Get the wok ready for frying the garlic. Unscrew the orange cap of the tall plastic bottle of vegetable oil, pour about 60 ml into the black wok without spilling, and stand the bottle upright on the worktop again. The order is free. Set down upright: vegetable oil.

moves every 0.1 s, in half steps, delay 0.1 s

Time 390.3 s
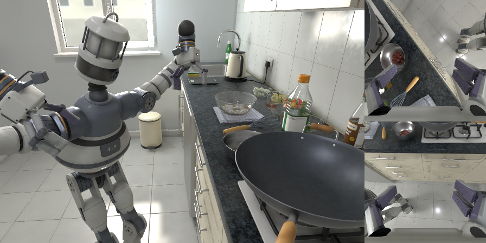C524 R434565378567573512513505401120e349572368 L508565480506590457420530553120e501555558

hold
L511502498496492499500
L529506493490482498500
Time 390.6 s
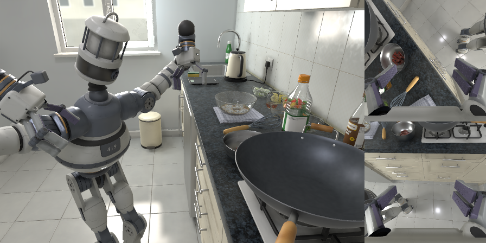C524 R434565378567573512513505401120e349572368 L508565480506590457420530552120e501555558

L551512490481466496500
L568516487472454495500
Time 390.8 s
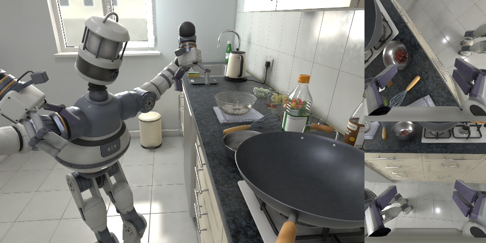C524 R434565378567573512513505401120e349572368 L512566479510588454417533544120e501556559

L582520484466444493500
L592520484464438492500
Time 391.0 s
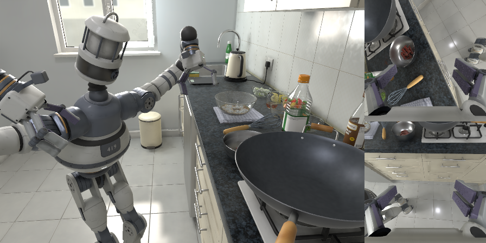C524 R434565378567573512513505401120e349572368 L519568477520583447411538526120e502560560

L595520483462436491500
L595520483462436491500e517546504
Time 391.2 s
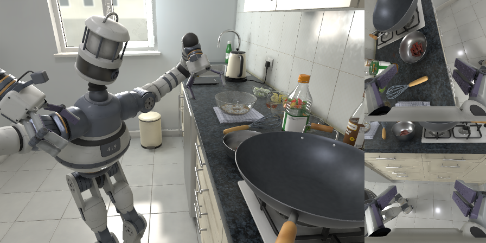C524 R434565379567573512513505401120e349572368 L528570475534575444409542501120e503565562

L594522485462434491500e520538497
L595522486461434492500
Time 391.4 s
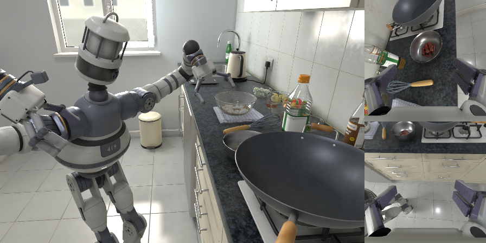C524 R434565379567573512513505401120e349572368 L538572473548567444413542476120e505569563

L595520486461434490500
L594522485462436491500e519492477
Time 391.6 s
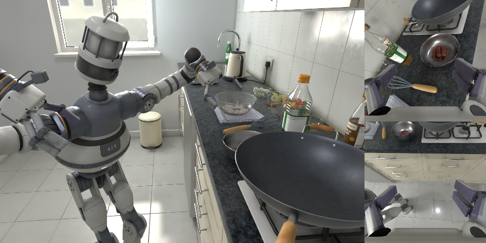C524 R434565379567573512513505401120e349572368 L547575472562559448422539451120e506572562

L594520485462436491500e525482464
L594522485462436491500e532476447
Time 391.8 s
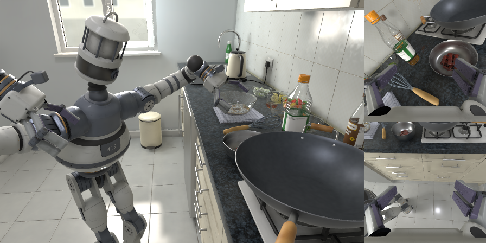C524 R434565379567573512513505401120e349572368 L557577470574551457436533430120e508571560

L592520487462436491500
L592522487461436490500
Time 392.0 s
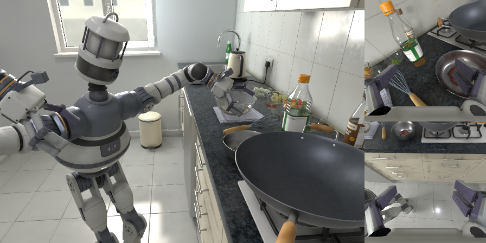C524 R434565379567573512513505401120e349572368 L566579468584545468454525415120e511568554

L582518487465442490500
L571518489471450492500
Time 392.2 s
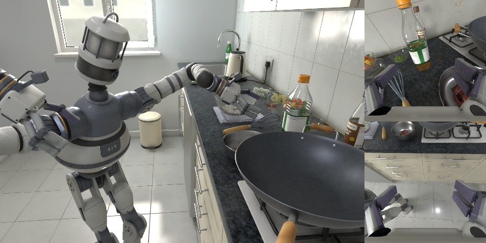C524 R434565378567573512513504401120e349572368 L575581467590539482475514404120e514564547

L553514494479462492500
L535510495485474494500
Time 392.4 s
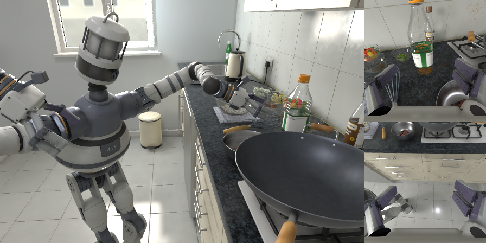C524 R434565378567573512513505401120e349572368 L582583466593536494491505400120e517562538

L517504497492486497500
hold
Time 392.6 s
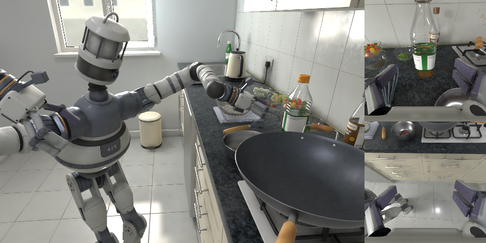C524 R434565378567573512513505401120e349572368 L585584465594534499499500400120e518561533

L501500498
hold
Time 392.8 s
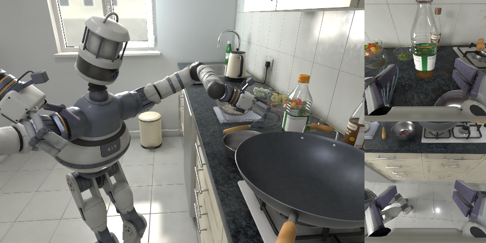C524 R434565378567573512513505401120e349572368 L585584465594534500500500400120e519561531

hold
L516506502
L532512503
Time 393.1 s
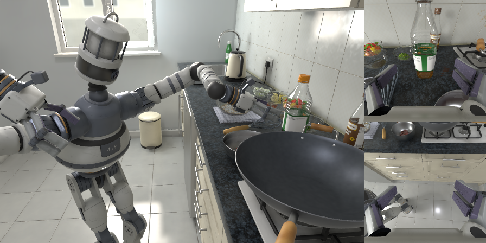C524 R434565378567573512513505401120e349572368 L586584465594534500500500400120e519561531

L554520504500502500500
L564522503
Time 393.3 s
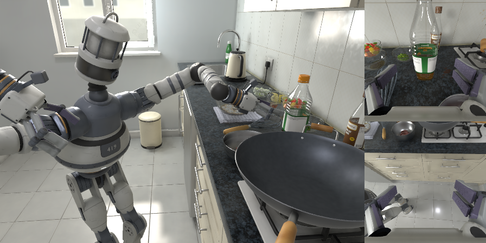C524 R434565378567573512513505401120e349572368 L590585465594534500500500400120e519562531

L574526503500504500500e514530490
L575526504e516532484
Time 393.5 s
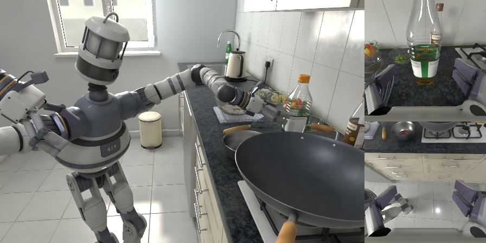C524 R434565378567573512513505401120e349572368 L597588466594534500500500400120e520563530

L573528505498504499500
L559522503
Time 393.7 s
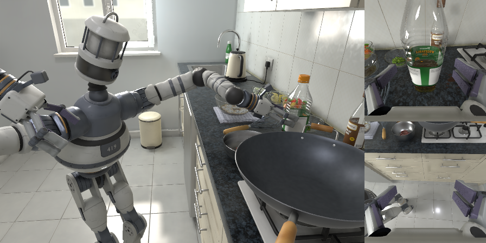C524 R434565378567573512513505401120e349572368 L604591466594535499499500400120e522567528

L540512502
L524508500
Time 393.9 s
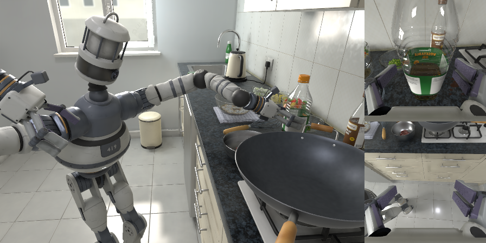C524 R434565378567573512513505401120e349572368 L610593466594534498498500400120e523569526

L512504501500502500500
hold
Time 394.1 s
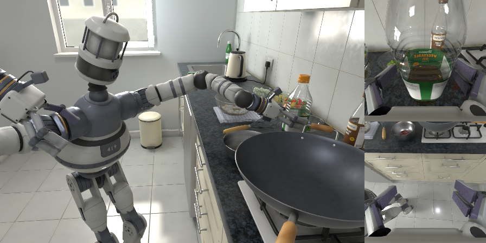C524 R434565378567573512513505401120e349572368 L612593466594534498498500400120e523569525

hold
hold
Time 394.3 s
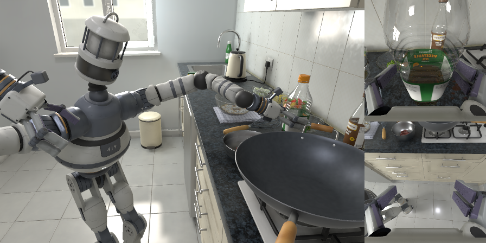C524 R434565378567573512513505401120e349572368 L612594466594534497497500400120e523569525

L500500500500500500460
L500500500500500500460
L500500500500500500460
hold
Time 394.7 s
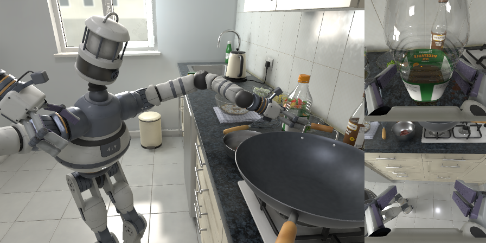C524 R434565378567573512513505401120e349572368 L612594466594534497497500400120e523569525

L500500500500500500460
L500500500500500500466
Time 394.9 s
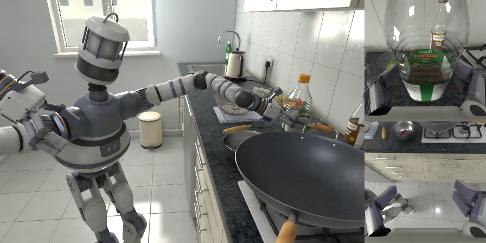C524 R434565378567573512513505401120e349572368 L612593466594534497497500400103e523569525

L500500500
hold
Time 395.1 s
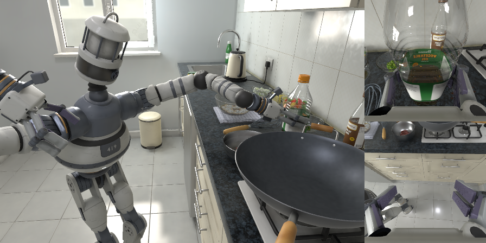C524 R434565378567573512513505401120e349572368 L612593466594534497497500400079e523569525

hold
hold
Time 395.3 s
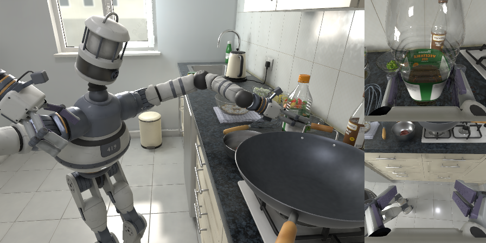C524 R434565378567573512513505401120e349572368 L612593466594534497497500400072e523569525

R503500502502502501460 L500498500
R516494509512510504460 L497482498500504500496
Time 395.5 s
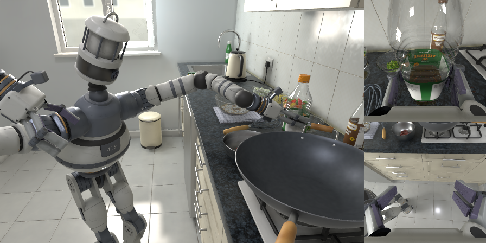C524 R434565378567573512513505401120e349572368 L612593466594534497497500400072e523569525

R532486517525520506460 L491460496500508500500
R549478527539532508500 L484428491500514500500
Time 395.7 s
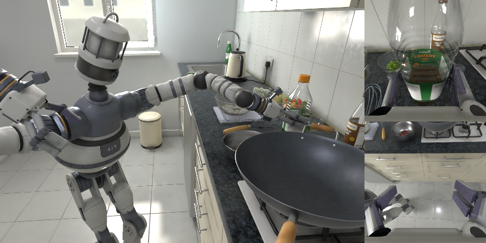C524 R435565379567573513511508401120e350571368 L612593466594535497496500400072e523569526

R559474534548542509500 L476406488501520498500
R573470542559550510460 L469388485502526497500
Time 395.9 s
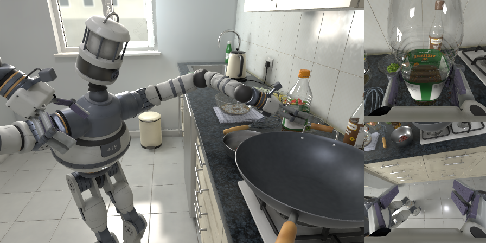C524 R440563381566574515500520402107e354568367 L611587465593535492492500400072e522567528

R581466545565554512478e563458498 L461392482507528493500
R588464549568558514500e574460498 L447418475516532487500
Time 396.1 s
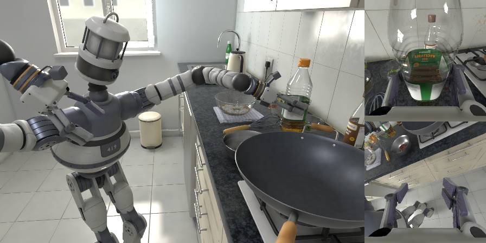C524 R447560385566573518483538409080e359563367 L608576464593535485483501401071e520564531

R588466549567556516500e571458506 L439458472525534481500
R589468550569556517500e567458513 L434490468532534476500
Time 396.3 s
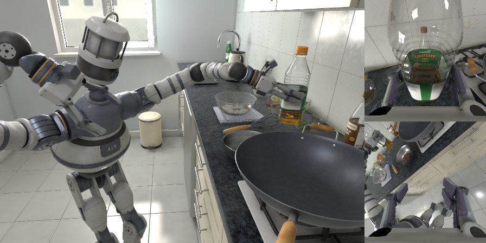C524 R455556390566571522464557426080e367558366 L603567462592532476473506404071e519562534

R589466550569554517500 L434500468534532475500
R589468548566554517500 L433504467533532477500
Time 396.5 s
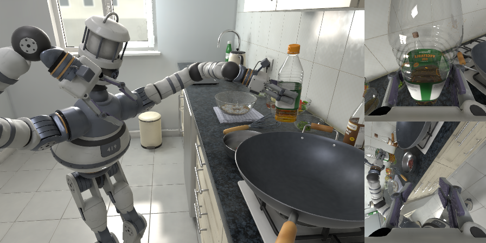C524 R465553395567570526447569450060e374554367 L596565459591527469463519409071e518563538

R589470548567554520500 L431504466535532478500
R589470550567552520500e573474525 L431506469536532476500
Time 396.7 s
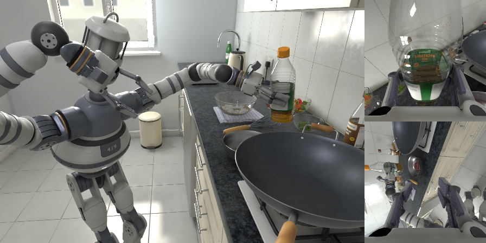C524 R474550399568568530436574478060e381549370 L589566456589524462456533417071e517564541

R589470550567550520500e574480527 L433504470534532475500
R590472549566550522500e572478533 L433504467533534477500e488502521
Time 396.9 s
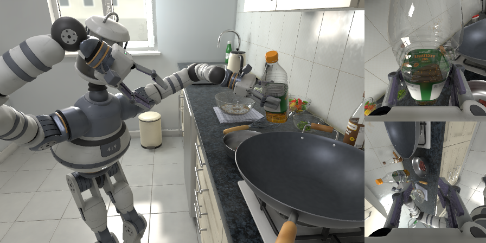C524 R483547404568565533429570507060e388546373 L582566453587521455451546426071e516565543

R589474548566548522500 L433504467533534477500e487494518
R586474548562546519500 L433504470534532475500e489494516
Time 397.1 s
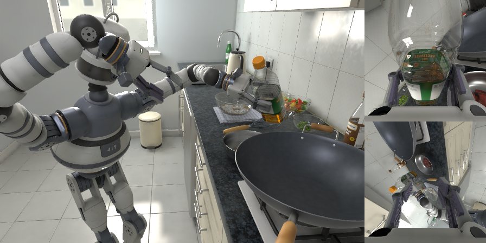C524 R492544409569563536428560535060e396544376 L575567450583520448447558438071e515565546

R584478544559542520500 L435508471535530478500
R571478538552536517500 L442504474529528479500
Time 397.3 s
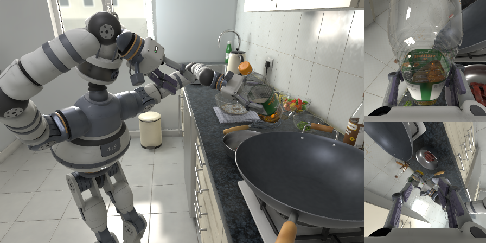C524 R501542414570560538431544558060e403541380 L569567447578519441447569452071e514564547

R559482531544530514500 L450502477524524483500
R541488522530522509500 L463504484519518487500e502508501
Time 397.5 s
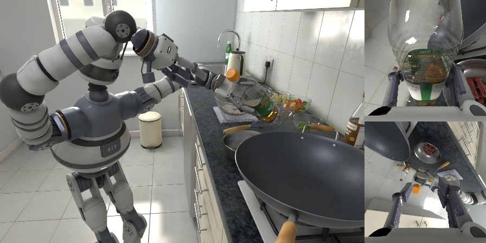C524 R509539418571558540437527573060e410540385 L563568445574520436448578464071e513564548

R527492514518514505500 L476500488513510492500e504508501
R513494506509508501500
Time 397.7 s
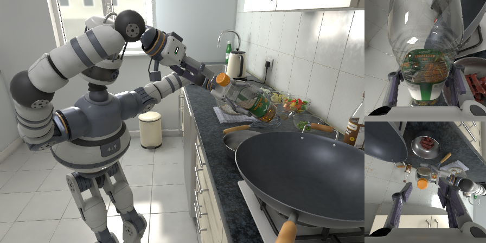C524 R513538420572556541442515580060e414539388 L558568443571521432450582473071e513564549

L497496498501502498500
hold
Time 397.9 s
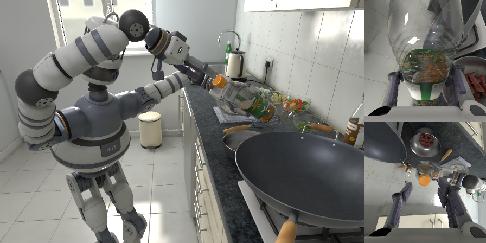C524 R515537421573555541445512583060e415539389 L557568442570522431450583476071e513565549

R500500497
L499498502500500497500
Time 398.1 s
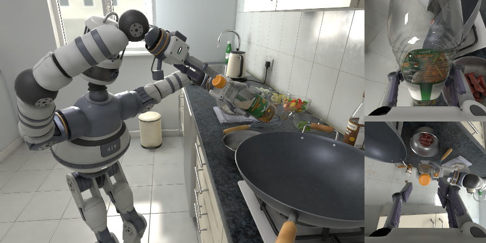C524 R515538421573555541445512583060e415539389 L557568442569522431450583476071e513565549

L499498502
L500498500501500498500
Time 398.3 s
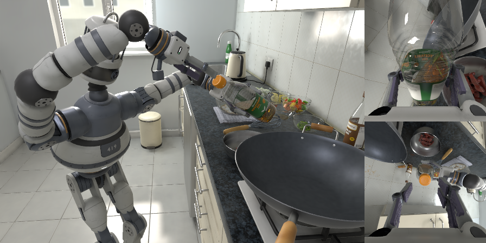C524 R515537421573555541445512583060e414539389 L557568442569522431450583476071e513565549

L500498500
hold
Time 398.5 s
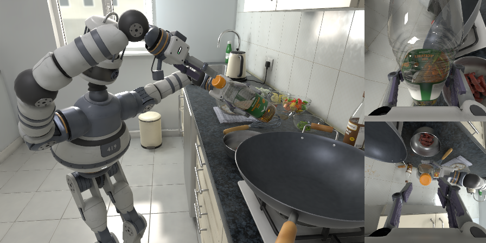C524 R515537421573555541445512583060e414539389 L557568442569521431451584476071e513565549

R503504502
R510508507
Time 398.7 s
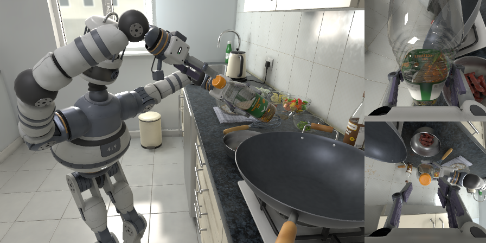C524 R515537421573555541445512583060e414539389 L557568442569522431451584476071e513565549

R521516512
R527520517
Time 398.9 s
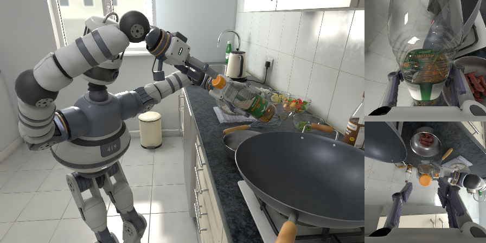C524 R516538421573555541445512583060e415539389 L557568442569522431451584476071e513565549

R532524520
R531522519
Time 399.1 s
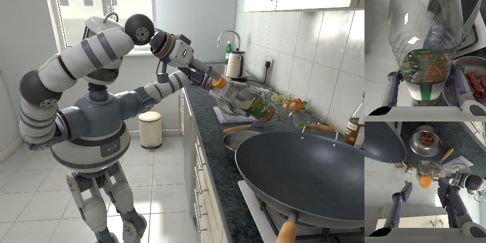C524 R519540423573555541445512583060e417540390 L557568442569522431451584476071e513565549

R527520517
R521516512
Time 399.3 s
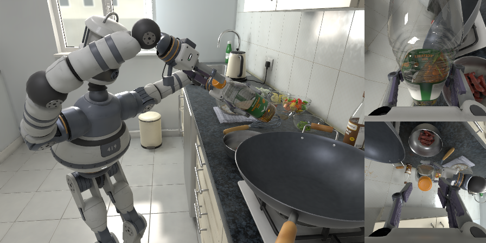C524 R522543425573555541445512583060e420541392 L557568442569522431451584476071e513565549

R513510509500500500468
hold
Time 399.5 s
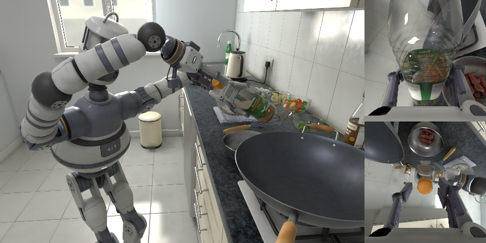C524 R524544426573555541445512583060e422542393 L557568442569522431451584476071e513565549

hold
hold
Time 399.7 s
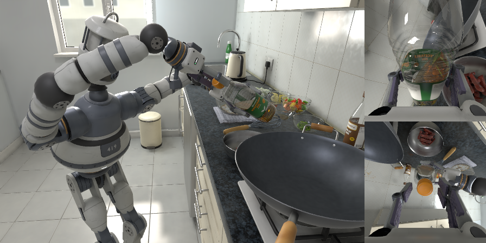C524 R525545427573555541445512583060e423542393 L557568442569522431451584476071e513565549

hold
hold
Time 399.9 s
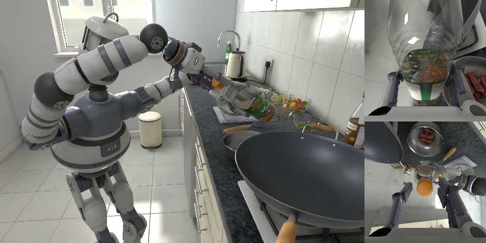C524 R525545427573555541445512583060e423542393 L557568442569522431451584476071e513565549

hold
hold
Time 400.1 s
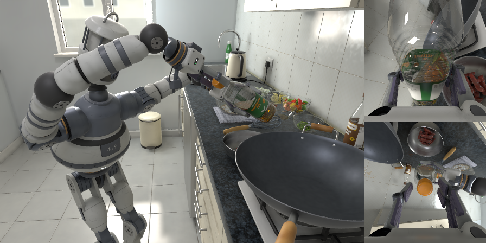C524 R525545427573555541445512583053e423542393 L557568442569522431451584476071e513565549

R500500500
hold
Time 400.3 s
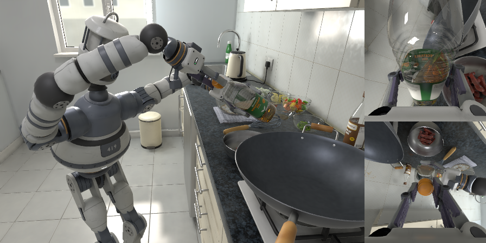C524 R525545427573555541445512583035e423542393 L557568442569522431451584476071e513565549

R500500500495496497492
R500500500487490494500
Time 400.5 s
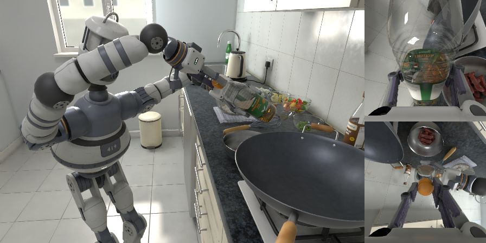C524 R525545427573555541445512583035e423542393 L557568442569522431451584476071e513565549

R498500499474482484500
R498500499460472477500 L498500499504504501500
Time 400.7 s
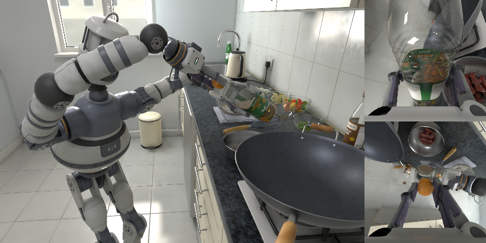C524 R525545427573555541444514581034e423542393 L557568442570520432452584475072e514565549

R498500499444460468500
R498500499428448459500
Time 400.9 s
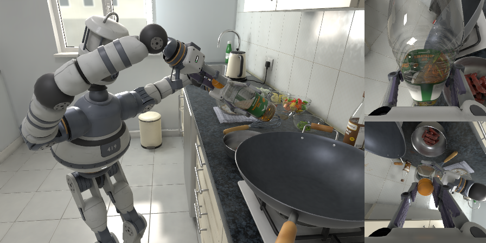C524 R525545427573554541439527574034e423543393 L557568442571519432452584475071e514565548

R498500499418440453500
R498500499415436450500
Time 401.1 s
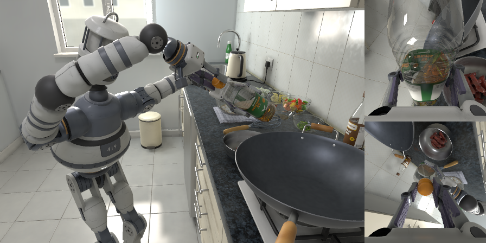C524 R525545427573555540433550554034e424544392 L557568442570521431451584476071e514565549

R498498499412434451500
R500500500411434450500
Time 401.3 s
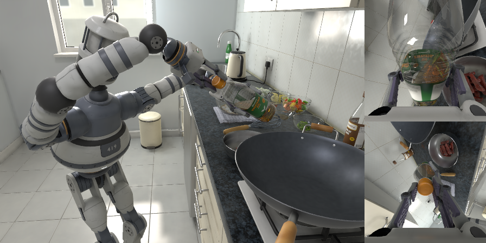C524 R525545427573555541435573521034e424545391 L557568442569522431451584477071e513565549

R498500499411434450500
R498500499412434451500
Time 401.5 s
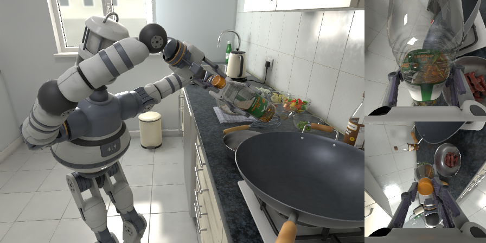C524 R525545427573555540448583482034e425546391 L557568442569522431450584477071e513565549

R498498499412434451500
R498500499412434451500
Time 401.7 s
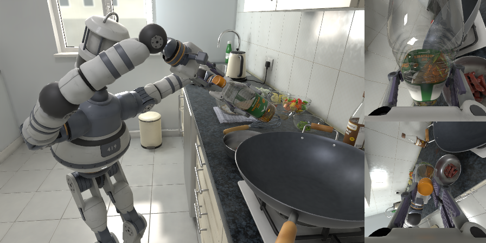C524 R525545426573555540470579447034e426548390 L557568442569522431450584477071e513565549

R498500499412434451500
R498500499412434451500
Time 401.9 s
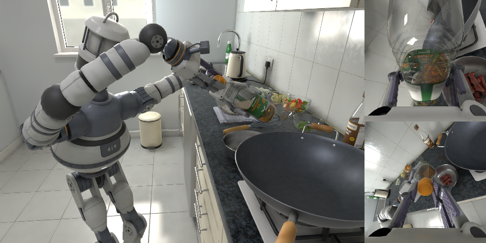C524 R525545427573555541497562422034e427549390 L557568442569522431450584477071e513565549

R498500499412434451500
R497500500411434450500
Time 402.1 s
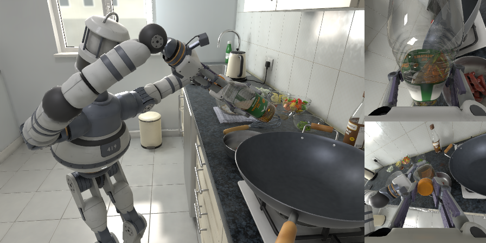C524 R525545426573554541525534409034e428550390 L557568442569522431450584477071e513565549

R497500500411434450500
R498500499412436451500
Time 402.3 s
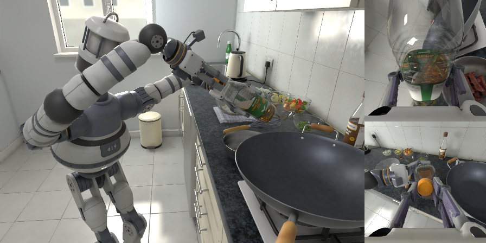C524 R525545427573554541549499413034e428551389 L557568442569522431450584477071e513565549

R498500499412436451500
R498500499411434450500
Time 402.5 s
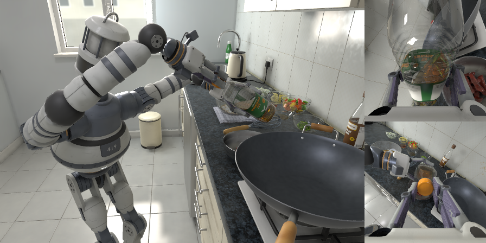C524 R525545427573554541564466431034e429552389 L557568442569522431450584477071e513565549

R498500499412436451500
R498498499412436451500
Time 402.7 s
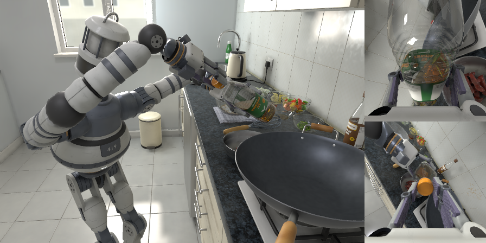C524 R525545426573554541568437462034e429553389 L557568442569522431450584477071e513565549

R498498499411436450500
R498498499411436450500
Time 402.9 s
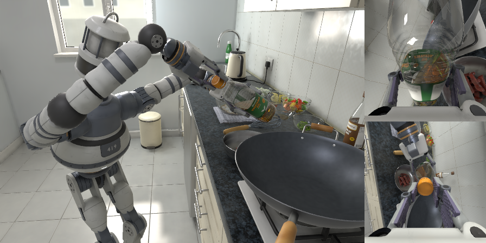C524 R525545426573554541560420499034e430554389 L557568442569522431450584477071e513565549

R497498498411434450500 L499498502501500498500
R497498498411434450500
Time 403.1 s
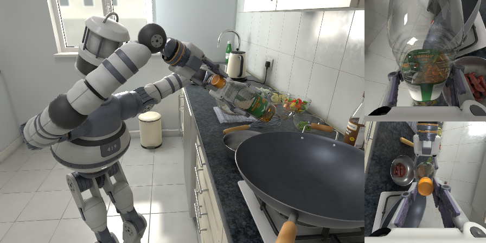C524 R525544426573554541542417536034e431554389 L557568442569522431450584477071e513565549

R496498499420440454500
R497498500436452462500
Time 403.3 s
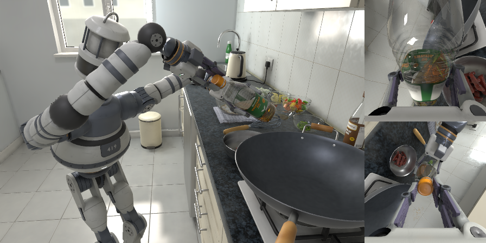C524 R524544426573555541510433573034e431555389 L557568442569522431450584477071e513565549

R498498499458468476500
R498498499479484488500
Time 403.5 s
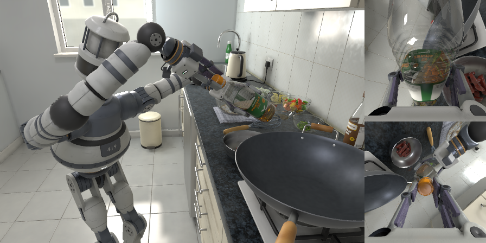C524 R524544426573555541495445584034e431555389 L557568442569522431450584477071e513565549

hold
hold
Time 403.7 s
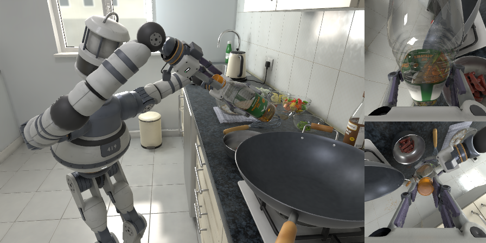C524 R524544426573555541486453587034e431555389 L557568442569522431450584477071e513565549

hold
R478490487498502503500 L500500500
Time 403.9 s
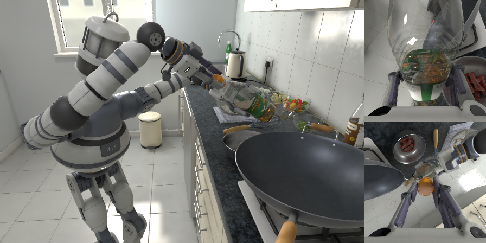C524 R524544426573555541486454588034e431555389 L557568442569522431450584477071e513565549

R459490471493504507500 L503498500500498497500
R465530466481506516500 L511492498500496497500
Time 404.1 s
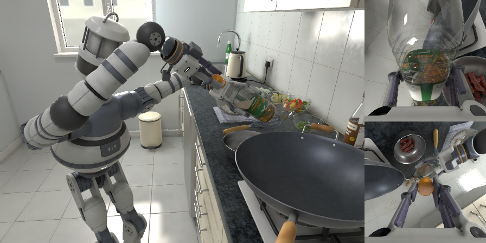C524 R523543425573556540487454588034e430555389 L557568442569522431450584477071e513565549

R488586472470508528500 L523484494502494497500
R509626477463510535500 L543478491505490493500
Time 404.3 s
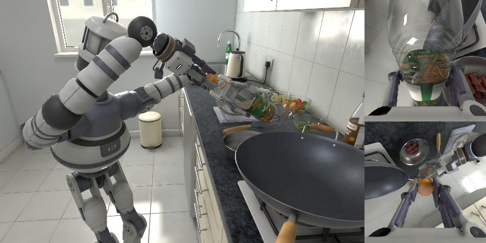C524 R518544422571560536490458590034e428553387 L558568442570521432451584476071e514565548

R517632480459512537500 L557472489506486492500
R517634480459512537500 L569466485504482491500
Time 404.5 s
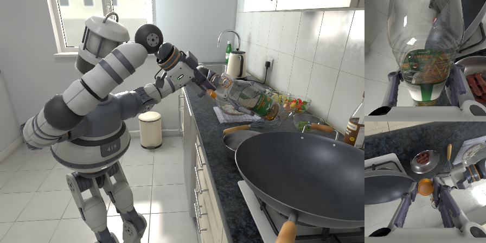C524 R519557419564572525498469595034e429554388 L562566441572521434453585476071e514563546

R520632482461512534500 L580464483505480489500
R528630485469510527500 L588468479506478487500
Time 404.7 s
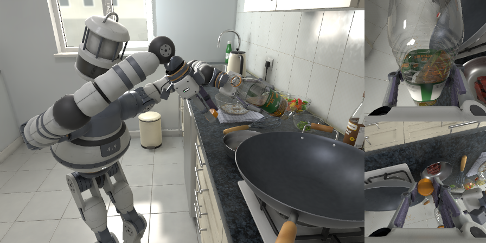C524 R521570417555583512505483598034e433555391 L569563439576520439457586475071e515560541

R535626488477506518500 L592472474509476487500
R543622491489504509500 L592478474509476487500e518490412
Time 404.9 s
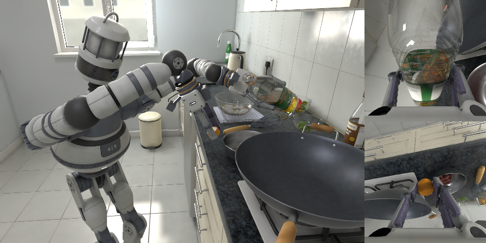C524 R523584415546589500510495599034e438558395 L578560437581519445462589474071e516557534

R548612495 L587482473506476487500e518502412
R544594497 L576492475505478489500e518516419
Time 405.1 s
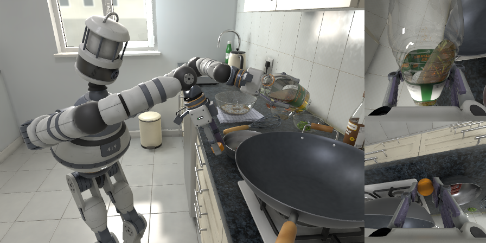C524 R527596414542591495511500599034e442563398 L587558434586517452468591474071e517555525

R536574498 L564494479505482489500e513518429
R524550497 L548500485506486492500
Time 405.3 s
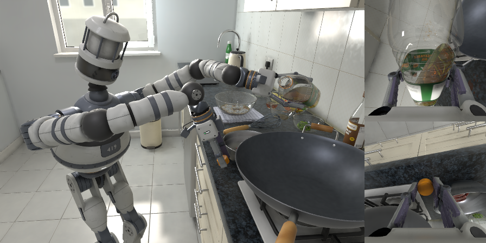C524 R532606414541591495512500599034e445569399 L596557431590515460473592473071e519556517

R517530500501500498515 L535498488505490493500
R507514500500500500500 L517500493
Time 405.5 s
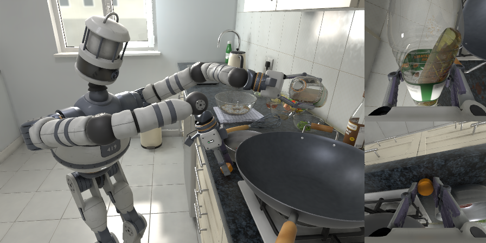C524 R535612413542591495511500599034e446572400 L601557429593513464477593473071e520558511

hold
hold
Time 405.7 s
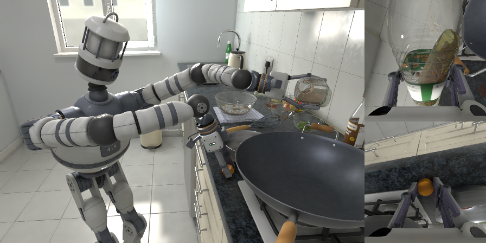C524 R535613413542591495512500599034e447573401 L603557428593512467478594473071e519558508

R502506501
hold
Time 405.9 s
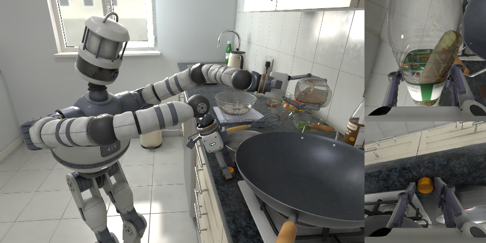C524 R536614413541591495512500599049e447573401 L603557428593512467478594473071e520558508

hold
hold
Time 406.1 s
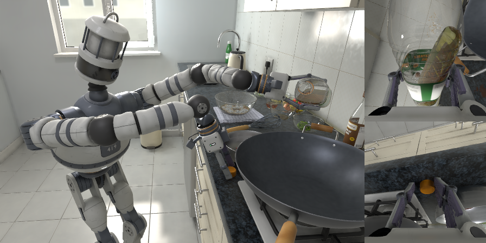C524 R536614413542591496511500599048e447573401 L603557428593512467478594473071e520558508

R494486501 L498498499505500496500
R488468504 L498498499509500491500
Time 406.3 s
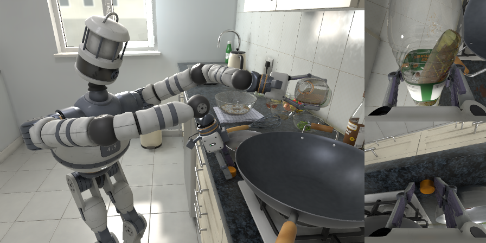C524 R536614413542591496511500599048e447573401 L603557428593512467478594473071e520558508

R478446504500500497500 L497498498512500489500e504510501
R468434504500500497500 L495500497515500489500
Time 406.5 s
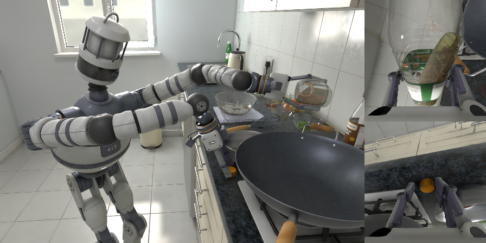C524 R535611414542591495511500599049e446572401 L603557428594511467481595476071e520558508

R454424502500500490500 L496502495515500489500e506514499
R443422504499500484500 L496500495516500487500
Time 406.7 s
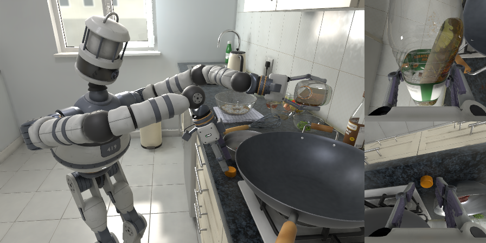C524 R532605414543590495512500599050e444568398 L603557428594509467484597481071e520560508

R434424503499500477500 L495500497516500487500
R432426506498498474500 L495500497516500487500
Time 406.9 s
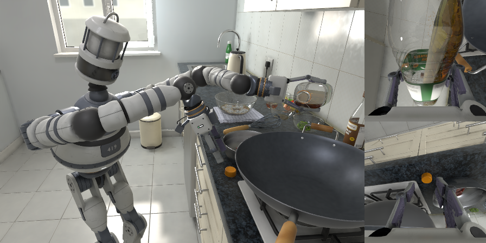C524 R525595415549587494512500599050e435562389 L603558427595505468490599487071e521561507

R438436505498498474500 L495502497515500489500
R447446506498500479500 L496502495514500490500
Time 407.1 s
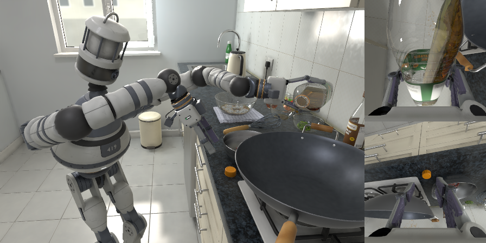C524 R520590415556583493512500599050e432560386 L602558427595504468493599491071e521561507

R459458506499500484500 L498500496511500491500
R471470504500500490500 L498500499510500492500
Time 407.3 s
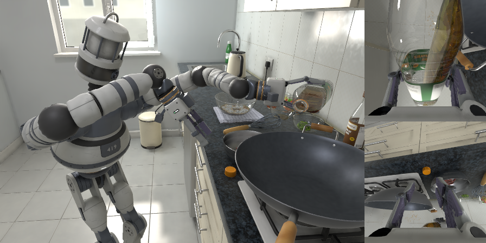C524 R514584416563578492511501599050e426558382 L602558426595502468497600496071e521561507

R484482501502500494500 L498500499509500494500
L498500499505500496500e503508502
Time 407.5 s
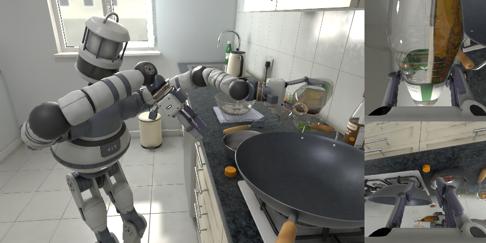C524 R511581416566575492512501599050e423556380 L602558426595500468500600500071e521561507

hold
hold
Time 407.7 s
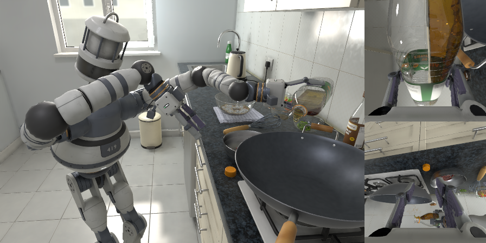C524 R510580416567574492512500599050e422556379 L602558426595499468502600502071e521561507

L500498500500500500500
hold
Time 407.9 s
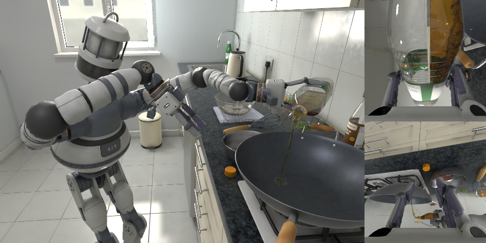C524 R510580416567574492512500599050e422556380 L602558426595499468502600502071e521562507

hold
hold
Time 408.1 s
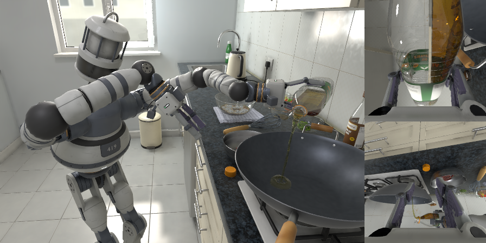C524 R510580416567574492512500599050e422556380 L602558426595499468502600502071e521562507

hold
hold
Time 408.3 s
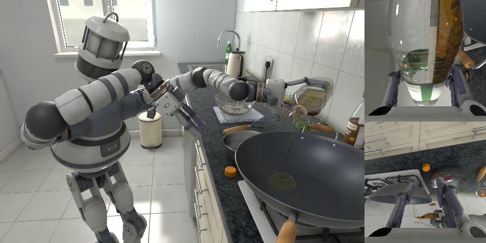C524 R510580416567574492512500599050e422556380 L602558426595499468502600502071e521562507

hold
hold
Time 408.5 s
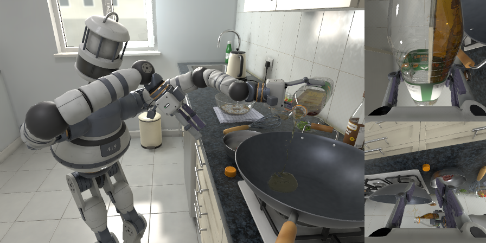C524 R510580416567574492512500599050e422556380 L602558426595499468502600502071e521562507

hold
hold
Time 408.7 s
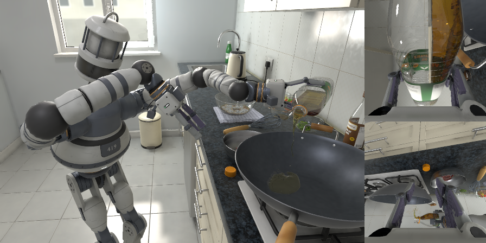C524 R510580416567574492512500599050e422556380 L602558426595499468502600502071e521562507

hold
hold
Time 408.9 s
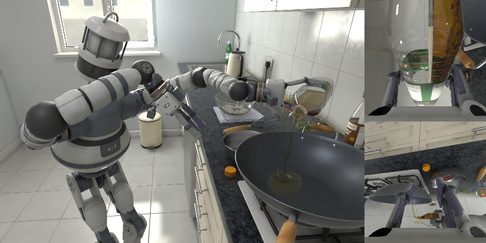C524 R510580416567574492512500599050e422556380 L602558426595499468502600502071e521562507

hold
hold
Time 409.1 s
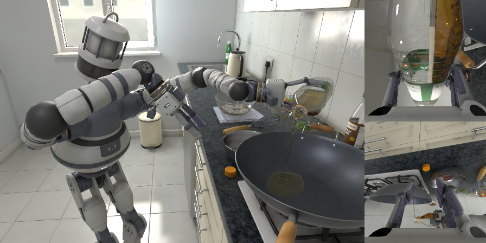C524 R510580416567574492512500599050e422556380 L602558426595499468502600502071e521562507

hold
hold
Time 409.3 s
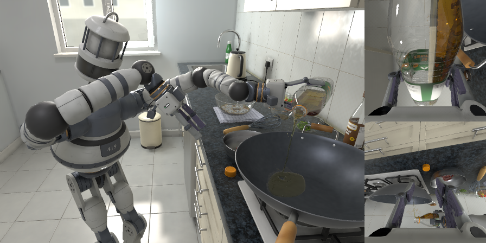C524 R510580416567574492512500599050e422556380 L602558426595499468502600502071e521562507

hold
hold
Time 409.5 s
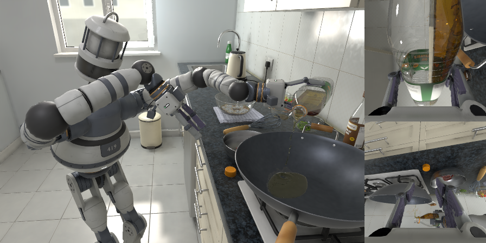C524 R510580416567574492512500599050e422556380 L602558426595499468502600502071e521562507

hold
hold
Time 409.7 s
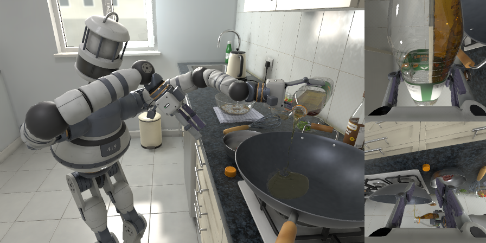C524 R510580416567574492512500599050e422556380 L602558426595499468502600502071e521562507

hold
hold
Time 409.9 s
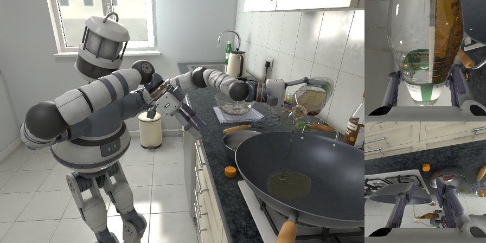C524 R510580416567574492512500599050e422556380 L602558426595499468502600502071e521562507

hold
hold
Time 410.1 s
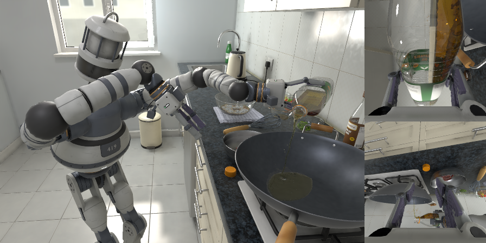C524 R510580416567574492512500599050e422556380 L602558426595499468502600502071e521562507

hold
hold
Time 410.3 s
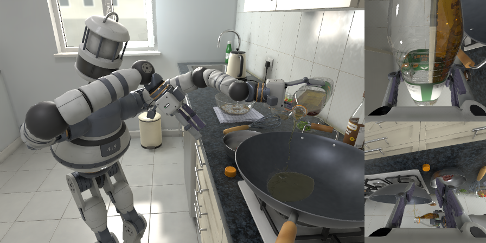C524 R510580416567574492512500599050e422556380 L602558426595499468502600502071e521562507

hold
hold
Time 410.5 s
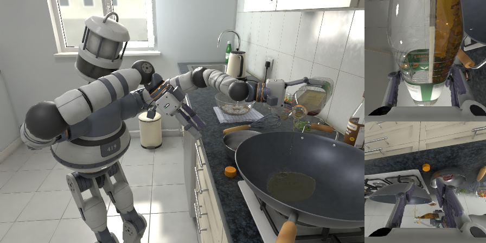C524 R510580416567574492512500599050e422556380 L602558426595499468502600502071e521562507

hold
hold
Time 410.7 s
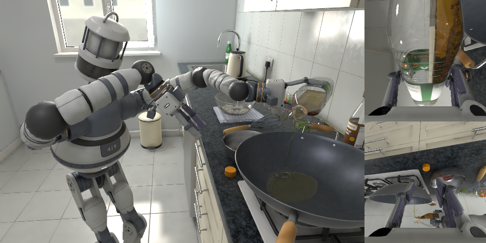C524 R510580416567574492512500599050e422556380 L602558426595499468502600502071e521562507

hold
hold
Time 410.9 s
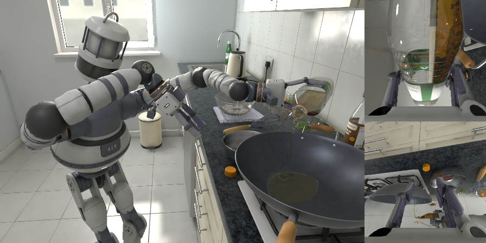C524 R510580416567574492512500599050e422556380 L602558426595499468502600502071e521562507

hold
hold
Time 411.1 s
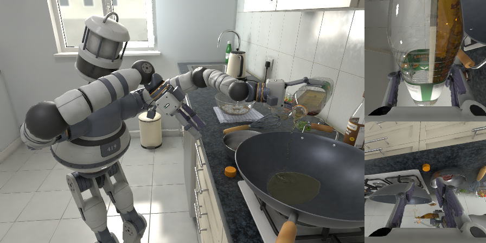C524 R510580416567574492512500599050e422556380 L602558426595499468502600502071e521562507

hold
hold
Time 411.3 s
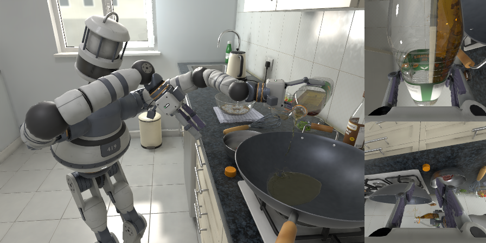C524 R510580416567574492512500599050e422556380 L602558426595499468502600502071e521562507

hold
hold
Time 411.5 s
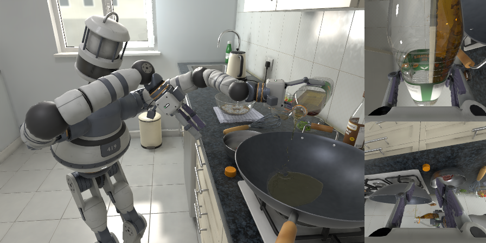C524 R510580416567574492512500599050e422556380 L602558426595499468502600502071e521562507

hold
L499498502
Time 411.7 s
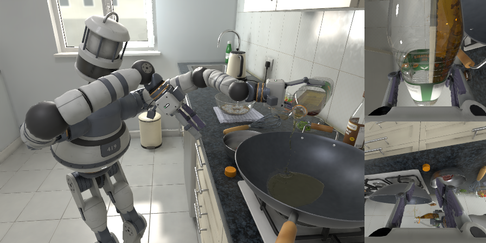C524 R510580416567574492512500599050e422556380 L602558426595499468502600502071e521562507

L503500510490496503500
L507500517478492507500
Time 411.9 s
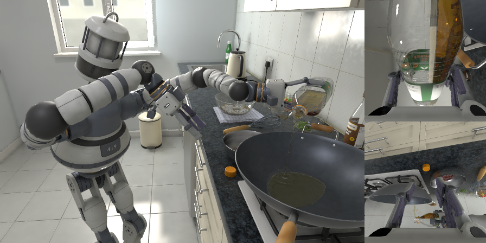C524 R510580416567574492512500599050e422556380 L602558426595499468502600502071e521562507

L513500524469490510500
L515500530465488512500
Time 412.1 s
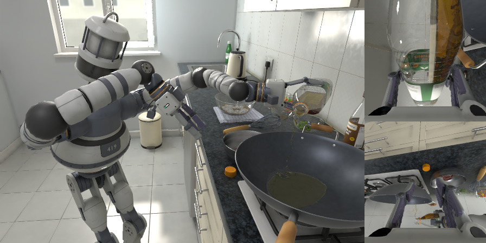C524 R510580416567574492512500599050e422556380 L602559428596499471499600496071e521563507

L517500534458486515500
L518502537455486515500
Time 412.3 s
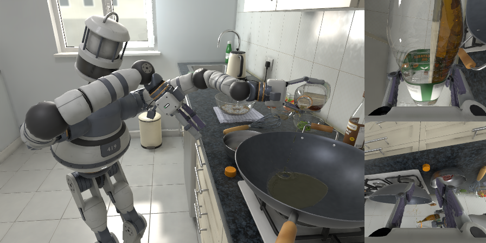C524 R510580416567574492512500599050e422556380 L604559431597501476494598480071e522564507

L518500537454486514500
L518500537454484514500
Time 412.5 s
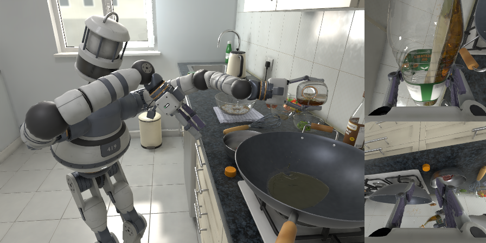C524 R510580416567574492512500599050e422556380 L606559434598503479491594467071e522565507

L516500536452484515500
L516500536455484515500
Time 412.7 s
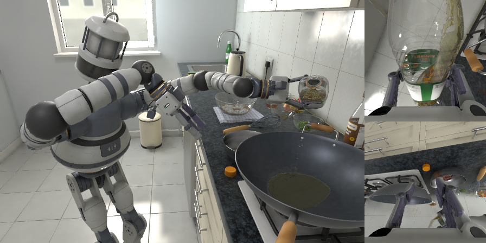C524 R510580416567574492512500599050e422556380 L608559438599505484487587451071e523566508

L518502537455484515500
L517504539455484515500
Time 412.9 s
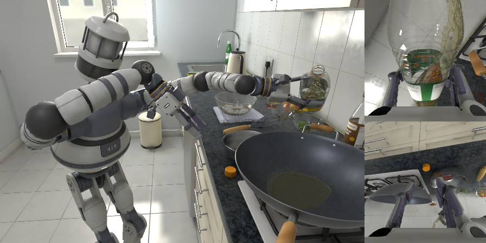C524 R510580416567574492512500599050e422556380 L610559441599509488485577437071e523567508

L510512541455484515500
L505520545454484514500
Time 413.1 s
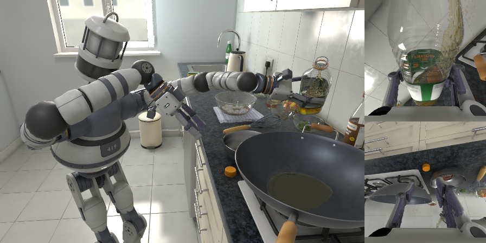C524 R510580416567574492512500599050e422556380 L612560445599514492485564425071e523567508

L502530550452484515500
L499536553454484517500
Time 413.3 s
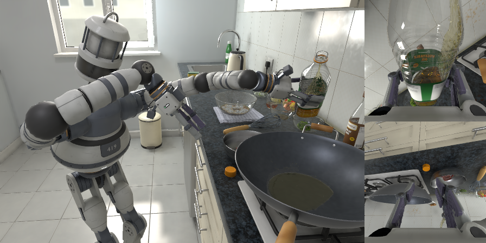C524 R510580416567574492512500599050e422556380 L612562450598518495486550415071e524568510

L496538554454484517500
L496542551455484515500
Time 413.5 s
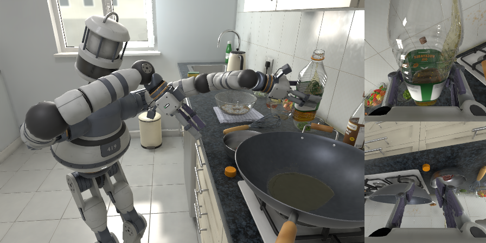C524 R511580416567574492512500599050e422556379 L613566455597524496488534407071e524570514

L497554547459486513500e501518544
L497566539466488510500e498512545
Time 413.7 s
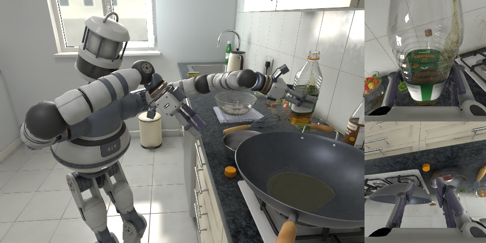C524 R510580416567574492512500599050e422556379 L612570460596529497492518402071e525572518

L497576525479492509500e495510538
L499576512491496506500e497512525
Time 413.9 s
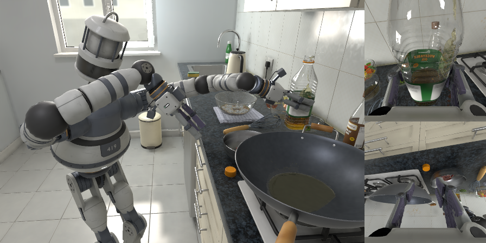C524 R510580416567574492512500599050e422556380 L612576464595532497496505400071e525574523

L499564502e498508513
L499552502e498500506
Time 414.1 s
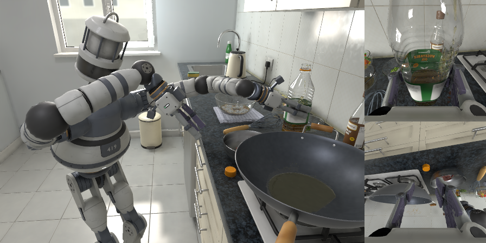C524 R510580416567574492512500599050e422556379 L612584466594534497497501400071e525575525

L499534502
L498526499
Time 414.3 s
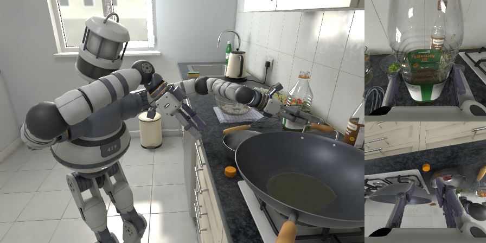C524 R511580416567574492512500599050e422556380 L612590466594534498497501400071e525576526

R498502499 L498516499
hold
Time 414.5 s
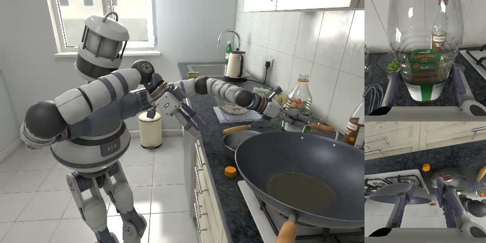C524 R510580416566574492512500599050e422556380 L612593466594534498497501400071e525576526

hold
hold
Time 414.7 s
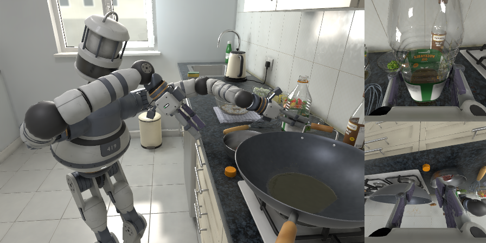C524 R510580416567574492512500599050e422556379 L612593466594534498497500400071e525576526

hold
hold
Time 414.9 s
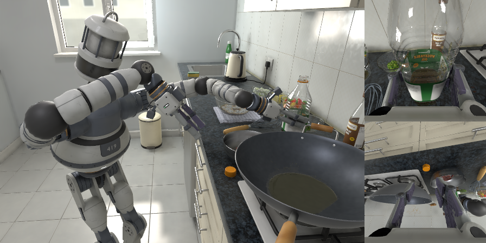C524 R510580416567574492512500599050e422556379 L612593466594534498497500400071e525576526

hold
hold
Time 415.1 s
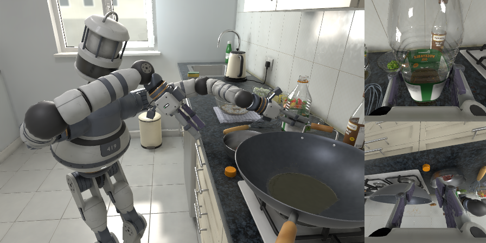C524 R510580416567574492512500599050e422556379 L612593466594534498497500400071e525576526

hold
hold
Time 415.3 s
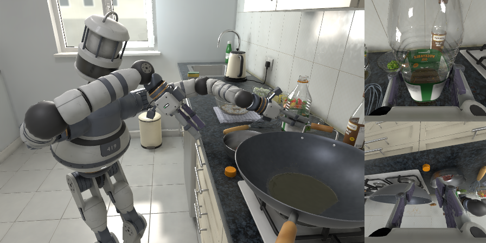C524 R510580416567574492512500599050e422556379 L612593466594534498497500400071e525576526

hold
hold
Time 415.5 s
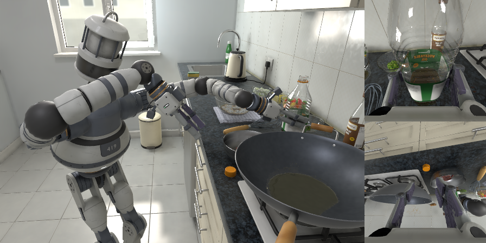C524 R510580416567574492512500599050e422556379 L612593466594534498497500400071e525576526

hold
hold
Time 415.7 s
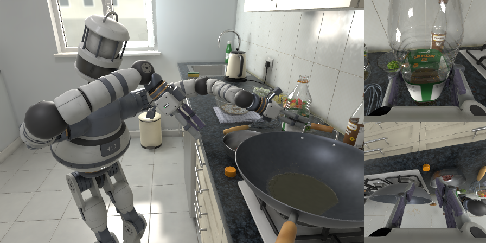C524 R510580416567574492512500599050e422556379 L612593466594534498497500400071e525576526

hold
hold
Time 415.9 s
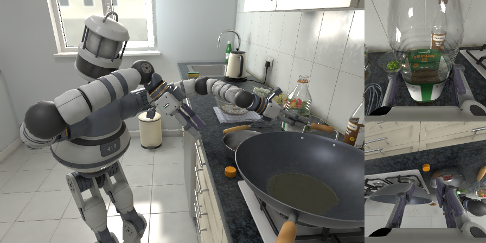C524 R510580416567574492512500599050e422556380 L612593466594534498497500400071e525576526

hold
hold
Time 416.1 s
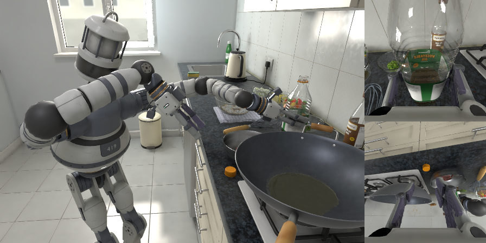C524 R510580416567574492512500599050e422556380 L612593466594534498497500400071e525576526

hold
hold
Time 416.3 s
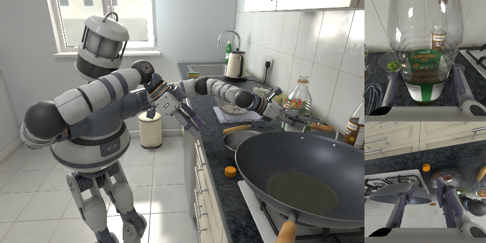C524 R510580416567574492512500599050e422556380 L612593466594534498497500400071e525576526

hold
hold
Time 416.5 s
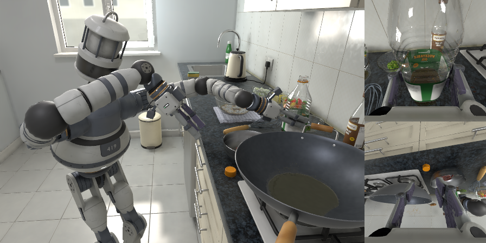C524 R510580416567574492512500599050e422556380 L612593466594534498497500400071e525576526

hold
hold
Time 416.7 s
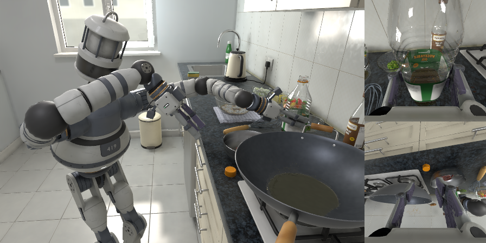C524 R510580416567574492512500599050e422556380 L612593466594534498497500400071e525576526

hold
hold
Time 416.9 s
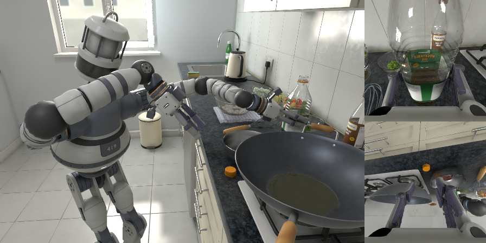C524 R510580416567574492512500599050e422556380 L612593466594534498497500400071e525576526

hold
hold
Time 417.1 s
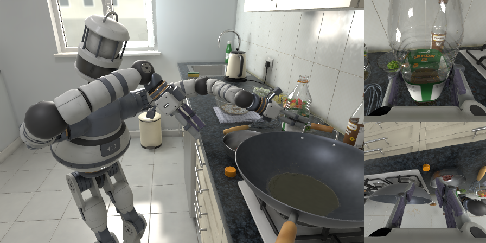C524 R510580416567574492512500599050e422556380 L612593466594534498497500400071e525576526

hold
hold
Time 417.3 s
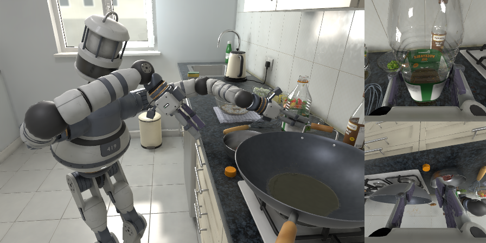C524 R510580416567574492512500599050e422556380 L612593466594534498497500400071e525576526

hold
hold
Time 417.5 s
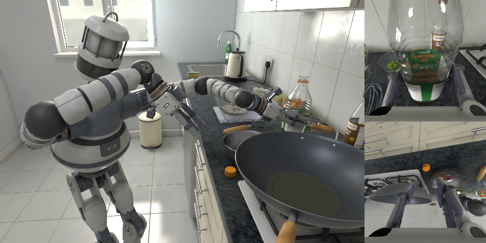C524 R510580416567574492512500599050e422556380 L612593466594534498497500400071e525576526

hold
L500500500501500498500
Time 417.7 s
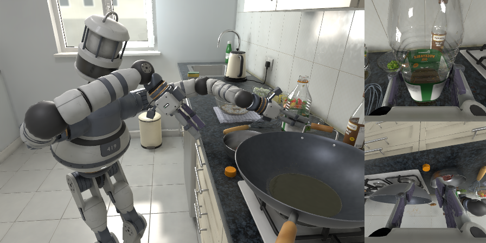C524 R510580416567574492512500599050e422556380 L612593466594534498497500400071e525576526

hold
hold
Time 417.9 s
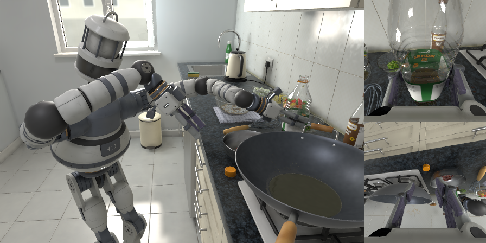C524 R510580416567574492512500599050e422556380 L612593466594534498497500400071e525576526

hold
L500500500500500500540
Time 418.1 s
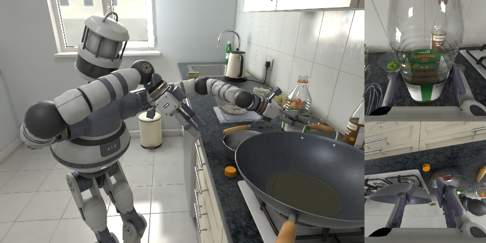C524 R510580416567574492512500599050e422556380 L612593466594534498497500400071e525576526

L500500500500500500540
L500500500500500500540
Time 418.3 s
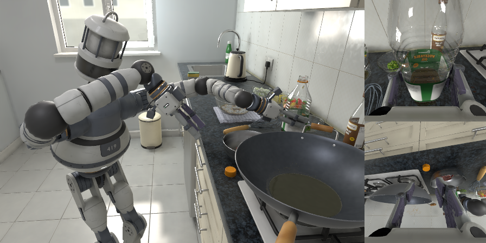C524 R510580416567574492512500599050e422556380 L612593466594534498497500400071e525576526

L500500500500500500540
L500500500500500500540
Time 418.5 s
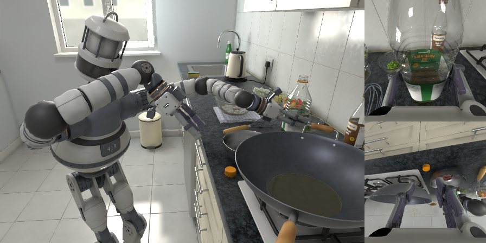C524 R510580416567574492512500599050e422556380 L612593466594534498497500400071e525576526

L500500500500500500532
hold
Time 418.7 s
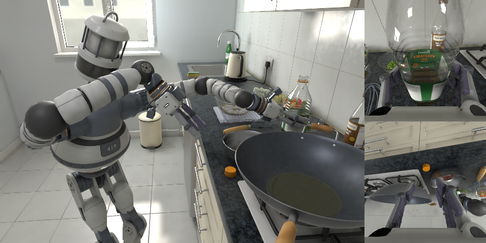C524 R510580416567574492512500599050e422556380 L612593466594534498497500400102e525576526

hold
hold
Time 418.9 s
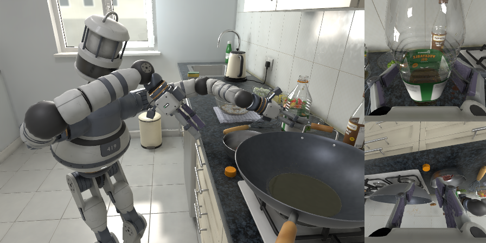C524 R510580416567574492512500599050e422556380 L612593466594534498497500400112e525576526

L488496499
L468490500499502502500e494484515
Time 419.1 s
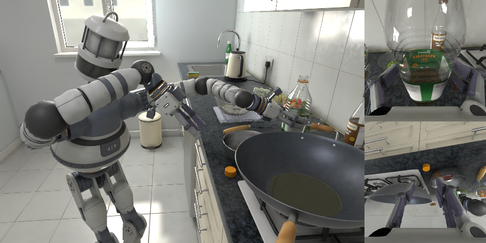C524 R510580416567574492512500599050e422556380 L612593466594534498497500400112e525576526

L444480500e490476525
L426472502500500503500
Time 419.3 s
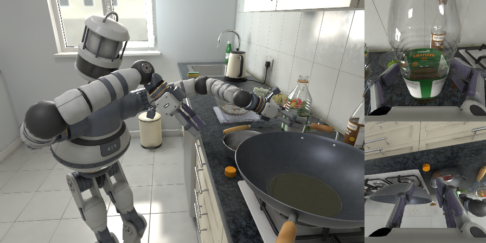C524 R510580416566574492512500599050e422556380 L609592466594534497497500400112e524575528

L411466501501498508500
L404454501500498514500
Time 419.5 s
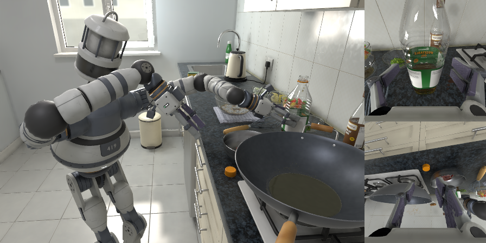C524 R510580416567574492512500599050e422556380 L602590466594534496496500400112e523573531

L407450500501498520500
L416450502501500523500
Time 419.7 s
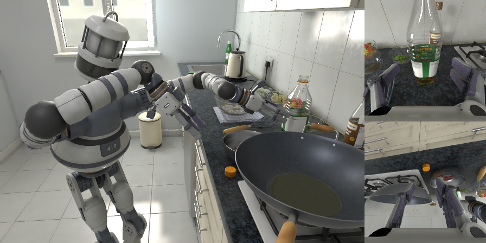C524 R510580416566574492512500599050e422556380 L592585466592538497497500400112e522571533

L434458500501500523500
L450468502501498520500
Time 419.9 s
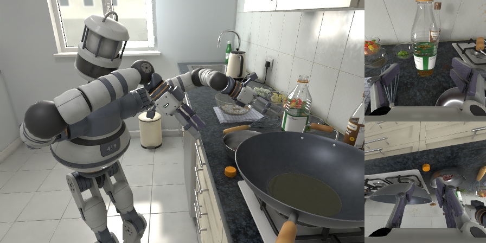C524 R510580416567574492512500599050e422556380 L584580467589545497496500400112e521567534

L470480501501498513500
hold
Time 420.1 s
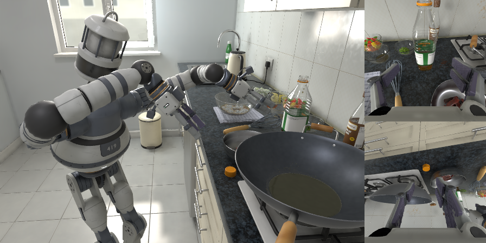C524 R510580416567574492512500599050e422556380 L578577467586551497496500400112e520565534

L498498499
hold
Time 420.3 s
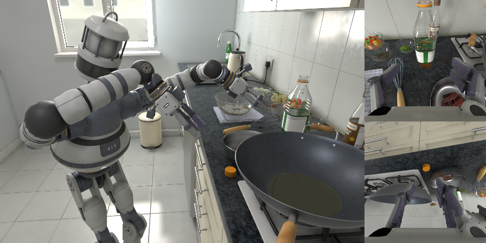C524 R510580416567574492512500599050e422556380 L577576467585552497497500400112e520564533

hold
hold
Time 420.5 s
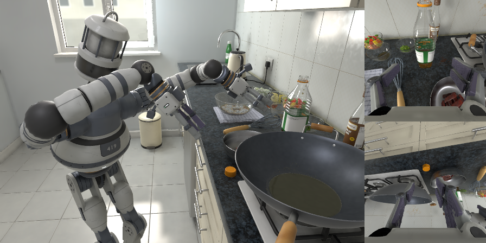C524 R510580416567574492512500599050e422556380 L577576467585553497497500400112e520564533

hold
hold
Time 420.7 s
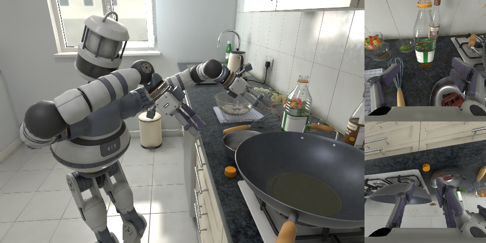C524 R510580416567574492512500599050e422556380 L577576467585553497497500400112e520564533

hold
hold
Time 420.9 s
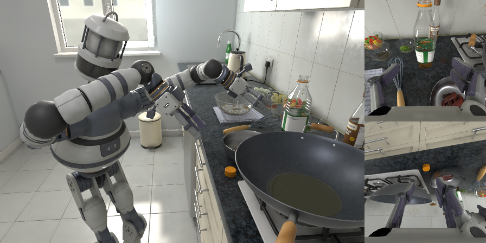C524 R510580416567574492512500599050e422556380 L577576467585553497497500400112e520564533

hold
hold
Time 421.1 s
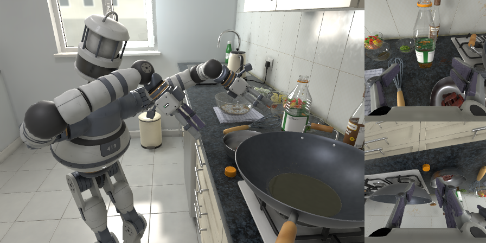C524 R510580416567574492512500599050e422556380 L577576467585553497497500400112e520564533

hold
hold
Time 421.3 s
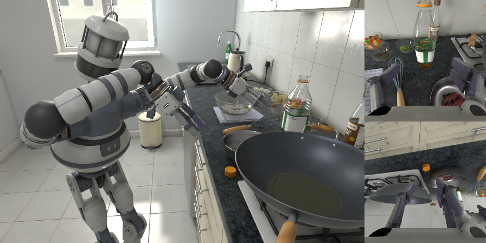C524 R510580416567574492512500599050e422556380 L577576467585553497497500400112e520564533

hold
hold
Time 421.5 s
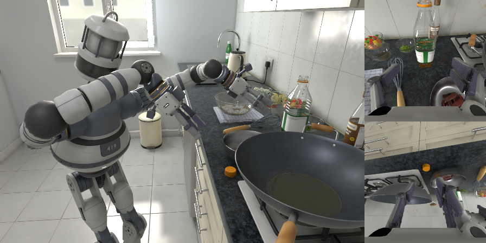C524 R510580416567574492512500599050e422556380 L577576467585553497497500400112e520564533

hold
hold
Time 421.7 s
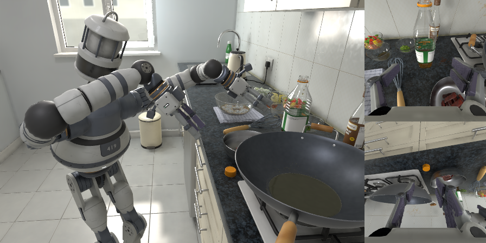C524 R510580416567574492512500599050e422556380 L577576467585553497497500400112e520564533

done
